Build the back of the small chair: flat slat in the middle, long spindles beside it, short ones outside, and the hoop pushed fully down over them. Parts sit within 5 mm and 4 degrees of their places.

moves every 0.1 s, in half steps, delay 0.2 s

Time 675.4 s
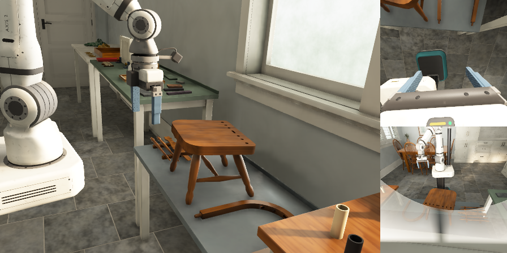C519 R475558452500600500554500416110e394454460

hold
B502500505
B508500517
B516501535
B524501555
R501500502 B531501572
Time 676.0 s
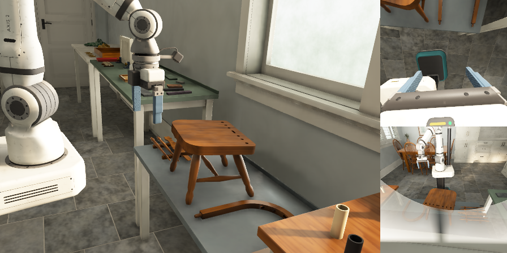C519 R477558457500600501556500417110e396454462

R501500502 B535502587
B537502597
R501500502 B536503602
B534504598
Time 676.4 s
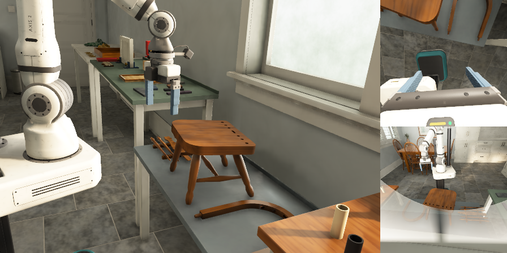C519 R485558476500600500566500425110e403454470

B529504588
B521504574
B514506549
R498500501
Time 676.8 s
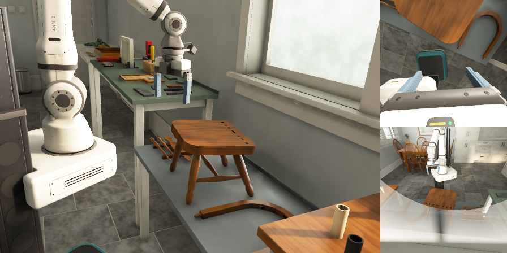C519 R490558503500600501580500440110e411454481

hold
hold
R501500502
hold
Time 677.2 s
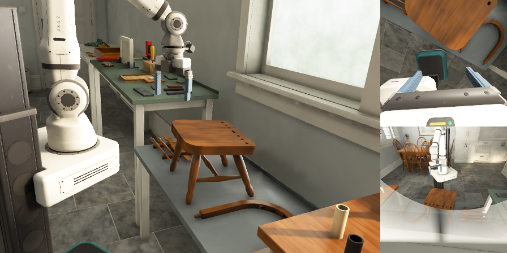C519 R489558509500600501583500445110e412454484

hold
hold
R500500500
hold
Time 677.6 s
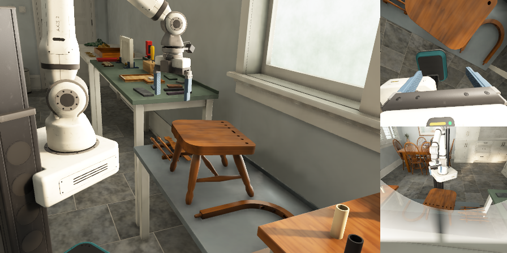C519 R489558509500600501583500445110e412454484

hold
B500500500
hold
hold
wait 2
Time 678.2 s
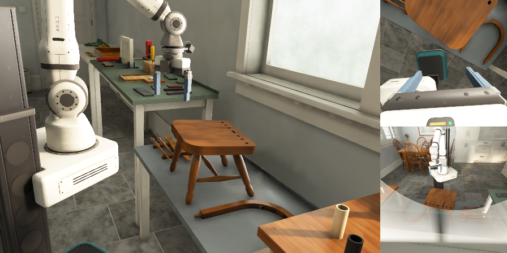C519 R489558509500600501583500445110e412454483

hold
R498502515501502502460
R498504534501508504460
R498504561500518508460
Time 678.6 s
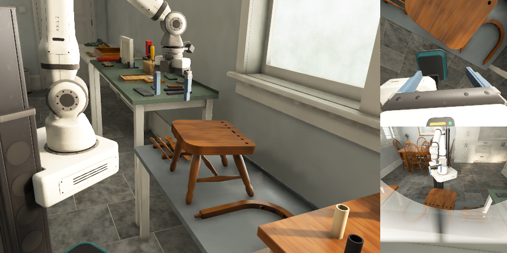C519 R489558509500600501583500445110e412454484

R497504585502526512460
R496506608501538516460
R495506623502546520460
R493506632503552524460
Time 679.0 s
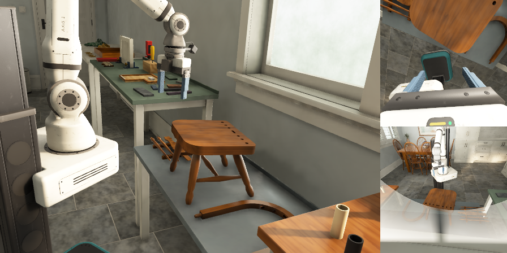C519 R489559520495600501577505436089e418454487

R494504634505554523500
R495502636505556523500
R495500636504558526500
R493498637504558526500
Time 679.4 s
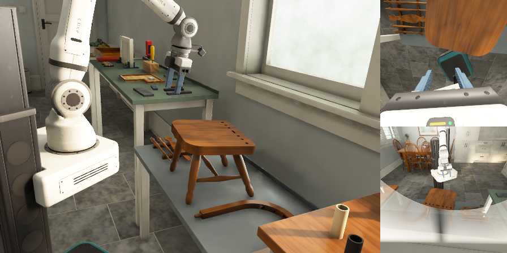C519 R488560546481598507549515414053e431456497

R493496637504558526500
R491494637503560524500
R491492637503560522500
R490494635502560520500
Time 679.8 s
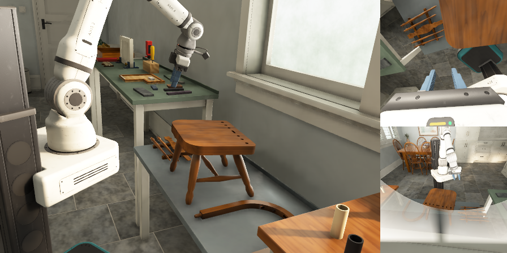C519 R486560574469593518508522403040e442462509

R488498636500562521500
R490508635498562521500
R492518635498562520500
R493528632500560519500
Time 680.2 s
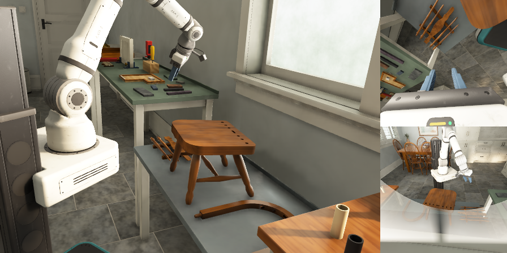C519 R484559601466588532465520409040e446467521

R497536629500560519500
R499546624500558521500
R501552615502554518500
R503554589502544514500
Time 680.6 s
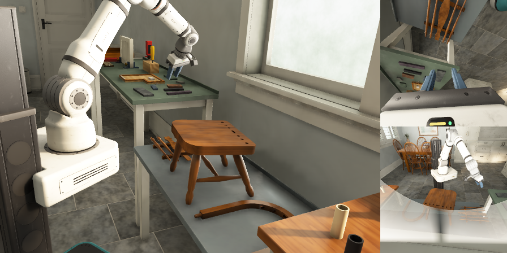C519 R482564628469585544428510431040e450476534

R503552564503532510500
R504542534502518506500
R502532514
hold
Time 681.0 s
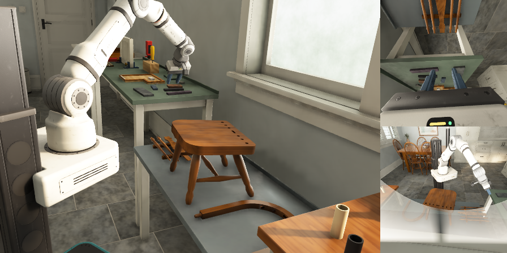C519 R482575647475581552410501456040e452486546

R500504500
hold
hold
R502500499
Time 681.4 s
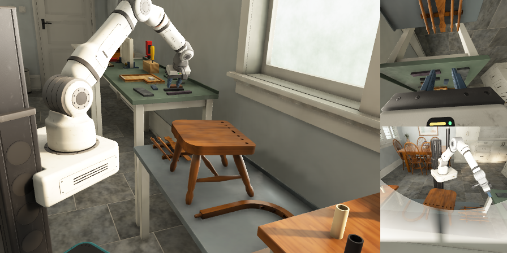C519 R482579649476581553409500459040e453488548

R501506497e499508498
R499518498e499518498
R500528500e500528500
R500534500e500536500
R500544500e500544500
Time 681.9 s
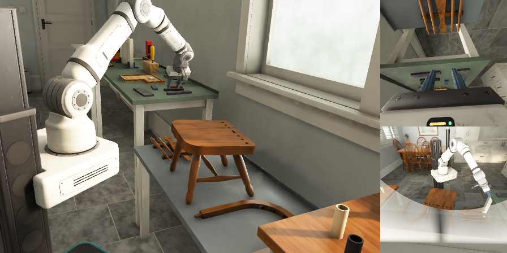C519 R482582649476581553409500459040e453491548

R500554500e501548502
R500554500e501546504
R500548500e501544502
R500542500e500542500
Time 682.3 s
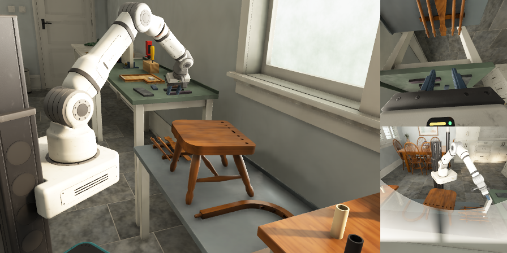C519 R482590649476581553409500459040e453498548

R500538500e499540498
R500540500e499540498
R499540498e499542498
R499544498e499544498
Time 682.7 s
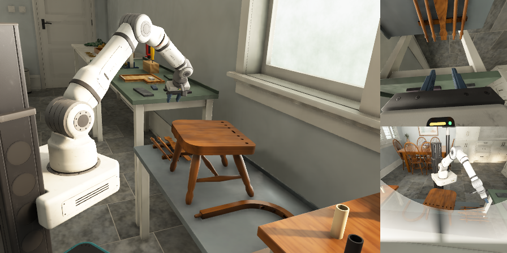C519 R482600649476581553409500459040e453507548

R500544500e500546500
R500544500e500544500
R500540500e500542500
R500542500e500542500
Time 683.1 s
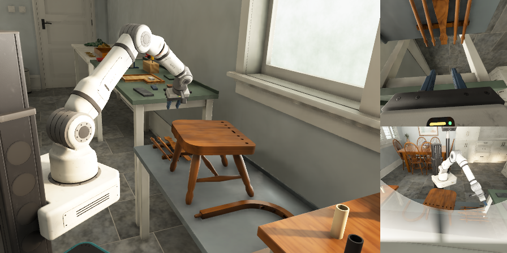C519 R482610649476581553409500459040e453519548

R500542500e500542500
R500542500e500542500
R500540500e500542500
R500540500e499542498
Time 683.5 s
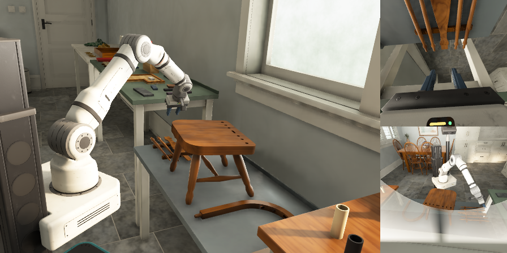C519 R482617649476581553409500459040e453525548

R500544500e500544500
R500544500e500544500
R500542500e500542500
R500538500e499540498
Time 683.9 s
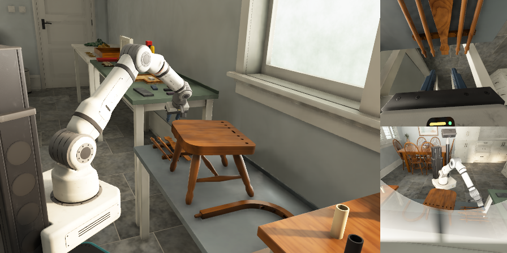C519 R482626649476581553409500459040e453534548

R499540498e499540498
R499542498e499542498
R500544500e500544500
R500540500e499542498
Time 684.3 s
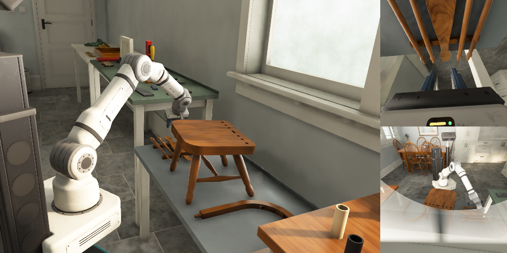C519 R482636649476581553409500459040e453545548

R500532500e497540497
R500522500e497530497
R500512500e499516498
hold
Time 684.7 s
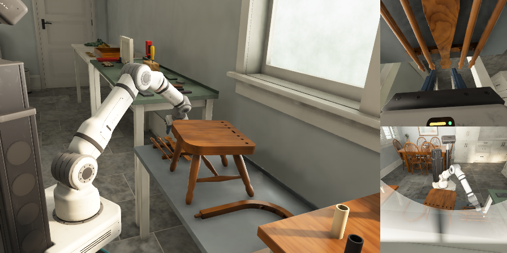C519 R482643649476581553409500459040e453551548

hold
R494514502
R488530502
R488542502501500502500
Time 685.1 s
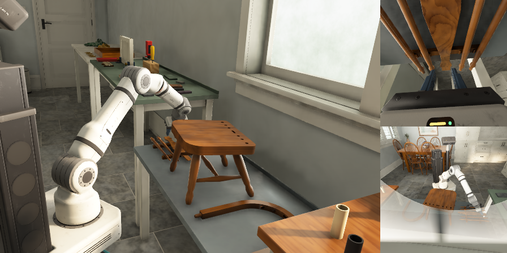C519 R482644649476581553409500459040e453553548

R490544501
R496542501
R498534501
R500522500
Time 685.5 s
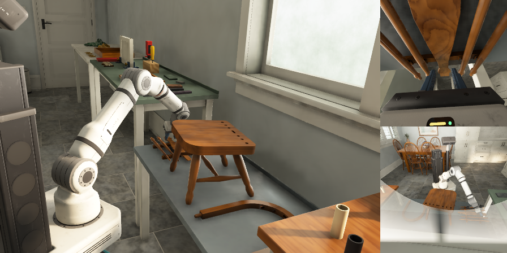C519 R480651649475581554409499459040e453555550

hold
hold
R500498500500500500460
hold
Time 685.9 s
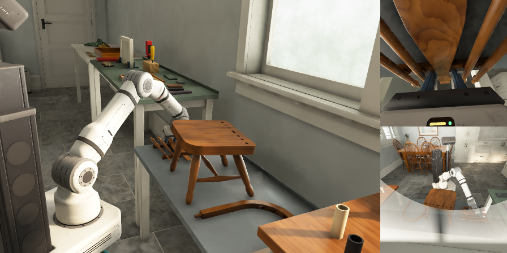C519 R480656650475581554409499459040e454558552

hold
hold
hold
hold
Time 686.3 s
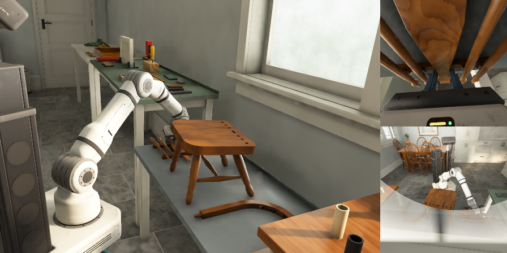C519 R480656650475581554409499459029e454558552

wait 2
R500490500
R500480500
R500464500
R500456500
R499460498
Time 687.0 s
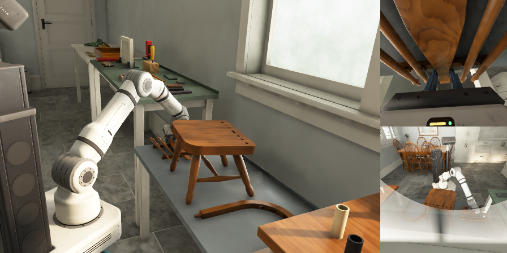C519 R480654650475581554409499459028e453556550

R499472498
R500486500
R500494500
hold
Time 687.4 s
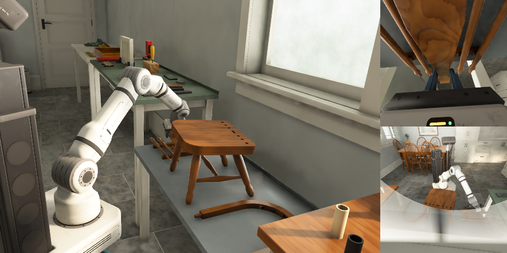C519 R480647650475581554409499459028e452554549

hold
R503486497499496496500
R506468492496490493500
R515444481492478488500
R523430472488468481500
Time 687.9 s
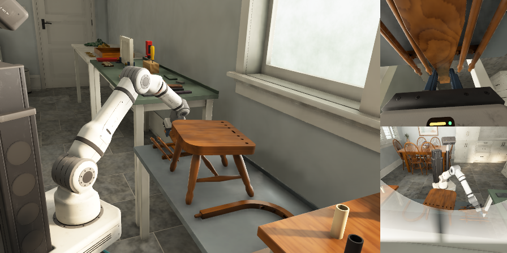C519 R480646650475581553409500458028e452553548

R530412457485460473500
R535402445483454467500
R540396435485454465500
R540400429484456463500
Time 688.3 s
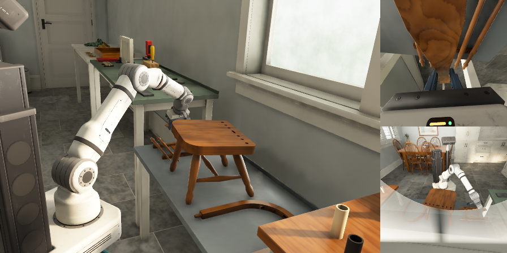C519 R485629642477589540423509437028e451548543

R540402420484458463500
R541404416485462461500
R543410409488466462500
R541416405488468462500
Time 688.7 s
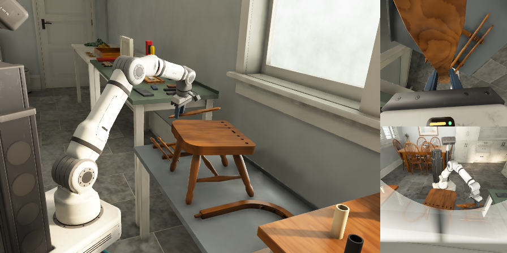C519 R494609627491596525449518416028e446539534

R544424400490470461500
R545430398489474459500
R547436391491476459500
R549444390491478459500
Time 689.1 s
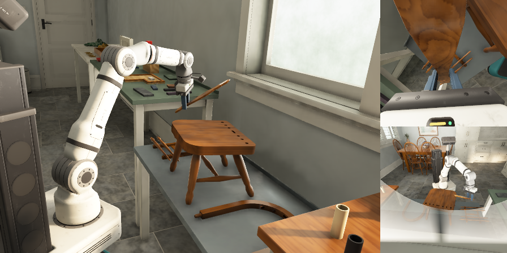C519 R501594611510598519472522407028e441531524

R553454387493480458500
R556462386493480458500
R563470386491480457500
R568476389491482457500
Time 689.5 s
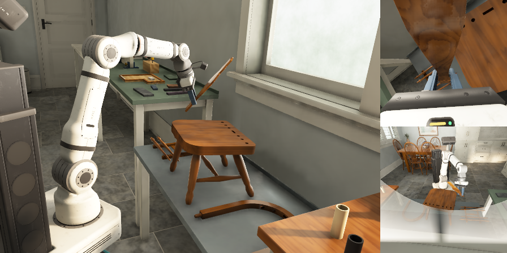C519 R512583588535592518493522403028e431523506

R578488394489482457500
R584496400487480458500
R594508420485480461500
R597516440487484466500
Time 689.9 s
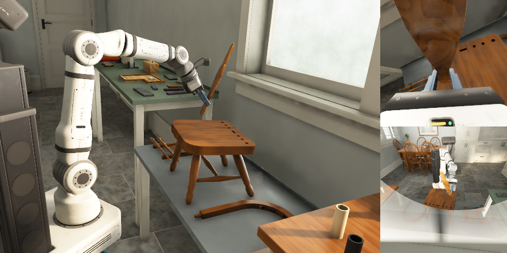C519 R528578563561577519515513402028e421519491

R591526469491490478500
R575526491496494489500
R554520504
R533514506
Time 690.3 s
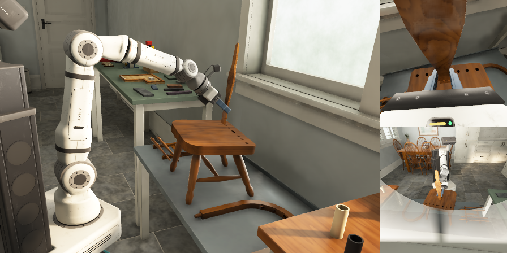C519 R544580552573565520526501403028e425520492

hold
R505502503
hold
hold
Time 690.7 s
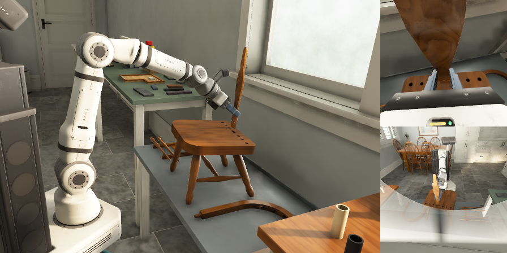C519 R552584553574564521527500404028e431521495

hold
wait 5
R500502500
R500504500
R501508502
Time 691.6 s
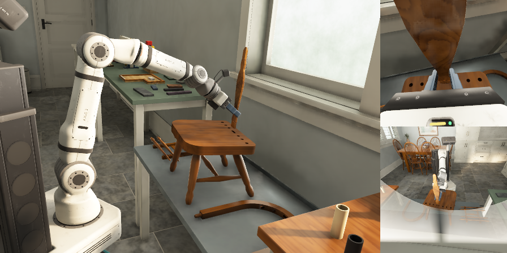C519 R552584553574564521527501404028e431521495

R501508502
R503510501
R503508501
R503510501
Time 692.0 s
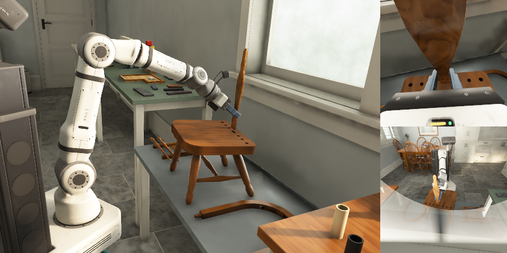C519 R552585553574564521527501404028e432521496

R500510500
R497510499
R497508499
R498508501
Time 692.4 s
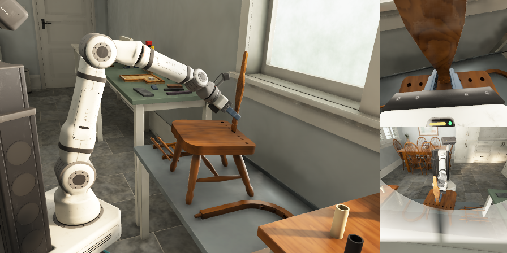C519 R553587554574564521527501404028e433521496

R500510500
R500500500
hold
hold
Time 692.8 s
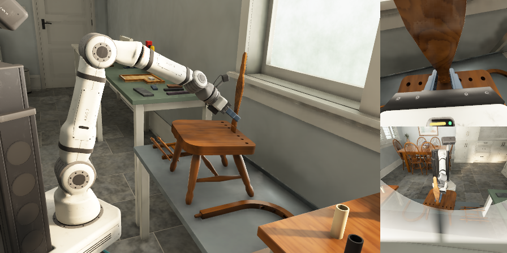C519 R552588553574563521527501404028e433521496

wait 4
R500498500
R500494500
R502494499
R504496499
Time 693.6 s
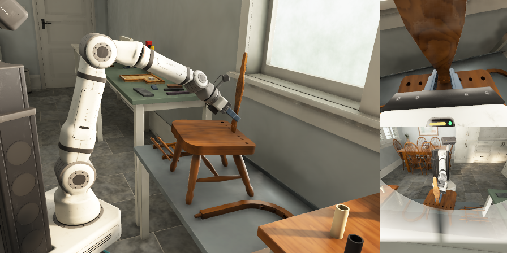C519 R553588554574564521527501404028e433521496

R504500499
R502504499
R500508500
R500512500
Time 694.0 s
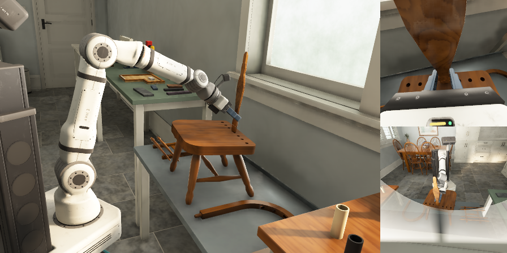C519 R553588553574564521527501404028e433521496

R498510501
R498510501
R498510501
R499512498
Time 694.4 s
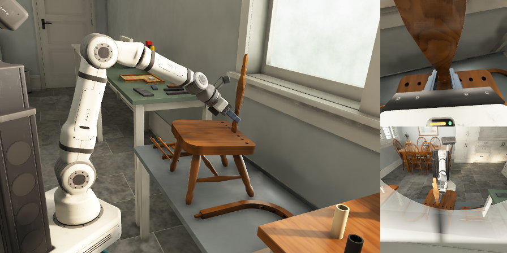C519 R553590553574564521527501404028e434522497

R499510498
R499510498
R498510501
R498510501
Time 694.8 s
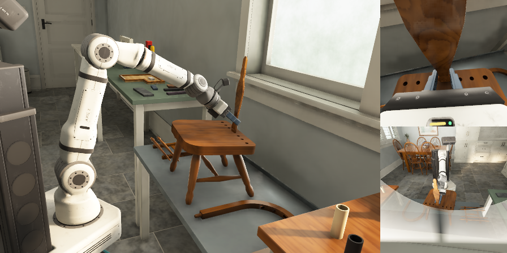C519 R553592553574564521527501404028e434522497

R500510500
R499510498
R499508498
hold
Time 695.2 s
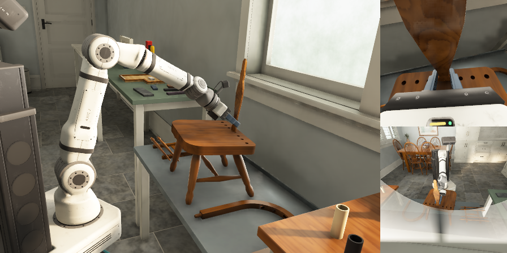C519 R553595553574564521527501404028e435522497

hold
R500504500500500500512
hold
hold
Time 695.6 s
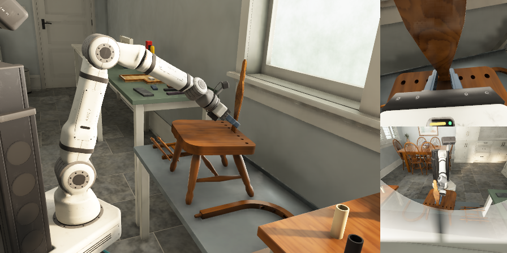C519 R553595553574563521527501404028e435522497

hold
hold
hold
hold
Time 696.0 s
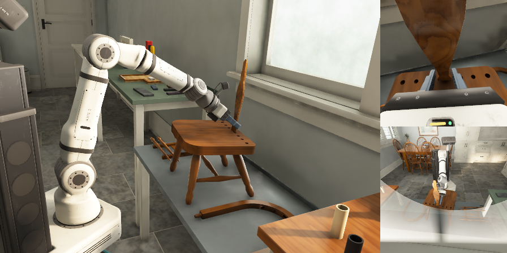C519 R553595553574564521527501404040e435522497

hold
R489490497
R475478493500500500483
R460466492
R448462493501502504500
R432462509506508511500
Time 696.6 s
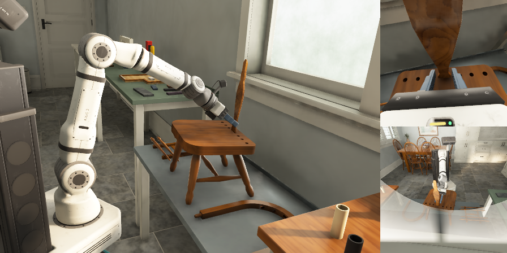C519 R549592552574564521527501404040e432521496

R417466530512516519500
R412482559518524530500
R413496584521528540500
R426514605522530543500
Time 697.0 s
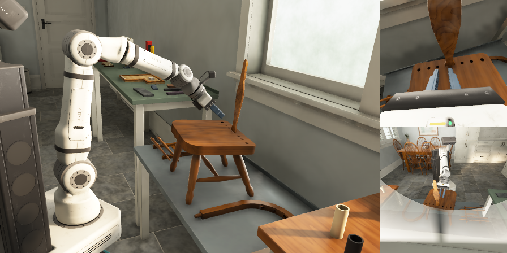C519 R532585558568571519516511402023e422519491

R439528613523532545500
R452540620523532545500
R461546621522532543500
R469552621522532543500
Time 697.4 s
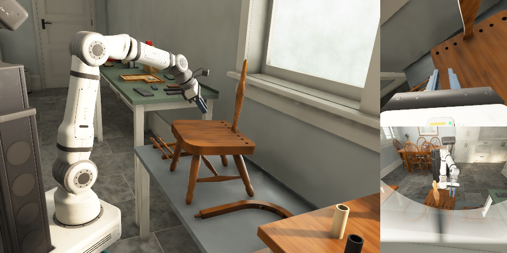C519 R520589577551584518492526404023e426520498

R473558622522530543500
R477560620522530543500
R479562620521530541500
R480566617521530541500
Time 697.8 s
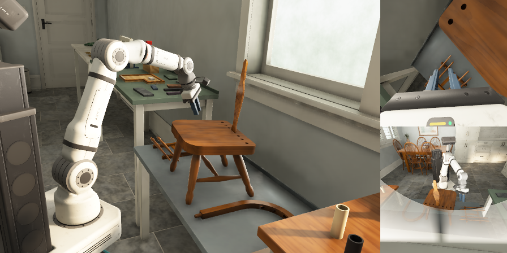C519 R513601604525594524460533414023e440529519

R480568615521532541500
R479570613520532542500
R479572613520532542500
R476576610520530542500
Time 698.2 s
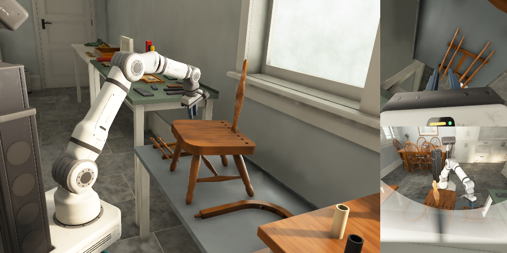C519 R509612625506594532437529428023e448538531

R474580605521530540500
R471586595520530538500
R473590582517526534500
R481584558512520526500
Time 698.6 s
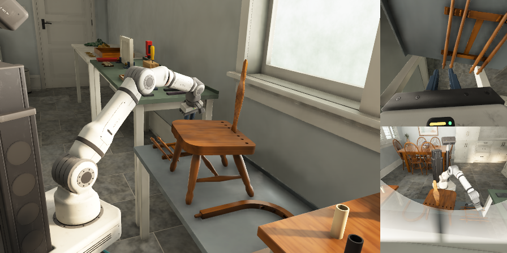C519 R503627646488589545417516447023e457553545

R489574537509514516500
R493554519
R498536507
R500516500500500500500
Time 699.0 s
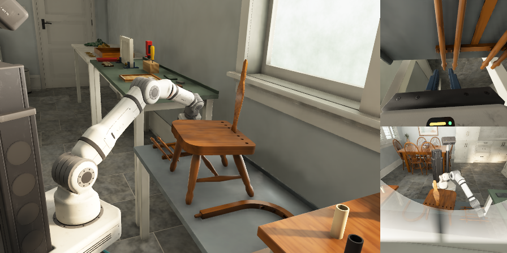C519 R499644658480582554409505459023e461566554

hold
hold
hold
hold
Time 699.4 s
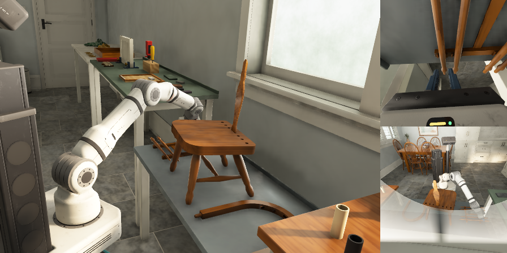C519 R500646658480582554409505459023e461566554

R501508502
R499518503
R499530503501500502500
R498530501
R500530500
R500524500
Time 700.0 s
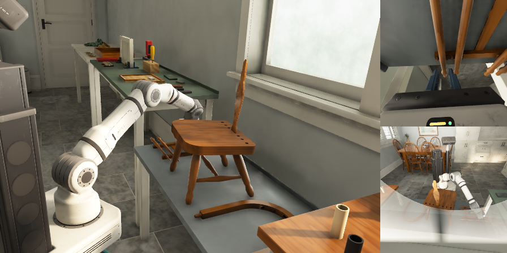C519 R499650658480582554409505459023e462568555

hold
R500504500
R500498500
R500500500500500500477
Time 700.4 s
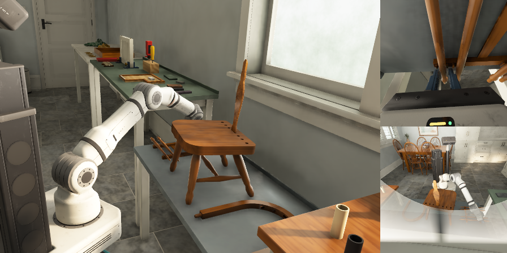C519 R499655658479582554409504459023e463570556

hold
hold
hold
hold
hold
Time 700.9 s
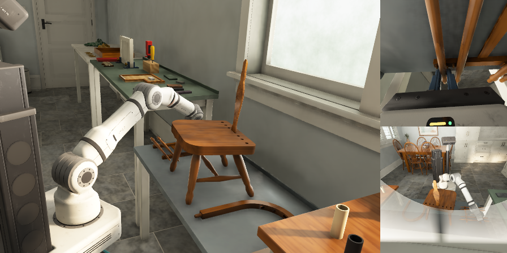C519 R499655658479582554409504459013e463570556

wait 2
R500488500
R500478500
R499464498
R499458498
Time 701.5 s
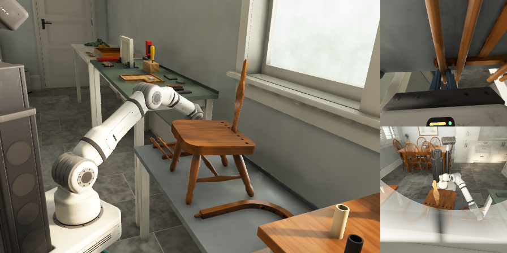C519 R499653658479582554409504459013e462570556

R499460496
R499470498
R499484498
hold
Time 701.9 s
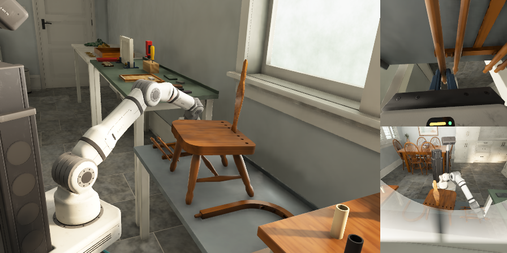C519 R499646658479582554409504459013e461567554

hold
hold
R501486496497498497500
R503472489494496494500
R507448475489488487500
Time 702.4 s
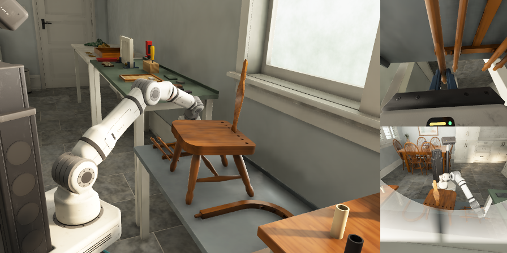C519 R499645658479582554409504459013e461566554

R512434458485482480500
R519418440480476471500
R521410426477472465500
R522408418476470464500
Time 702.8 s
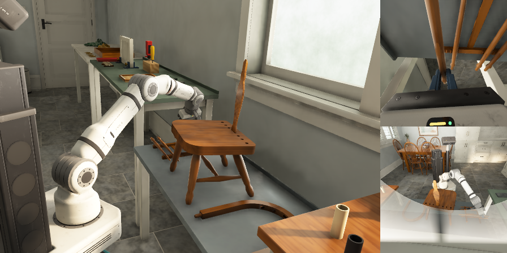C519 R501634651484588545414511450013e459561551

R522410411475470462500
R525412406475470462500
R524414404476470464500
R525420400478470465500
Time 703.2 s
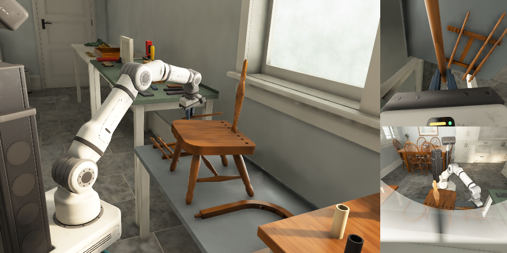C519 R506616634501596529431521431013e453549543

R524424396478470465500
R525428394480470464500
R527432393480472464500
R528438389483472466500
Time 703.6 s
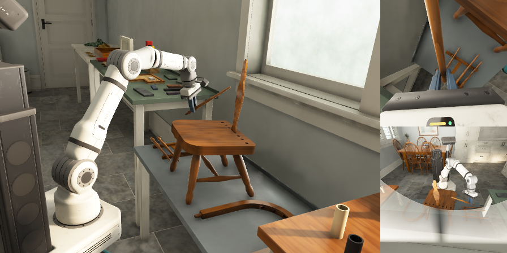C519 R511599614521596517453525415013e446536530

R528444389485472467500
R529452386485472467500
R533456385486474469500
R537464384486474469500
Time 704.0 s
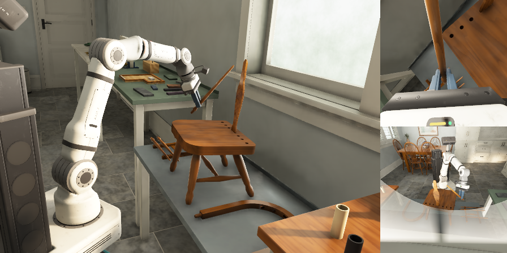C519 R517587592541590513477524406013e436526514

R539470385488474468500
R544480386488474468500
R551486388488476470500
R563496392487476471500
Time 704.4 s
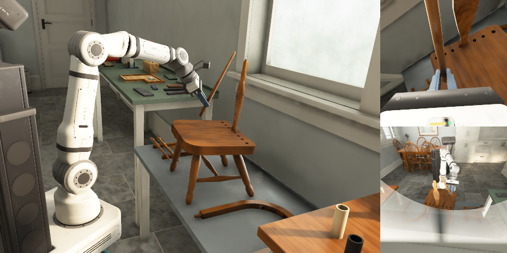C519 R524580568558580515500518402013e425520497

R572502402486478469500
R582512422488480470500
R587520443490482474500
R583524472492488482500
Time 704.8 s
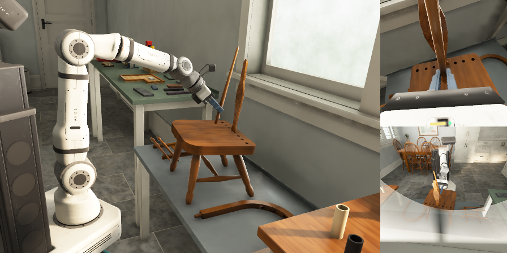C519 R540580545572566520522505402013e419519488

R570522495
R550518507499500496500
R532512507
R514504504
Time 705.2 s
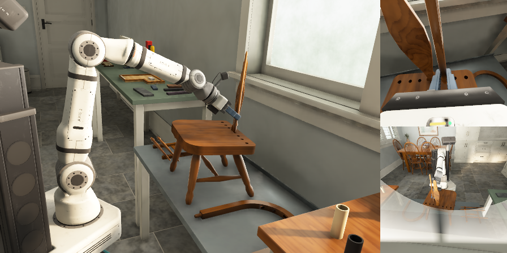C519 R553584542576561521527499404013e426520491

hold
hold
hold
hold
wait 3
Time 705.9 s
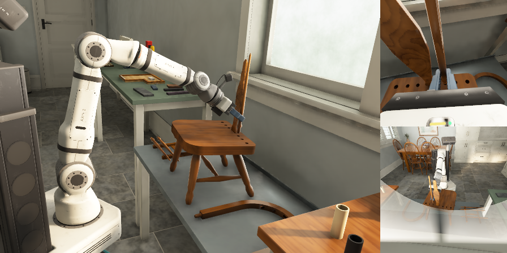C519 R556585542577560521527499404013e430521492

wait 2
R500502500
R499506498
R499510498
R500512500
R498510501
R498510501
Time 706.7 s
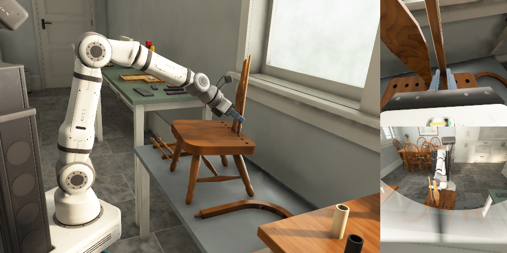C519 R556587542577560521527499404013e431521493

R497510499
R500512500
R500500500
hold
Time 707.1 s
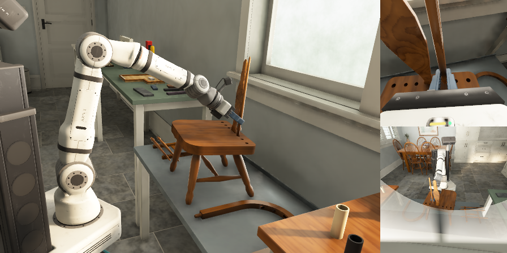C519 R555588542577560521527499404013e431521493

hold
hold
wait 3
R500496500
R502494499
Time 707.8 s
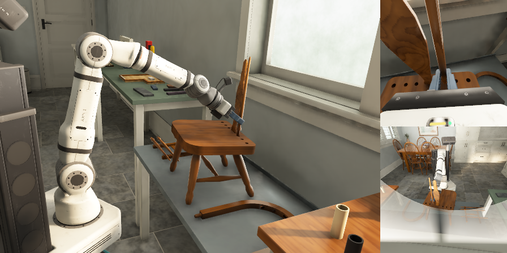C519 R556588542577560521527499404013e431521493

hold
R504498499
R502502499
R500508500
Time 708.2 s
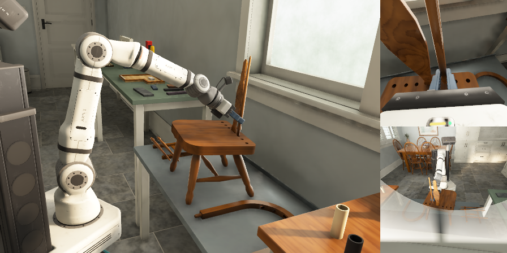C519 R556588542577560521527499404013e431521493

R500510500
R500510500
R499512498
R497512499
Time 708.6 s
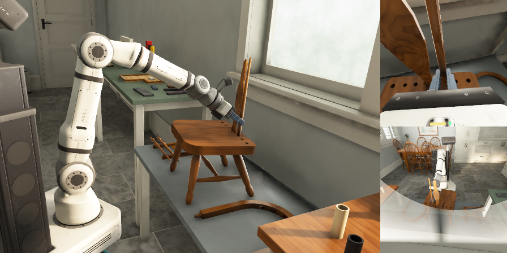C519 R556589542577560521527499404013e432521493

R497510499
R497510499
R500510500
R500512500
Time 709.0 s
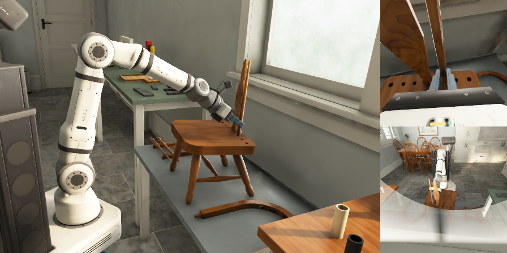C519 R556591542577560521527499404013e432521493

R500510500
R498510501
R498512501
R497512499
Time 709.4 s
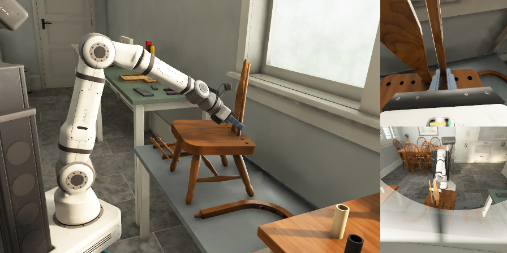C519 R556594542577560521527499404013e433521494

hold
R500500500
hold
hold
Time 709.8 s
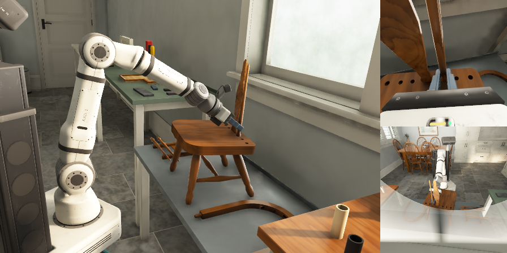C519 R556595542577560521527499404013e433521494

hold
hold
hold
R500500500500500500510
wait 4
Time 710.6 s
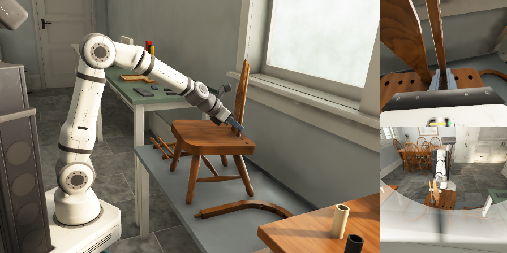C519 R556595542577560521527499404013e433521494

hold
hold
hold
hold
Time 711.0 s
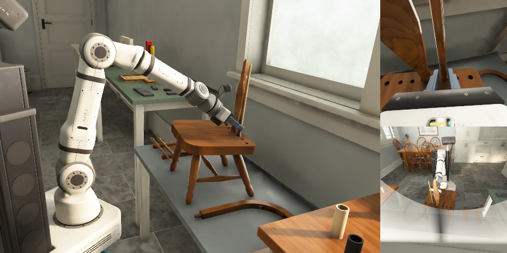C519 R556595542577560521527499404023e433521494

hold
hold
hold
hold
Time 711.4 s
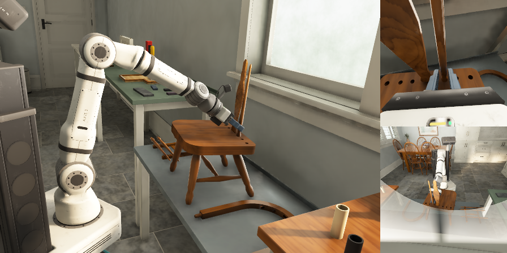C519 R556595542577560521527499404023e433521494

R488490495
R475480493
R462472493
R457472497501500504500
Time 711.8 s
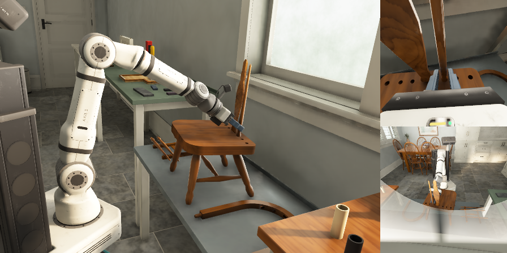C519 R555594542577560521527499404023e432521493

R444476509505506509500
R431480528509512516500
R413486550512518526500
R400490563517522533500
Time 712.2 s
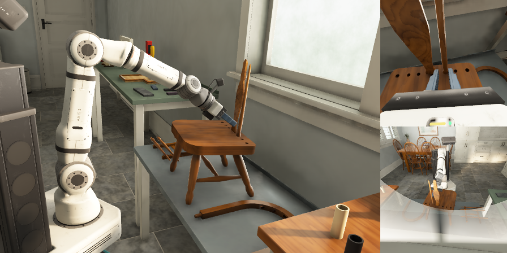C519 R546589541576562521525501403023e424519490

R396496575518524536500
R398504582518526538500
R401512592521528540500
R405516597521528541500
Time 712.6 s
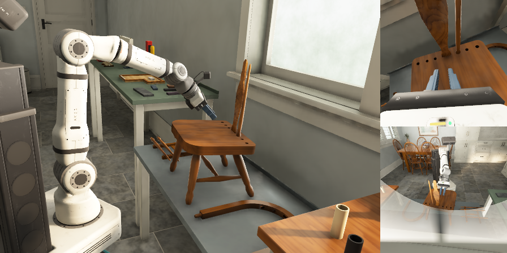C519 R527587553565574518509515402023e417519488

R410524602522528543500
R418530605521530546500
R423538608521530548500
R430544610521530548500
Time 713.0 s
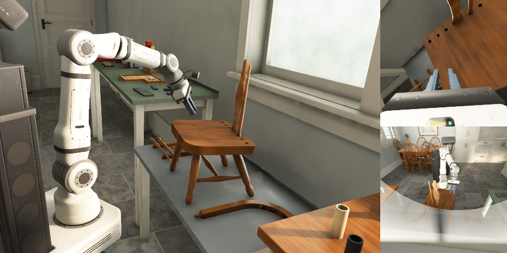C519 R507590573545587519484528405023e420519493

R437552612523530545500
R444558614521530546500
R449562612521530546500
R453566611521530546500
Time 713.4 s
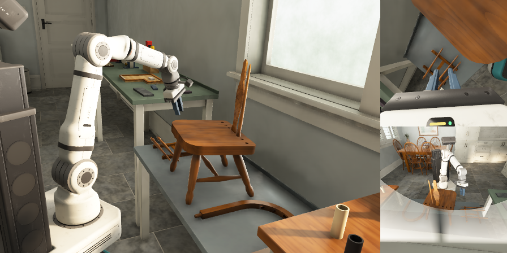C519 R492598595520595525455531416023e428522506

R458572607520530544500
R460578605520530542500
R460582601520530542500
R458586593517530541500
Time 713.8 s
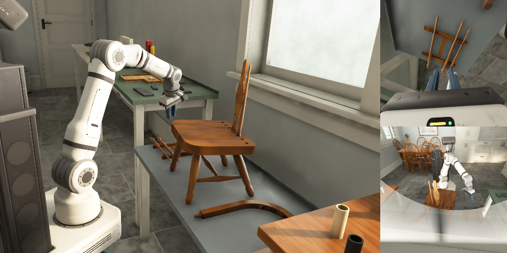C519 R482611617496593536430523432023e436529521

R459592584516528537500
R460594571515524533500
R469588549512518524500
R478576530507512515500
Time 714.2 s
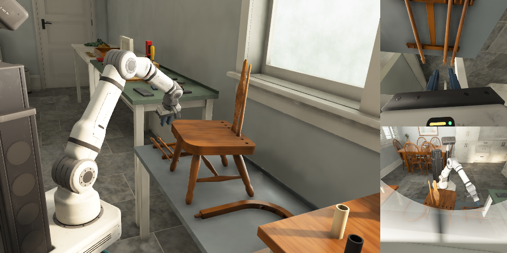C519 R473628636479585548414508450023e442538535

R488554514504506507500
R495536506
R500516500
R502506499
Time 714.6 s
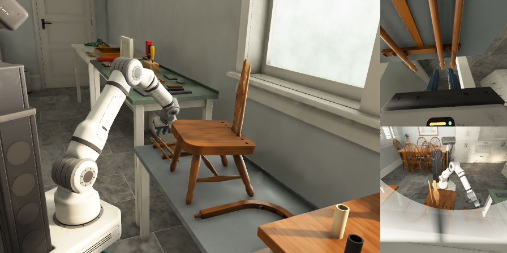C519 R468643644474579555409499458023e445545543

hold
hold
hold
R504508501
R507518502
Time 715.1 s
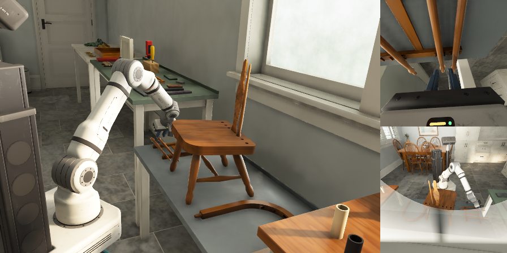C519 R468646644474579555409499458023e446546544

R505530503
R503532501
R500532500
R500526500
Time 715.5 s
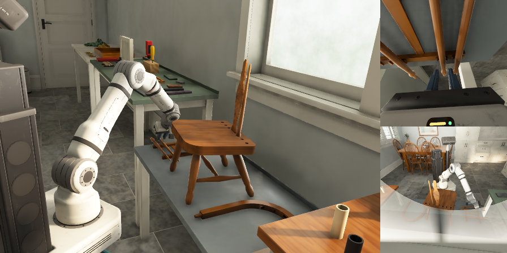C519 R469650644474579555409499458023e447548546

hold
R500504500
hold
R500500500500502500477
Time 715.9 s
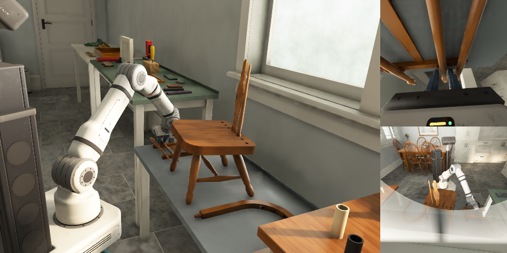C519 R469654644474579555409499458023e448550548

hold
hold
hold
hold
hold
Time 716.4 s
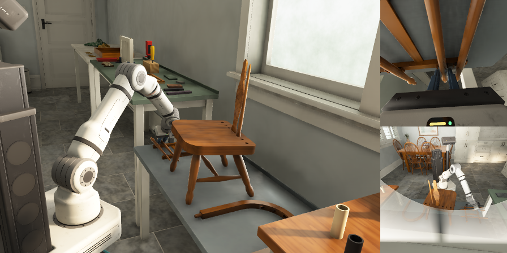C519 R469654644474579556409499459014e448550548

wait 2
R500490500
R500478500
R500464500
R502458499
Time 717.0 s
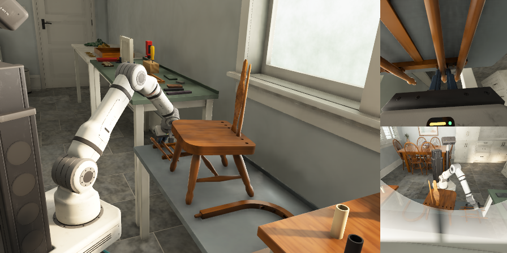C519 R469654644474579556409499459013e448550547

R502460499
R501470497
R499486498
hold
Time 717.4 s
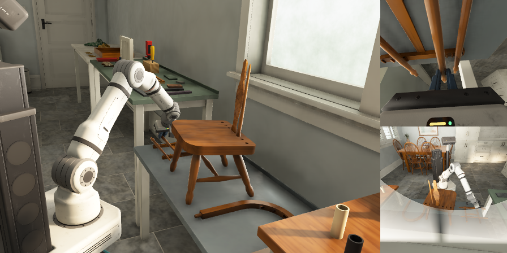C519 R469646644474579556409499459013e447547544

hold
R503484497499496498500
R508468493496490493500
R518444484491480486500
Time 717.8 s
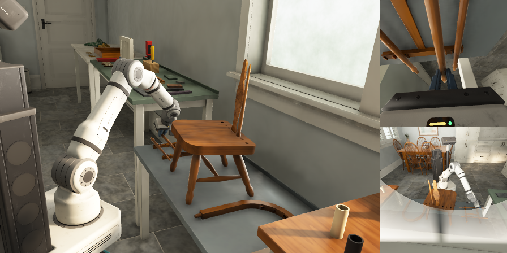C519 R469644644474579556409499459013e446546544

R528430475489472478500
R539412458484464469500
R548402447482458464500
R554398437481458460500
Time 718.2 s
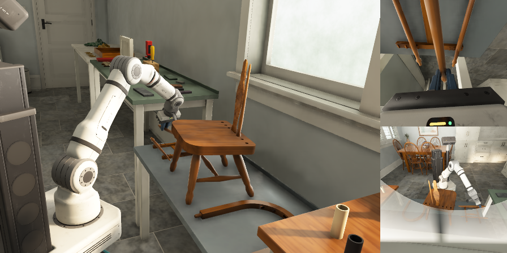C519 R473632640476585547417506445013e445543540

R556402430481460460500
R556406424482462457500
R558412419482462457500
R560416412484466457500
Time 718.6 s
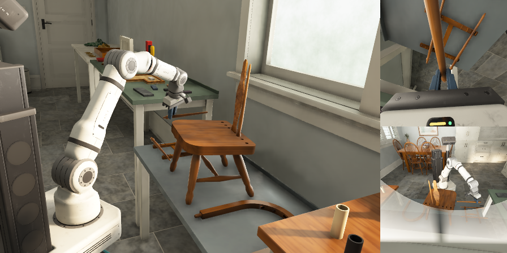C519 R484612627490595530440518422013e442537533

R564422409484468457500
R564428404486470456500
R565434400486470456500
R568442397488472456500
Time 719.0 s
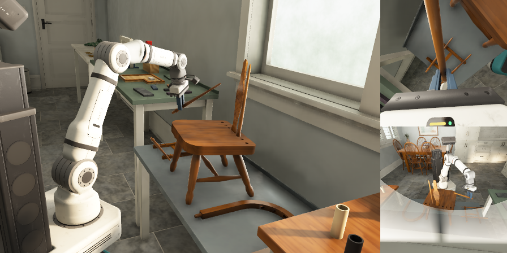C519 R496596609513597520467524409013e437529522

R570450396488472454500
R575460397485474452500
R581468397485474452500
R589480403485472452500
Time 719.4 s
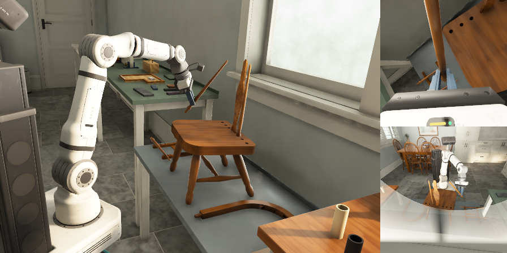C519 R511584588540590518493522403013e430523507

R595488409485472452500
R601500428484474455500
R603512447485478461500
R593522475490486474500
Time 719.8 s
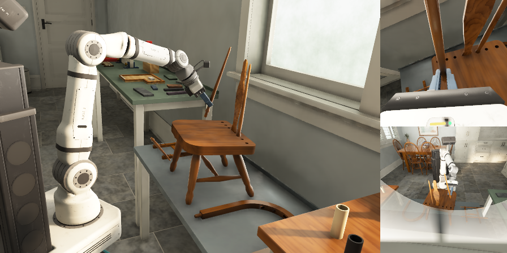C519 R529580569564574519517510402013e424520496

R576524495494492487500
R552522507
R533514506499498498500
R514506504
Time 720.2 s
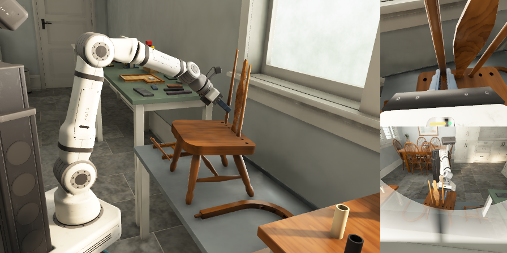C519 R548584564573565520527500404013e432522499

hold
hold
hold
hold
hold
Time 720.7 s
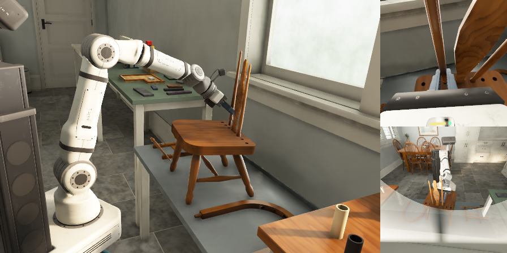C519 R549585565574565521527500404013e434522500

hold
R500500500
R500502500
R498506501
R498506501
R498508501
R500508500
R500510500
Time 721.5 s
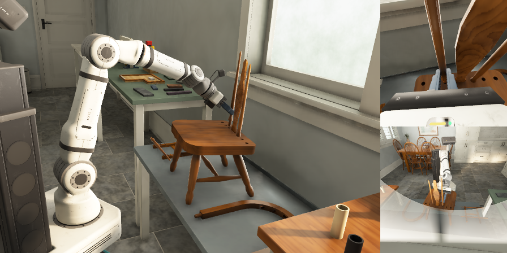C519 R549586565574565521527500404013e434522500

R499510498
R497512499
R498510501
R498510501
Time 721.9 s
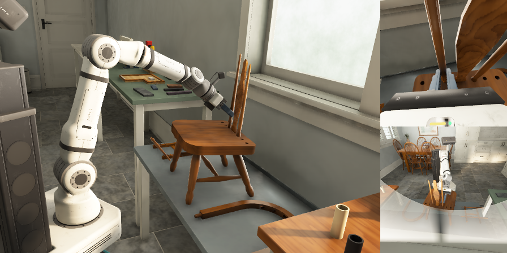C519 R549588565574565520527500404013e434522500

R500510500
R500510500
R500510500
R498510501
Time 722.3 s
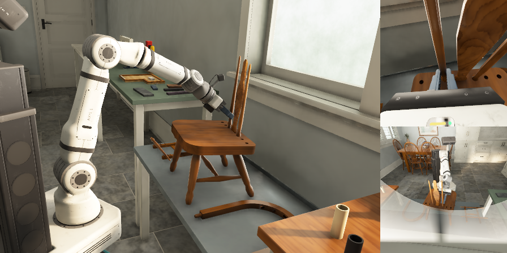C519 R549591565574565520527500404013e435523500

R498510501
R498510501
R498512501
R498512501
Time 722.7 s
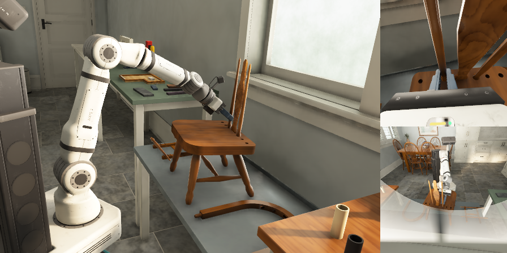C519 R549593565574565520527500404013e435523501

R498510501
R500508500
hold
R500500500
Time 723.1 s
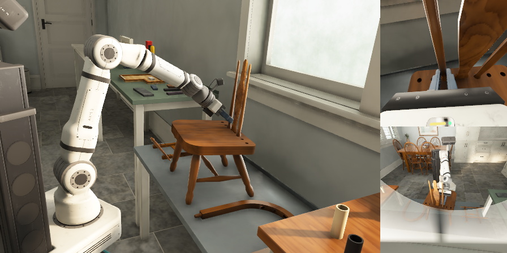C519 R549595565574564520527500404013e435523501

hold
hold
hold
hold
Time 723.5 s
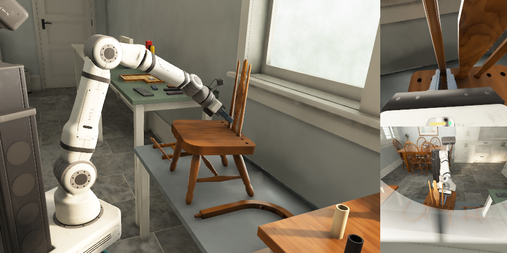C519 R549595565574564520527500404013e435523501

hold
R500500500500500500510
hold
hold
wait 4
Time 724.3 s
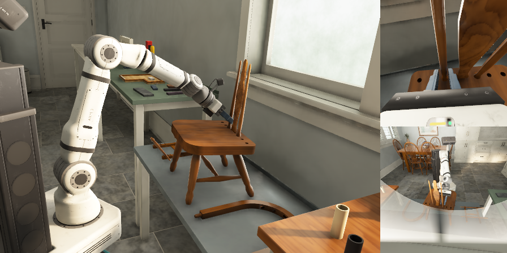C519 R549595565574564520527500404023e435523501

hold
hold
hold
hold
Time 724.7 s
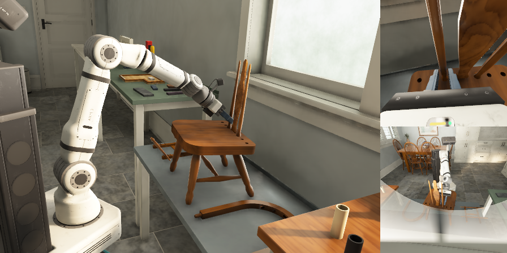C519 R549595565574564520527500404023e435523501

hold
hold
hold
hold
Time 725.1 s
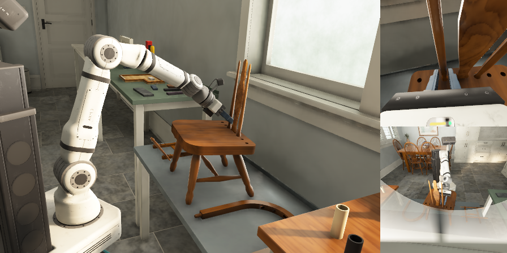C519 R549595565574564520527500404023e435523501

R491490497
R477480495
R462468491
R451464492501502504500
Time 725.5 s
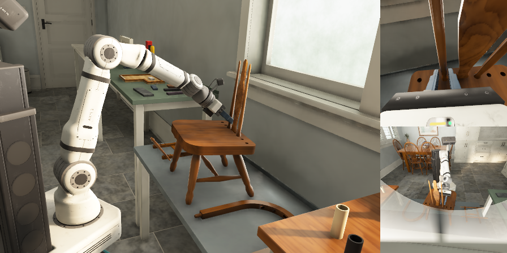C519 R548594565574565520527500404023e435523501

R434464502506510511500
R419472515510516520500
R401486533515522529500
R393496546518526538500
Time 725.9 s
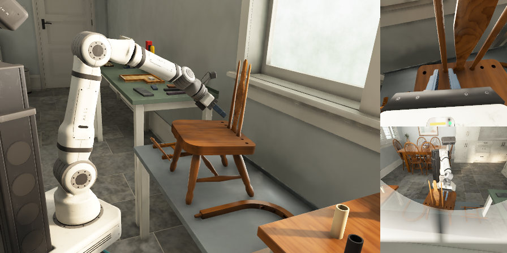C519 R538587563572566520524502403023e427520496

R391510561520530544500
R399524572521530546500
R411542583523530547500
R421552590523530547500
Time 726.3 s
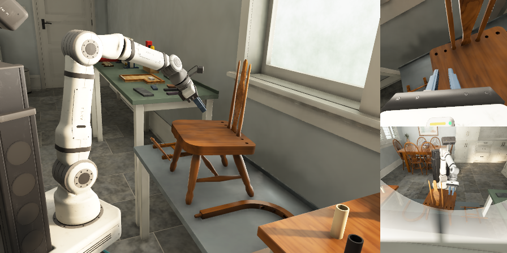C519 R517586572558580517505518402023e422520495

R431560593522532550500
R436564596522532550500
R438566595521532548500
R438566595521532548500
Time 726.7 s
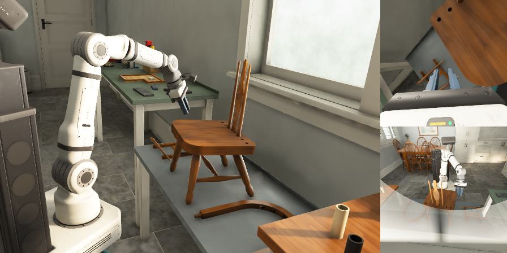C519 R499597592530593521472530409023e429523507

R438566595521534548500
R437566593519534546500
R434568590519534546500
R431568589521534546500
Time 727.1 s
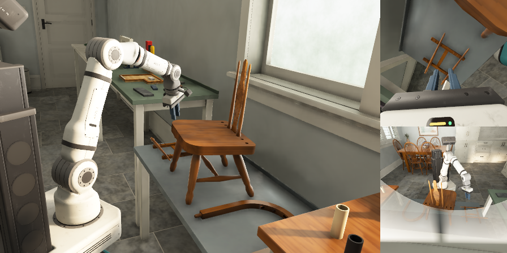C519 R487609609507595529446529421023e434526516

R432570584520536544500
R431574580518534543500
R437580572516532539500
R446582561515528535500
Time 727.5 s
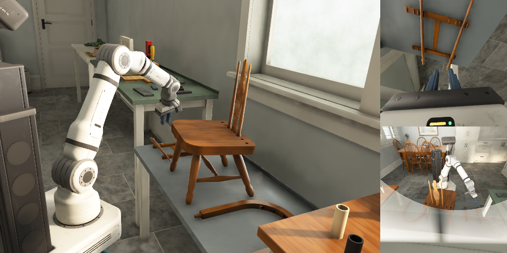C519 R473622627486590542422517440023e438532528

R463578543510520524500
R479568526507512515500
R489550512
R495532504501502504500
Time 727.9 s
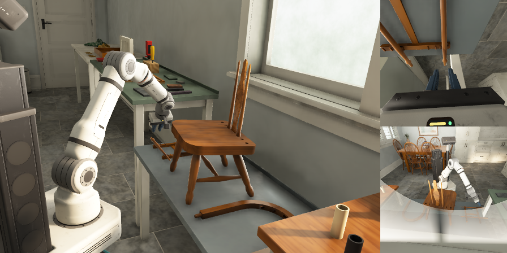C519 R462638639475581554410501456023e441539538

R501514502
R500506500
hold
R500500500
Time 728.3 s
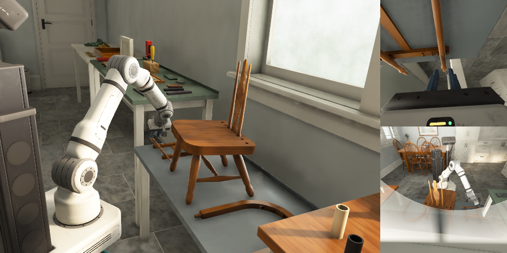C519 R461645641473579555409499458023e442543542

hold
hold
hold
R499510498
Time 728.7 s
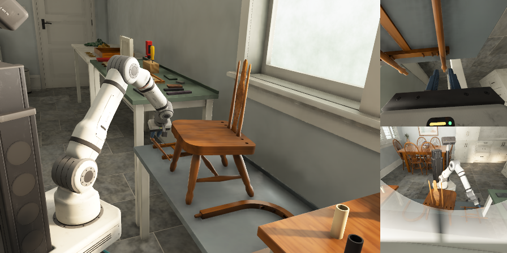C519 R461645641473579556409499458023e442543542

R497520497
R497530499
R498530501
R500530500
R500526500
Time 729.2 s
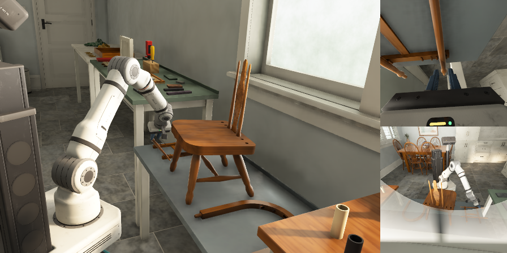C519 R460650641473579556409499458023e443545544

hold
R500504500
hold
R499500498499500498477
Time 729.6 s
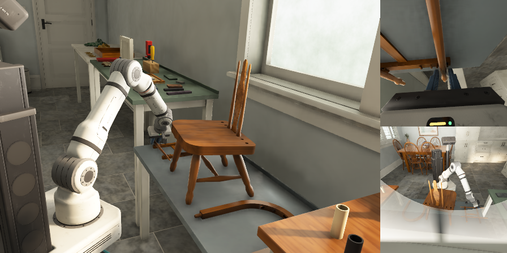C519 R460654641473579555409499458023e444546545

hold
hold
hold
hold
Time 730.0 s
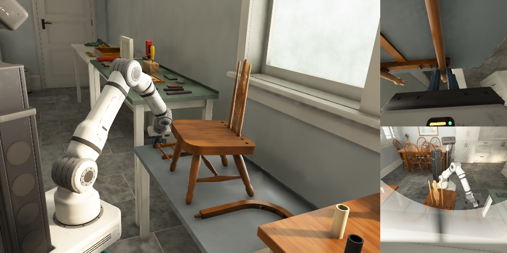C519 R460654640474579555409499458014e444546545

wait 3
R500490500
R500478500
R502464499
R502458499
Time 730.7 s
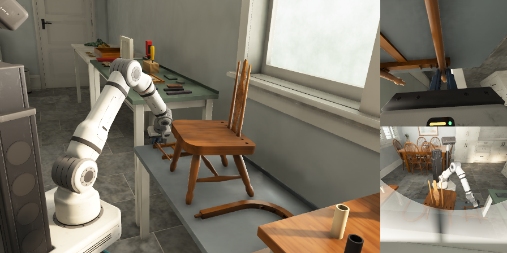C519 R460653641474579555409499458013e443545545

R500462500
R500470500
R500484500
hold
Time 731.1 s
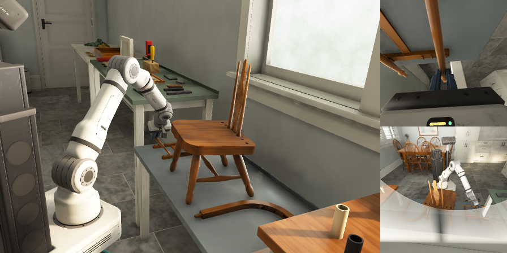C519 R461646640474579555409499458013e442543542

hold
R503486497499496498500
R508468491498492494500
R519442481494482487500
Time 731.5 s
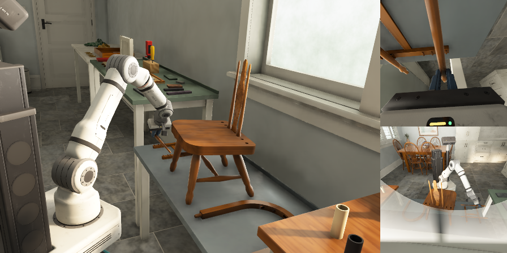C519 R461643640474579555409500457013e442542541

R530426470490472480500
R543410455487464473500
R548402441485460467500
R554398431484458463500
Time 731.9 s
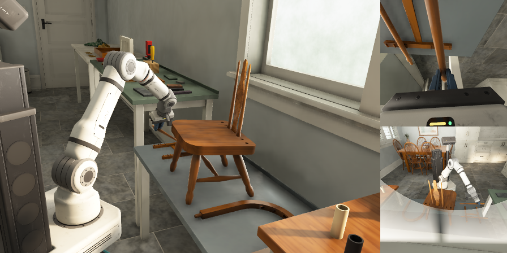C519 R466629634476586546419508442013e440537535

R556404424484458463500
R558410417486462462500
R558414412486464462500
R559420406488466462500
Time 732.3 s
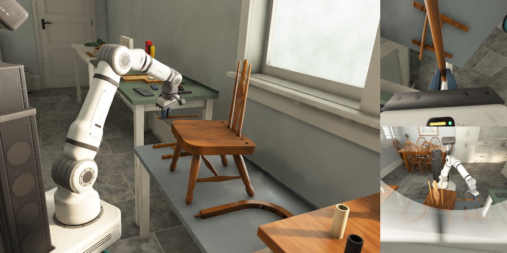C519 R476612621486593533439518423013e438532527

R562428403489468464500
R560434397489470464500
R563440394488472462500
R564448390488474462500
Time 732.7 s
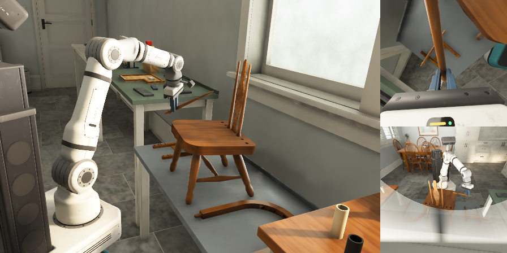C519 R488596602505597524465525410013e433525514

R566454389491476463500
R566462389491478463500
R570466388491478463500
R572472389490480461500
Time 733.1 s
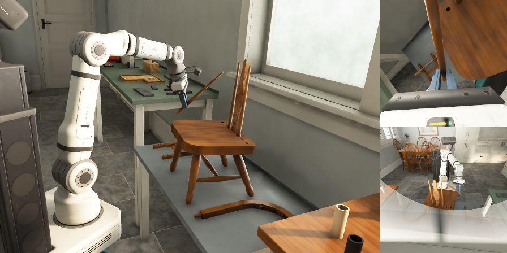C519 R503584577529594520490524403013e424520497

R577478390490482461500
R579486391490482461500
R584492394490482461500
R593498402490484461500
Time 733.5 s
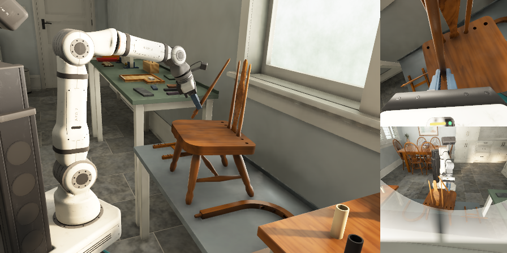C519 R517580557548586520507519402013e417519488

R600504412488486462500
R609514428487486466500
R611522446488488470500
R601526475493492479500
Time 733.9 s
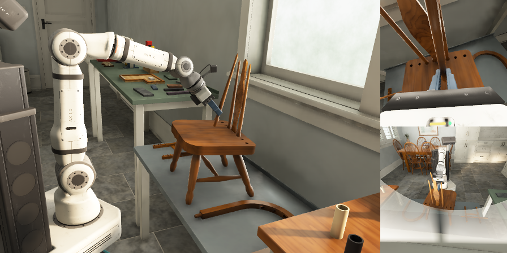C519 R536580538566572520521507403013e414519485

R581526498496496489500
R557522507
R533516506
R514506504
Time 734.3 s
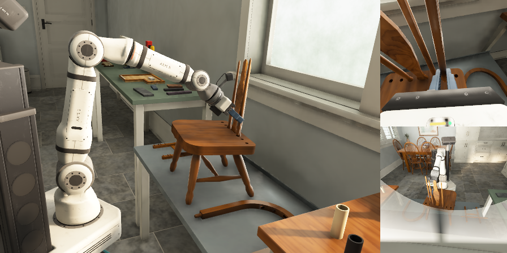C519 R555584533574565520527499404013e426520489

hold
hold
hold
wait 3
R502502499
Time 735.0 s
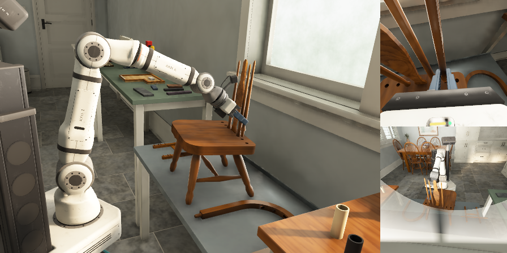C519 R558586534574564520527500404013e431520491

R502506499
R502508499
R500510500
R500510500
R500510500
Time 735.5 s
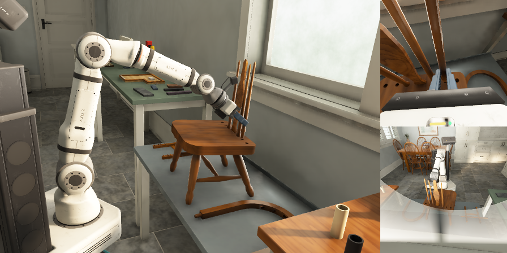C519 R558587534574564520527500404013e431521491

R500510500
R499512498
R497512499
R498510501
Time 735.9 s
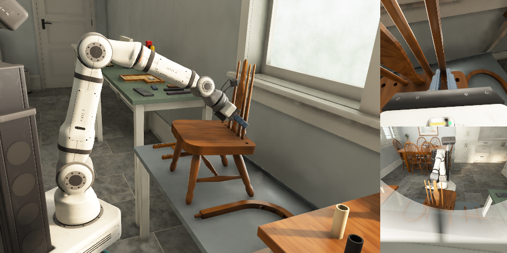C519 R558589534574564520527499404013e432521491

R498508501
R500510500
R500510500
R500512500
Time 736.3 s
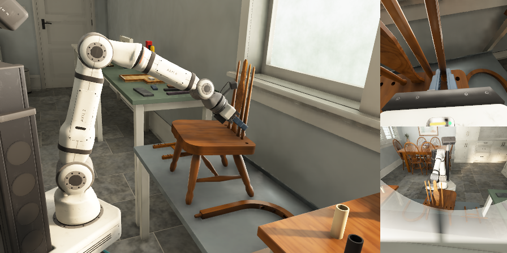C519 R558592534574564520527499404013e432521491

R498510501
R498510501
R498510501
R498512501
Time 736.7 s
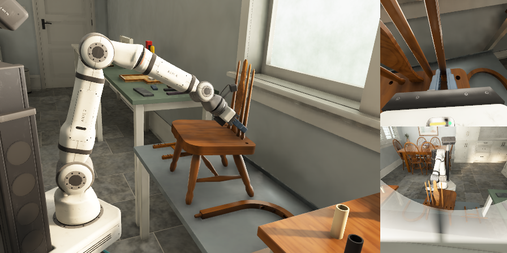C519 R558594534574564520527499404013e433521492

R500508500
R500500500
hold
hold
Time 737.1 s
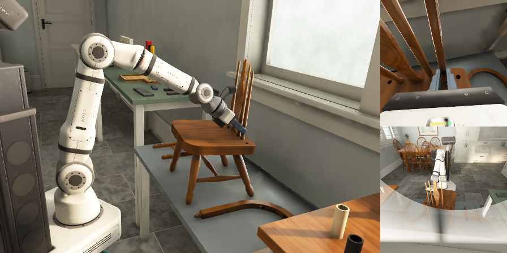C519 R557595534574564520527499404013e433521492

hold
hold
hold
R500500500500500500510
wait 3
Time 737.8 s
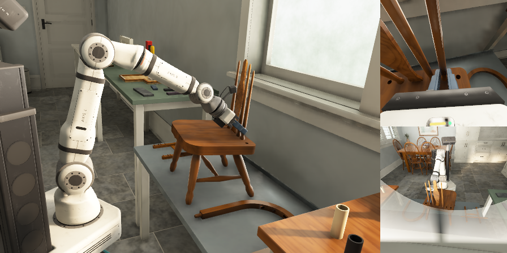C519 R557595534574564520527499404021e433521492

hold
hold
hold
hold
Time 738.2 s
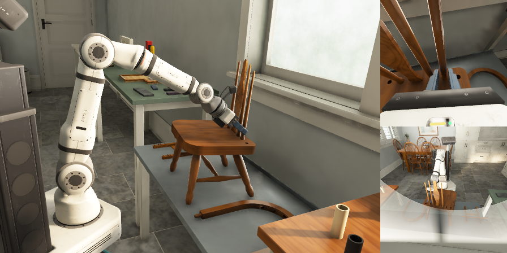C519 R557595534574564520527499404023e433521492

hold
hold
hold
R489490497
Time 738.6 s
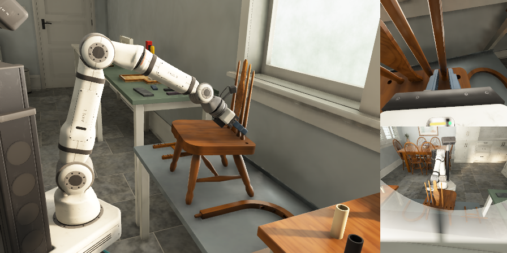C519 R558595534574564520527499404023e433521492

R477480495
R462468491
R450464495501502502500
R434462510505506509500
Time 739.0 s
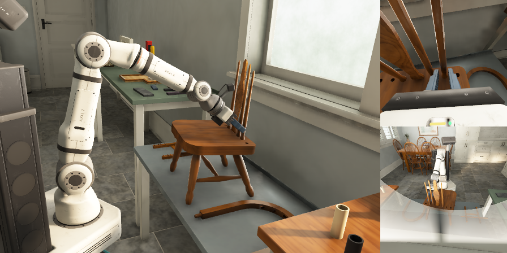C519 R554592533574564520527499404023e431521491

R422466533510510518500
R415478556513516529500
R410486574517520534500
R413498590519522540500
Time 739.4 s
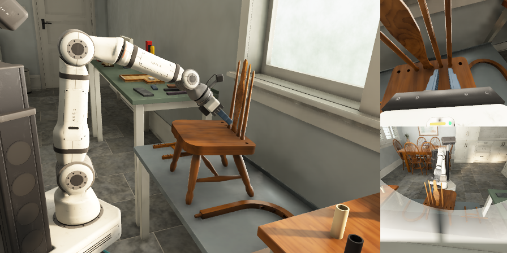C519 R541585536570569520522506403023e420519487

R420504599520524542500
R431516608520526542500
R437524612520528542500
R444530614518528543500
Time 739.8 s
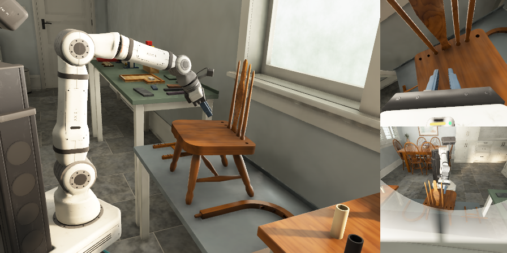C519 R522585558549585520498524403023e420519490

R451536616518528543500
R457540618520528542500
R464546618520528542500
R468548617519528540500
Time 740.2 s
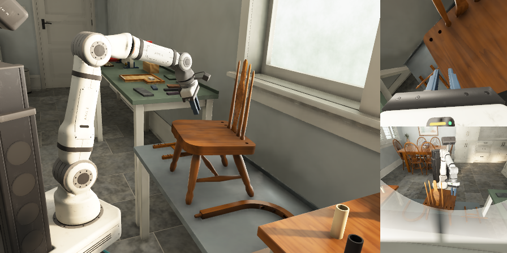C519 R512591578530593522475530408023e427521498

R472552618516528539500
R473556615516528539500
R477560614516528539500
R478562612516528537500
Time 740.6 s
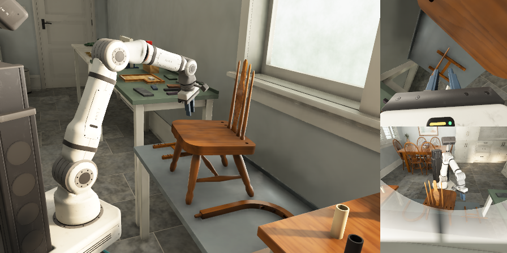C519 R505600601509595530449530419023e438526513

R479564613515528535500
R480568611515528535500
R481570607515528535500
R478574603515528533500
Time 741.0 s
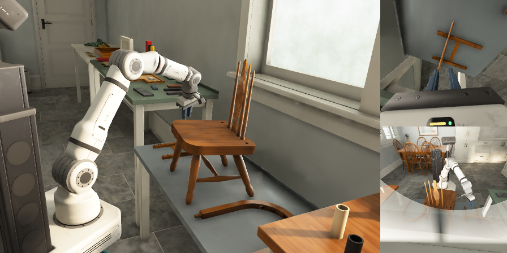C519 R501613624491592539428521434023e448536528

R476578598514526531500
R475584587513524527500
R476586577510520526500
R480580557508516518500
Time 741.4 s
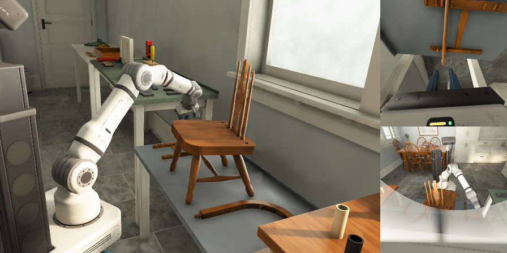C519 R496627644479584549414508450023e455549541

R488568535506510511500
R492548515504504505500
R497532505
R501516502
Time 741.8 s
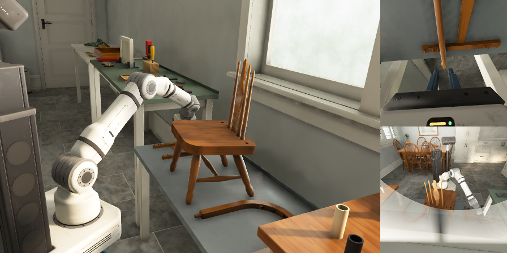C519 R492642654474579555409500458023e458559550

hold
hold
hold
hold
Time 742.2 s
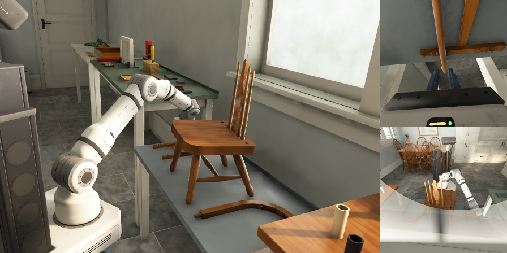C519 R492646655474579556409500458023e459561552

R497510499
R497520499500502500500
R497530499
R498532501
R498532501
R498526501
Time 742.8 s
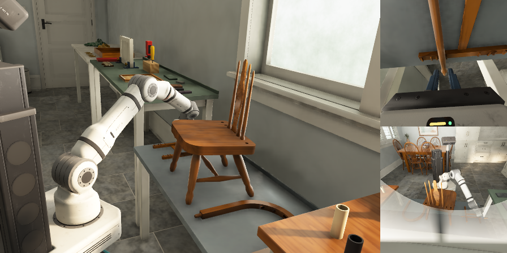C519 R491649654474579556409499459023e459562552

R500514500
hold
hold
R500500500500500500477
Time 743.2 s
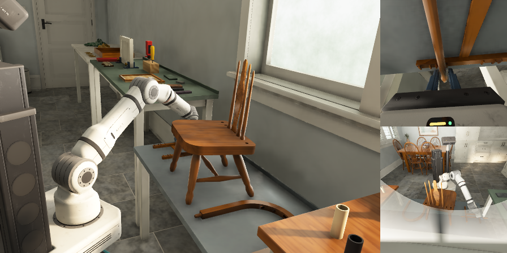C519 R491654655474579556409499459023e460564554

hold
hold
hold
hold
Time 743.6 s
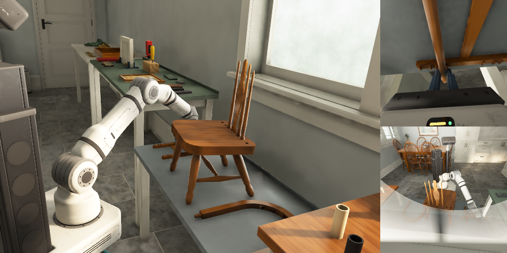C519 R491655655474579556409499459014e460565554

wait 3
R502488499
R502478499
R501464497
R499458498
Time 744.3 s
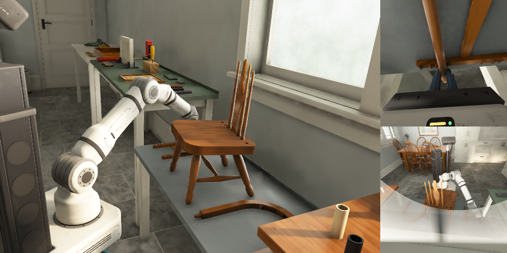C519 R491653655474579556409499459013e460564553

R499460498
R500470500
R500484500
hold
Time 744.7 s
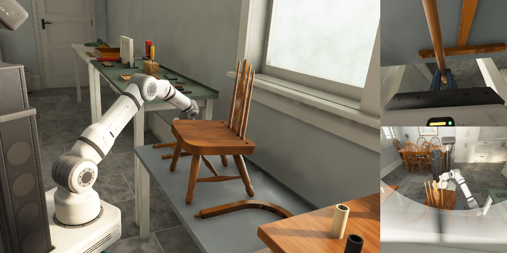C519 R491645654474579556409499459013e458560551

hold
hold
R503488495499498498500
R505472488496494495500
R510448472493488485500
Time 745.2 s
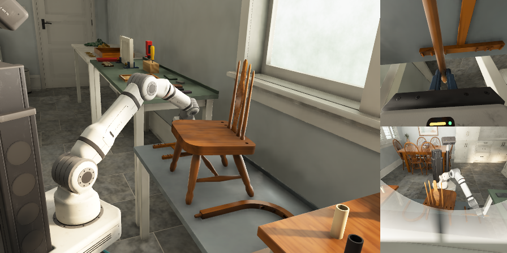C519 R491644654474579556409499459013e458560551

R514434458491484478500
R519418440488478468500
R523410428484474463500
R525404419483470459500
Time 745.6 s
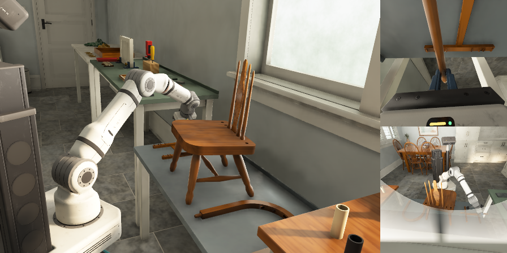C519 R493636649478583551412506452013e456555547

R528406416480470458500
R529410413480470456500
R530412409480468456500
R531414406480468456500
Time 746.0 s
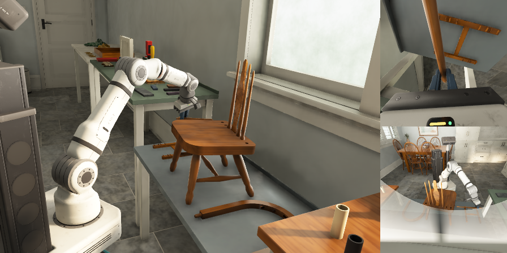C519 R498617634494592539427522435013e449542537

R533416404479468454500
R535422403479468452500
R536426403479466452500
R540436401477466453500
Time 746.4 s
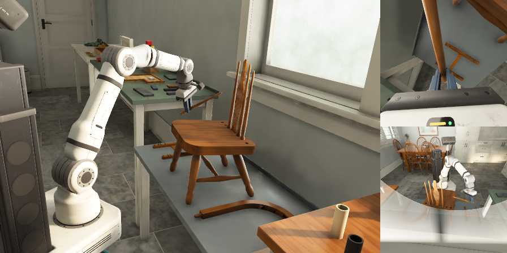C519 R504600615516595527452531418013e441531524

R545444402477466453500
R550454407477468453500
R558462411477468453500
R568474418477468453500
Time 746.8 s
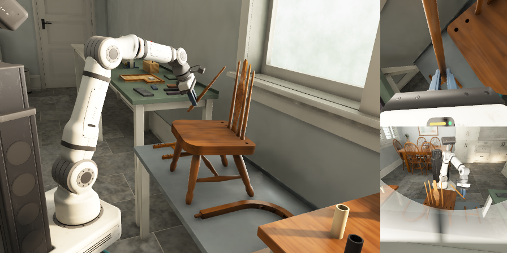C519 R513586595542589520484529406013e432524509

R577486424475468455500
R586502441477472461500
R592514460482476468500
R585522484487484479500
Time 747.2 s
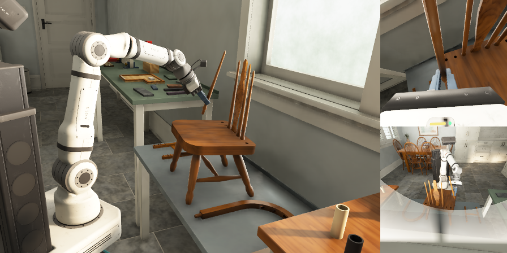C519 R528580576566572519516511402013e426521498

R571522499494492487500
R549516508
R532512507
R514504504
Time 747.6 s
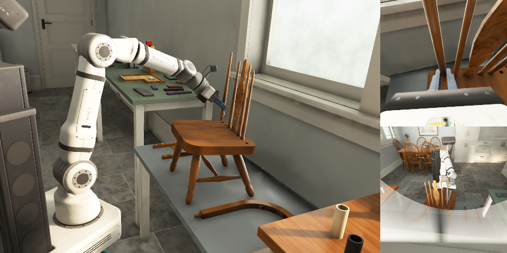C519 R544584573574564520527500404013e434523502

hold
hold
hold
hold
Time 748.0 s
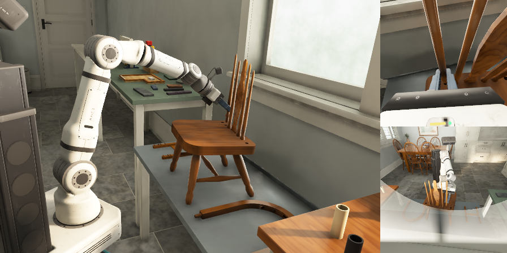C519 R547585573574564521527500404013e435523503

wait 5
R500502500
R500504500
R498508501
R497508499
R497508499
R500508500
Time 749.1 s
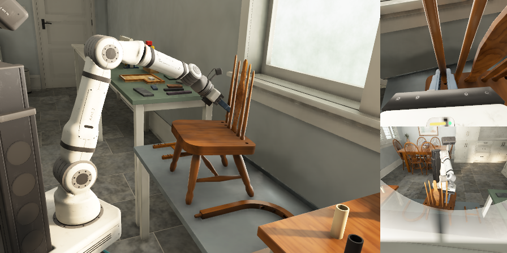C519 R547586573574564520526500404013e435523503

R500510500
R500510500
R497510499
R497510499
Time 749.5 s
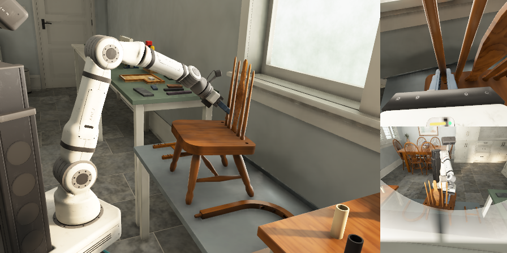C519 R547588573574564521526500404013e435523504

R498510501
R500510500
R500510500
R500510500
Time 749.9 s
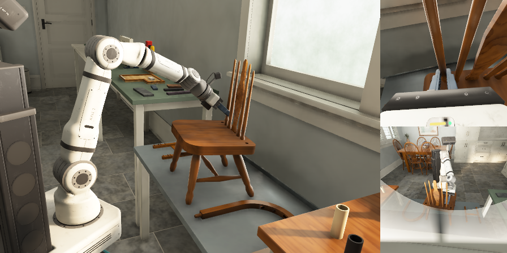C519 R547590573574564520526500404013e436523504

R498510501
R498510501
R498510501
R498512501
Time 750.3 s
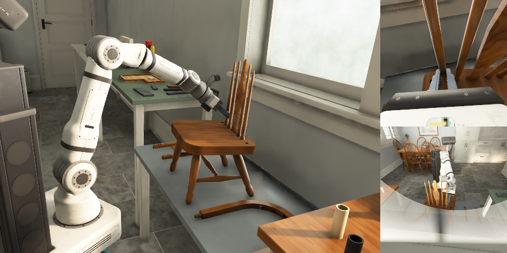C519 R547593573574564520526500404013e436524504

R498512501
R500510500
R500508500
hold
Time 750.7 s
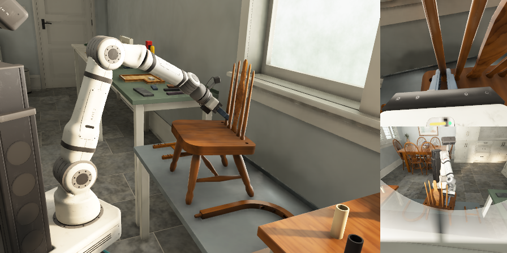C519 R546595573574564520526500404013e437524505

R500500500
hold
hold
hold
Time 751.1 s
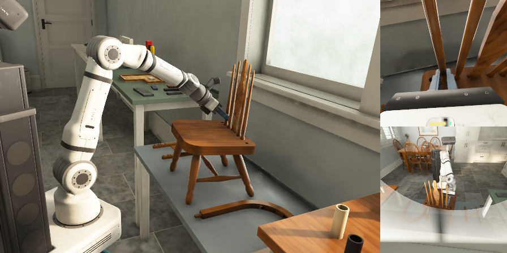C519 R546595573574564520526500404013e437524505

hold
hold
R500500500500500500510
hold
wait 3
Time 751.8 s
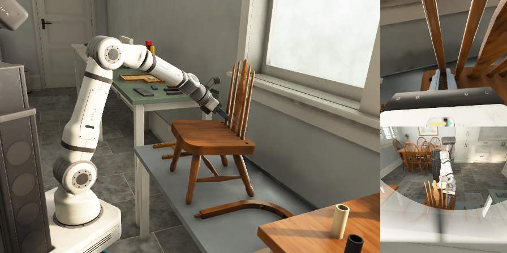C519 R546595573574564520526500404017e437524505

hold
hold
hold
hold
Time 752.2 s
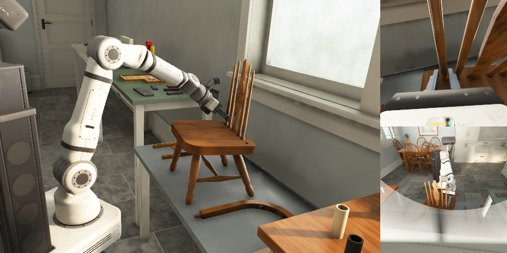C519 R546595573574564520526500404023e437524505

hold
hold
hold
hold
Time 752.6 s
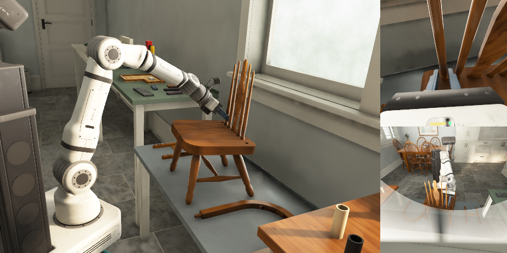C519 R546595573574564520526500404023e437524505

R498498501
R489490497
R477480495
R467470487498500501500
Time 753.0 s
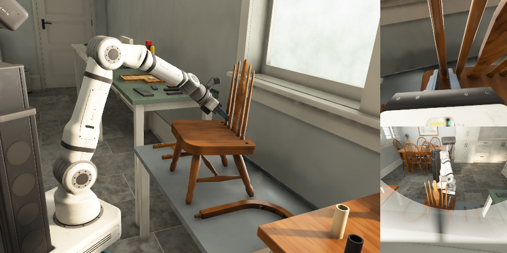C519 R546594573574564520526500404023e436524504

R464468480496498501514
R467464462489496504500
R475462441478492509500
R483462413464484513500
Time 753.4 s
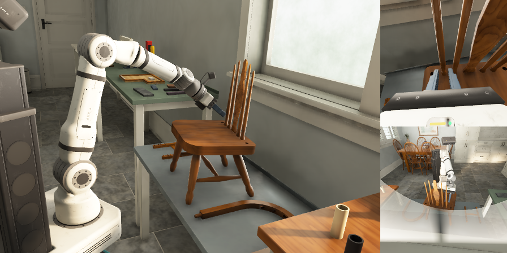C519 R540589570574565520527499404025e431522501

R493464391457478516500
R510472379451470518500
R529484378450462520500
R549502382452456521500
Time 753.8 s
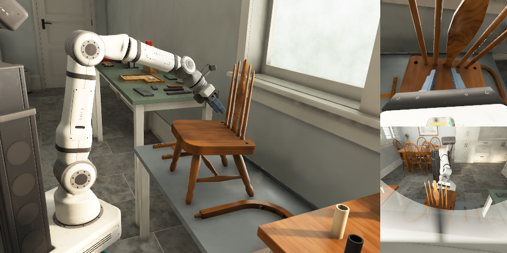C519 R537581552565575511540478411037e424520493

R562518390454452521500
R574536403460450519500
R582546413464448520500
R585556423471446520500
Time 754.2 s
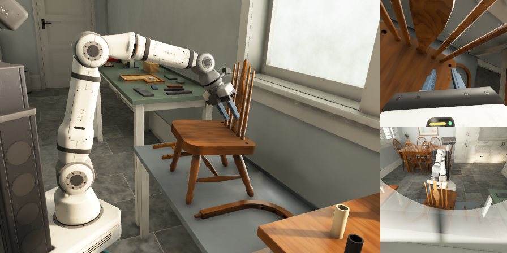C519 R547583529551586503569461439037e429520491

R586564433475444520500
R584572440477444522500
R584578446479444521500
R579584452484442522500
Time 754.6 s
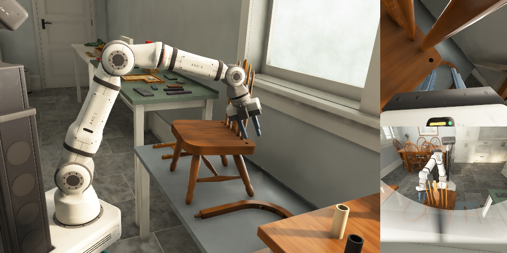C519 R564594513537593503591464477037e449526492

R574590454486440523500
R566598456486438523500
R558602459487438525500
R544608461488440523500
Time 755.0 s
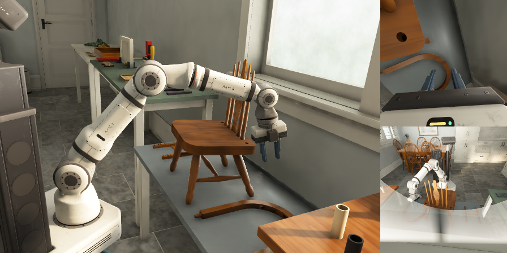C519 R580612503520598504596480520037e473540491

R530610463490444520500
R514596472492458515500
R507578483495474510500
R501552491499488504500
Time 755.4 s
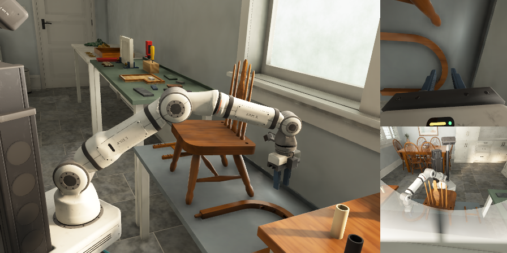C519 R588636495501600501580499560037e495563489

R499534496
R497514499
hold
hold
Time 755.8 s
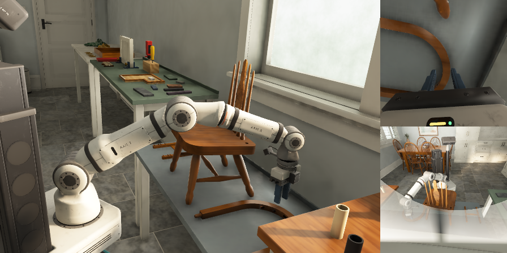C519 R588644494499600500577500564037e498566488

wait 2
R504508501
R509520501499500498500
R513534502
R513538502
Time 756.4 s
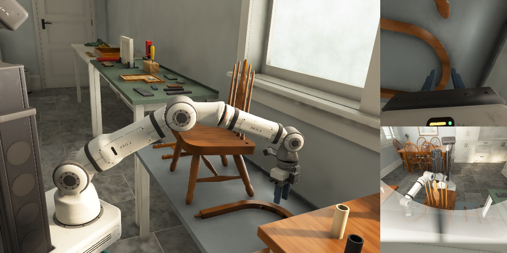C519 R588645494500600500577500564037e498567489

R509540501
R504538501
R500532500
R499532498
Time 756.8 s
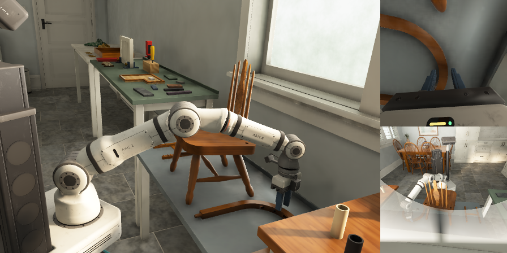C519 R591653494500600500577500564037e501572489

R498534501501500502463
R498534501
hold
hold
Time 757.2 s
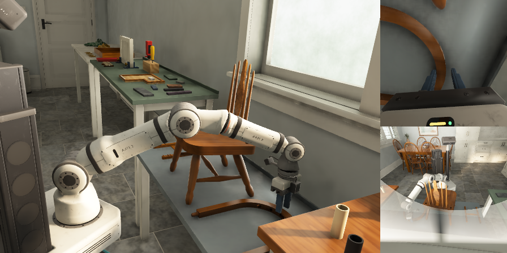C519 R591654494501600499577500564037e501572489

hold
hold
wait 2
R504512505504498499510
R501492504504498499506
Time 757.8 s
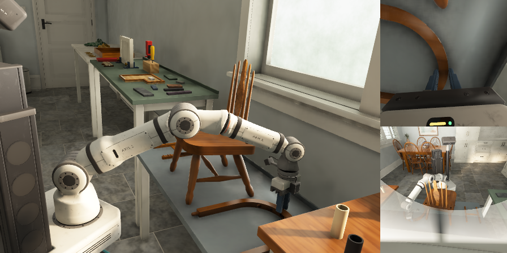C519 R590654493500600498577501564025e501572489

R497482505
R492478507503500497527
R489480512502502499500
R490482514
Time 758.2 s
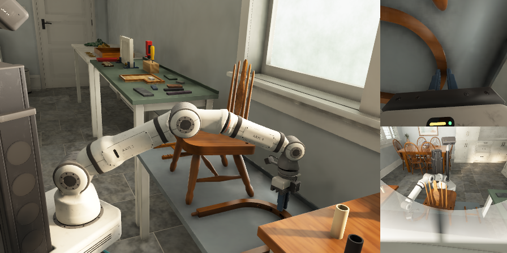C519 R590652494500600499577501564019e500571489

hold
R497496503
hold
hold
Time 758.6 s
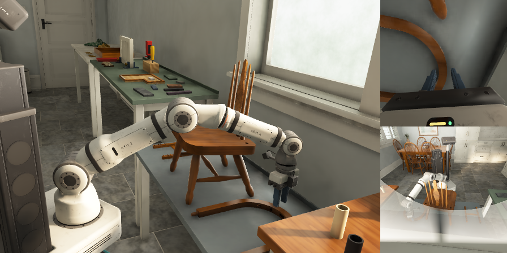C519 R588649496500600500577500563036e498568490

hold
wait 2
R499508498
R497520499
R497530499
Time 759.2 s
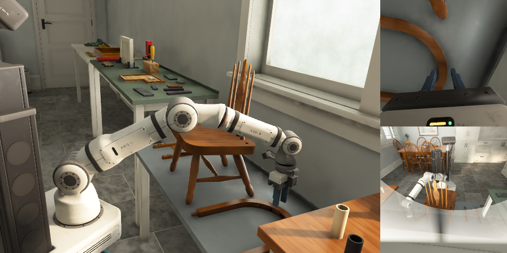C519 R588649496500600500577500564036e498568490

R499534498
R500532500
R500528500
R500516500
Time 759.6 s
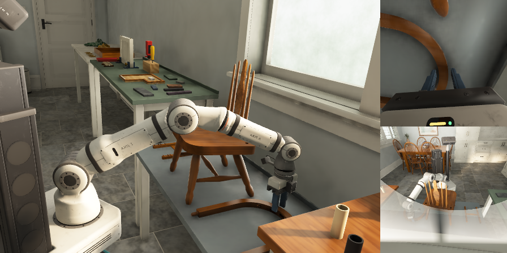C519 R588656496500600500577500563036e499569490

hold
hold
R500498500499498498463
hold
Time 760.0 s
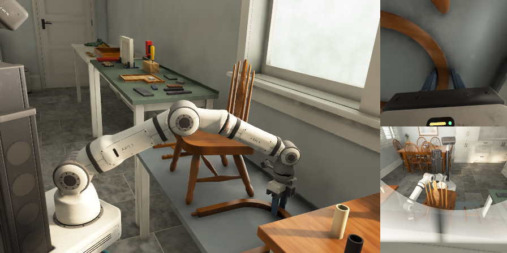C519 R588658496500600500577500563036e500570490

R500498500500500500500
hold
hold
hold
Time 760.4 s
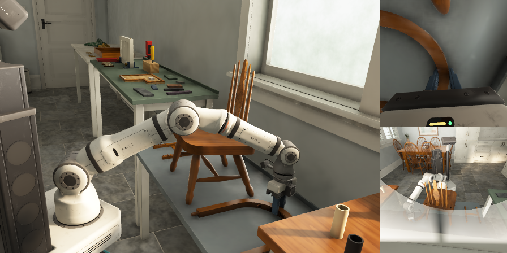C519 R588658496500600500577500564025e499570490

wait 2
R500490500
R500480500
R500464500
R500456500
R500456500
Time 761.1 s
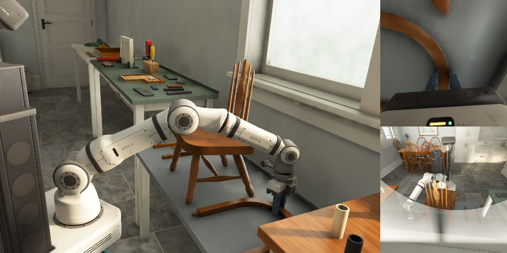C519 R588656496501600500577499564025e499569490

R497466499
R497482499
hold
hold
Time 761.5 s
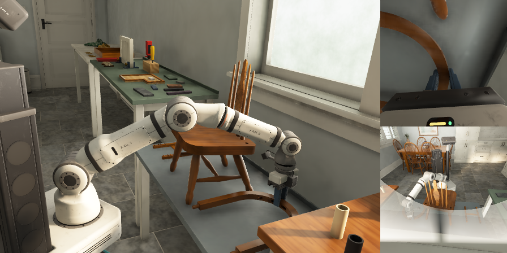C519 R588648496501600500577499564025e498567489

R497484499
R494466495498500501500
R486438490499498496500
R479420486500498492500
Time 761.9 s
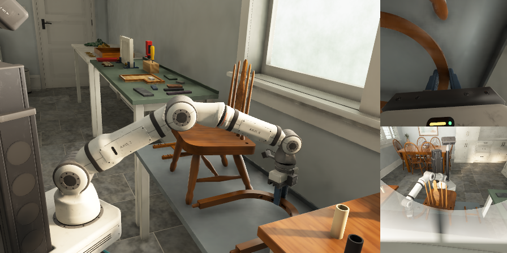C519 R588647496501600501577499564025e497566489

R469402482500498487500
R464396484500498487500
R460390487500498485500
R461390489502500485500
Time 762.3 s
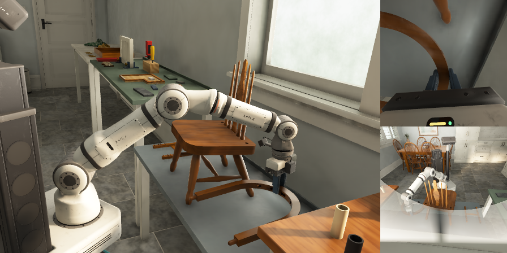C519 R584632493507600501576494565025e489554488

R460390494501500483500
R461392496503500482500
R458392501503500482500
R456392501503502482500
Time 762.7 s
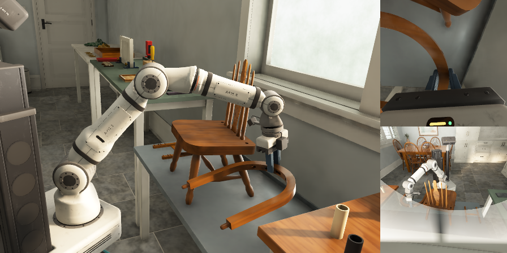C519 R577610491519598503574483565025e473539486

R456392507502502480500
R456394512504502478500
R457394518505502477500
R454394521505502477500
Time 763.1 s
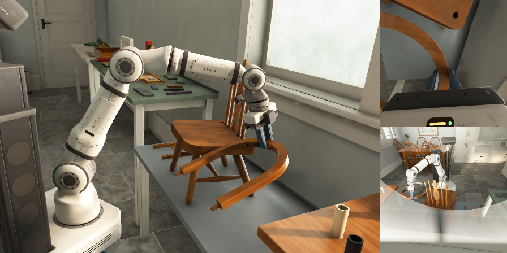C519 R568588492533594505572471563025e455528485

R456396526505504477500
R454398533507504477500
R456400539507504475500
R455400544508504472500
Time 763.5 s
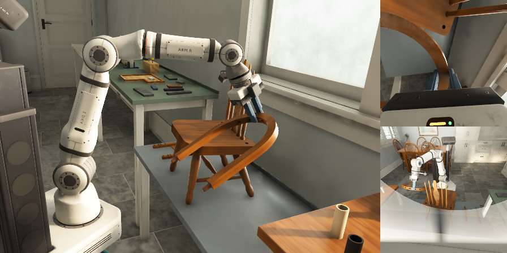C519 R559567496549587508567456560025e437522485

R455402550510504472500
R457406557510504472500
R460412565512504471500
R463414575513504469500
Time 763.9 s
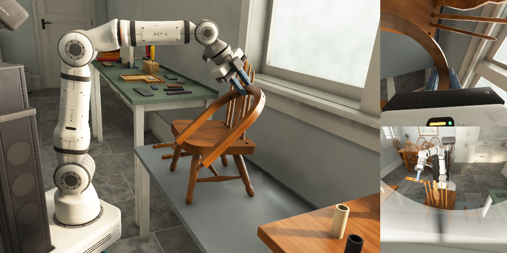C519 R549544506568573513557438553025e417519485

R465420582514502466500
R470428591514502464500
R478440597516500464500
R487450605516500464500
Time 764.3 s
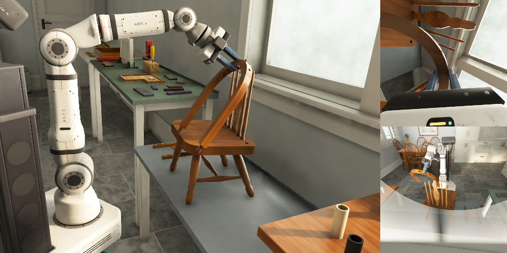C519 R541527522583553516542421545025e406519482

R499464609516498465500
R510478612516496465500
R529496604515494468500
R545512595512492473500
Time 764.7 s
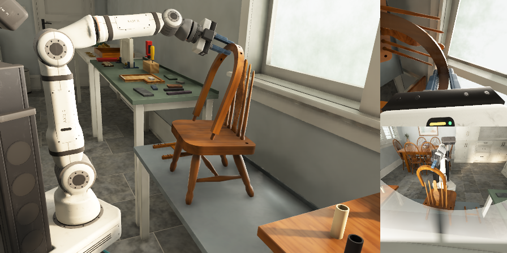C519 R539519541593531520523410536025e407519481

R556522572507494483500
R559526547503498491500
R548520520501500496500
R535514506
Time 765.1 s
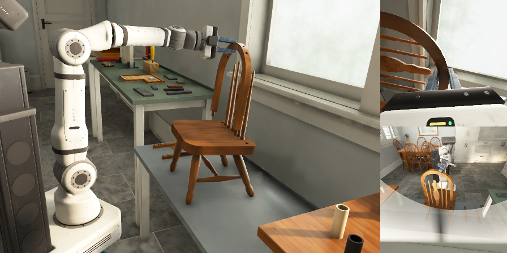C519 R548520561596510527503404528025e420519490

R516506499
hold
hold
hold
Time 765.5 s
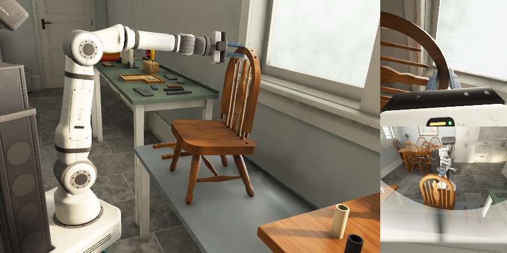C519 R555523563596509527501404527025e423519492

R500498500501500497500
hold
hold
R499498498
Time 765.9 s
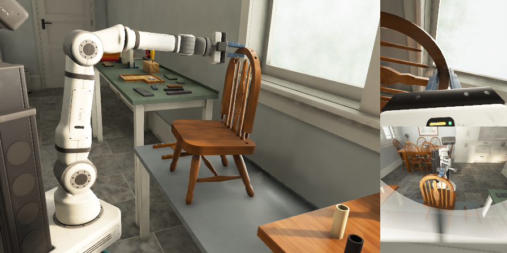C519 R555523563596508527501404527025e423519492

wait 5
R503504495500500500500
R504508492503498501500
R504506492
hold
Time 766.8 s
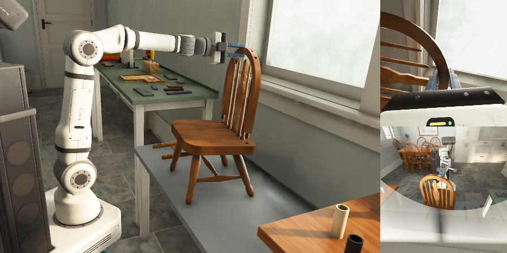C519 R555524563596508527501404526025e423519492

R500500500
hold
hold
hold
R500500500
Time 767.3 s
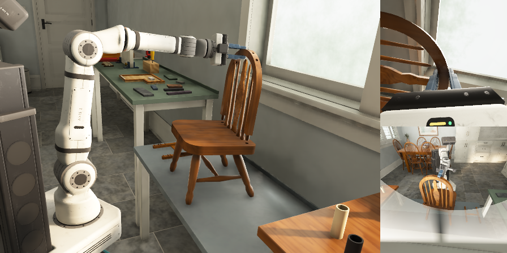C519 R555525562596508528501403525025e423519492

R500502500
R500506500
R498508501
R497510499
R497510499
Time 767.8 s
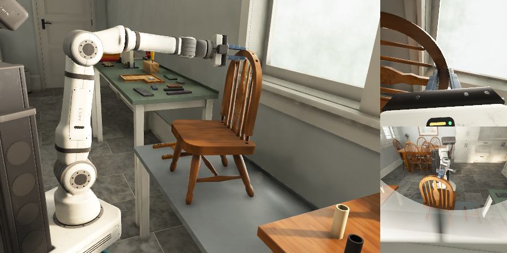C519 R555526562596508528501403525025e423519492

R499510498
R500510500
R500508500
R497510499
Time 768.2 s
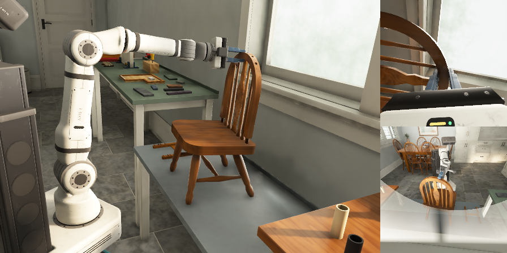C519 R555528562596508528501403525025e423519492

R497510499
R497510499
R500510500
R500508500
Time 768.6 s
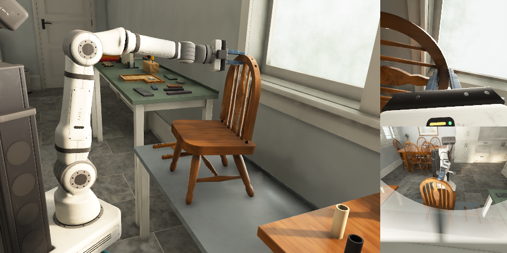C519 R555530562596508528501403525025e423519492

R498508501
R497510499
R497510499
R499510498
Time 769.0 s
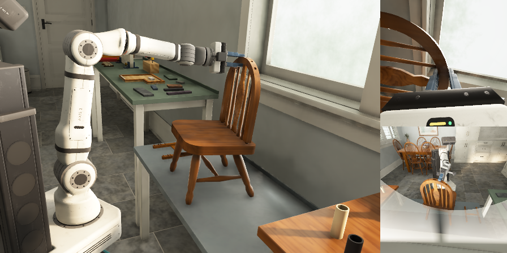C519 R555532562596508528501403525025e423519492

R500506500
R500506500
hold
hold
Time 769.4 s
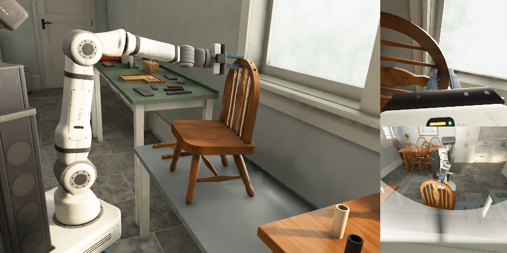C519 R555533562596508528500403525025e423519492

R500500500500500500500
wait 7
R500500500500500500511
hold
hold
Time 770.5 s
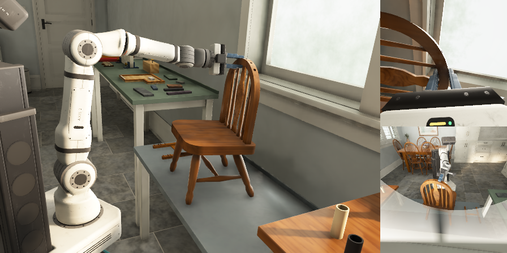C519 R555533562596507528500403525025e423519492

hold
R497500499
R488502495499500503500
R475504493
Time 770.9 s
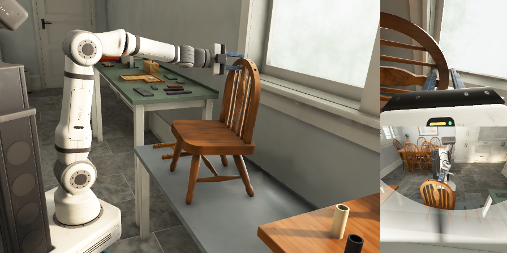C519 R554533562596507528500403525036e423519491

R457500489
R443498484
R426492477
R419492475
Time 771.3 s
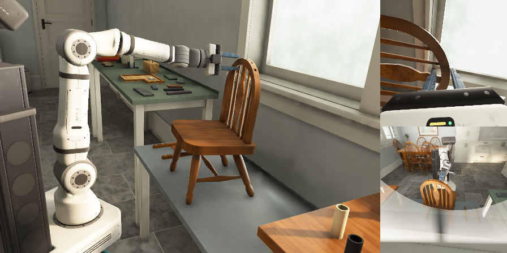C519 R547533560596508528501403525036e416519487

R421492477
R431494480
R447496485
R465498490
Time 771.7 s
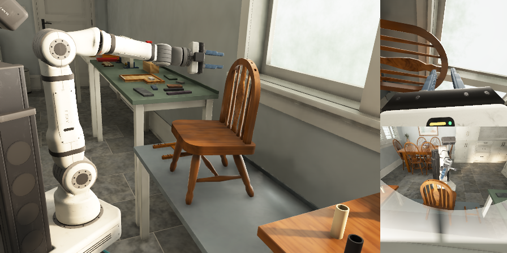C519 R532532555596508528501403525036e407519480

R484500497
hold
hold
hold
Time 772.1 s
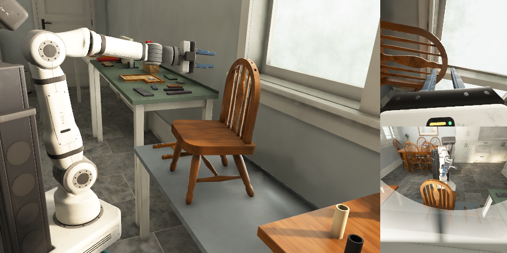C519 R526532554596509528501403525036e402520474

hold
hold
hold
hold
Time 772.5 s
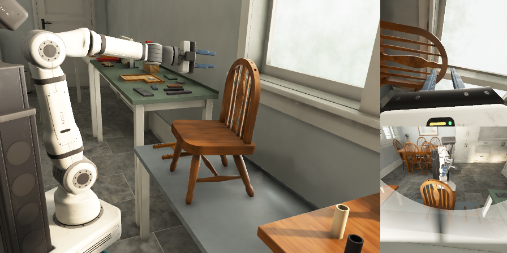C519 R526532554596509528501403525036e402520474

hold
hold
hold
hold
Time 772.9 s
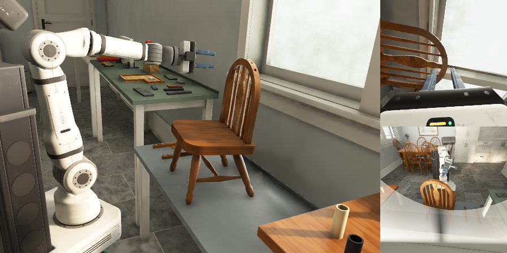C519 R526532554596509528501403525036e402520474

done
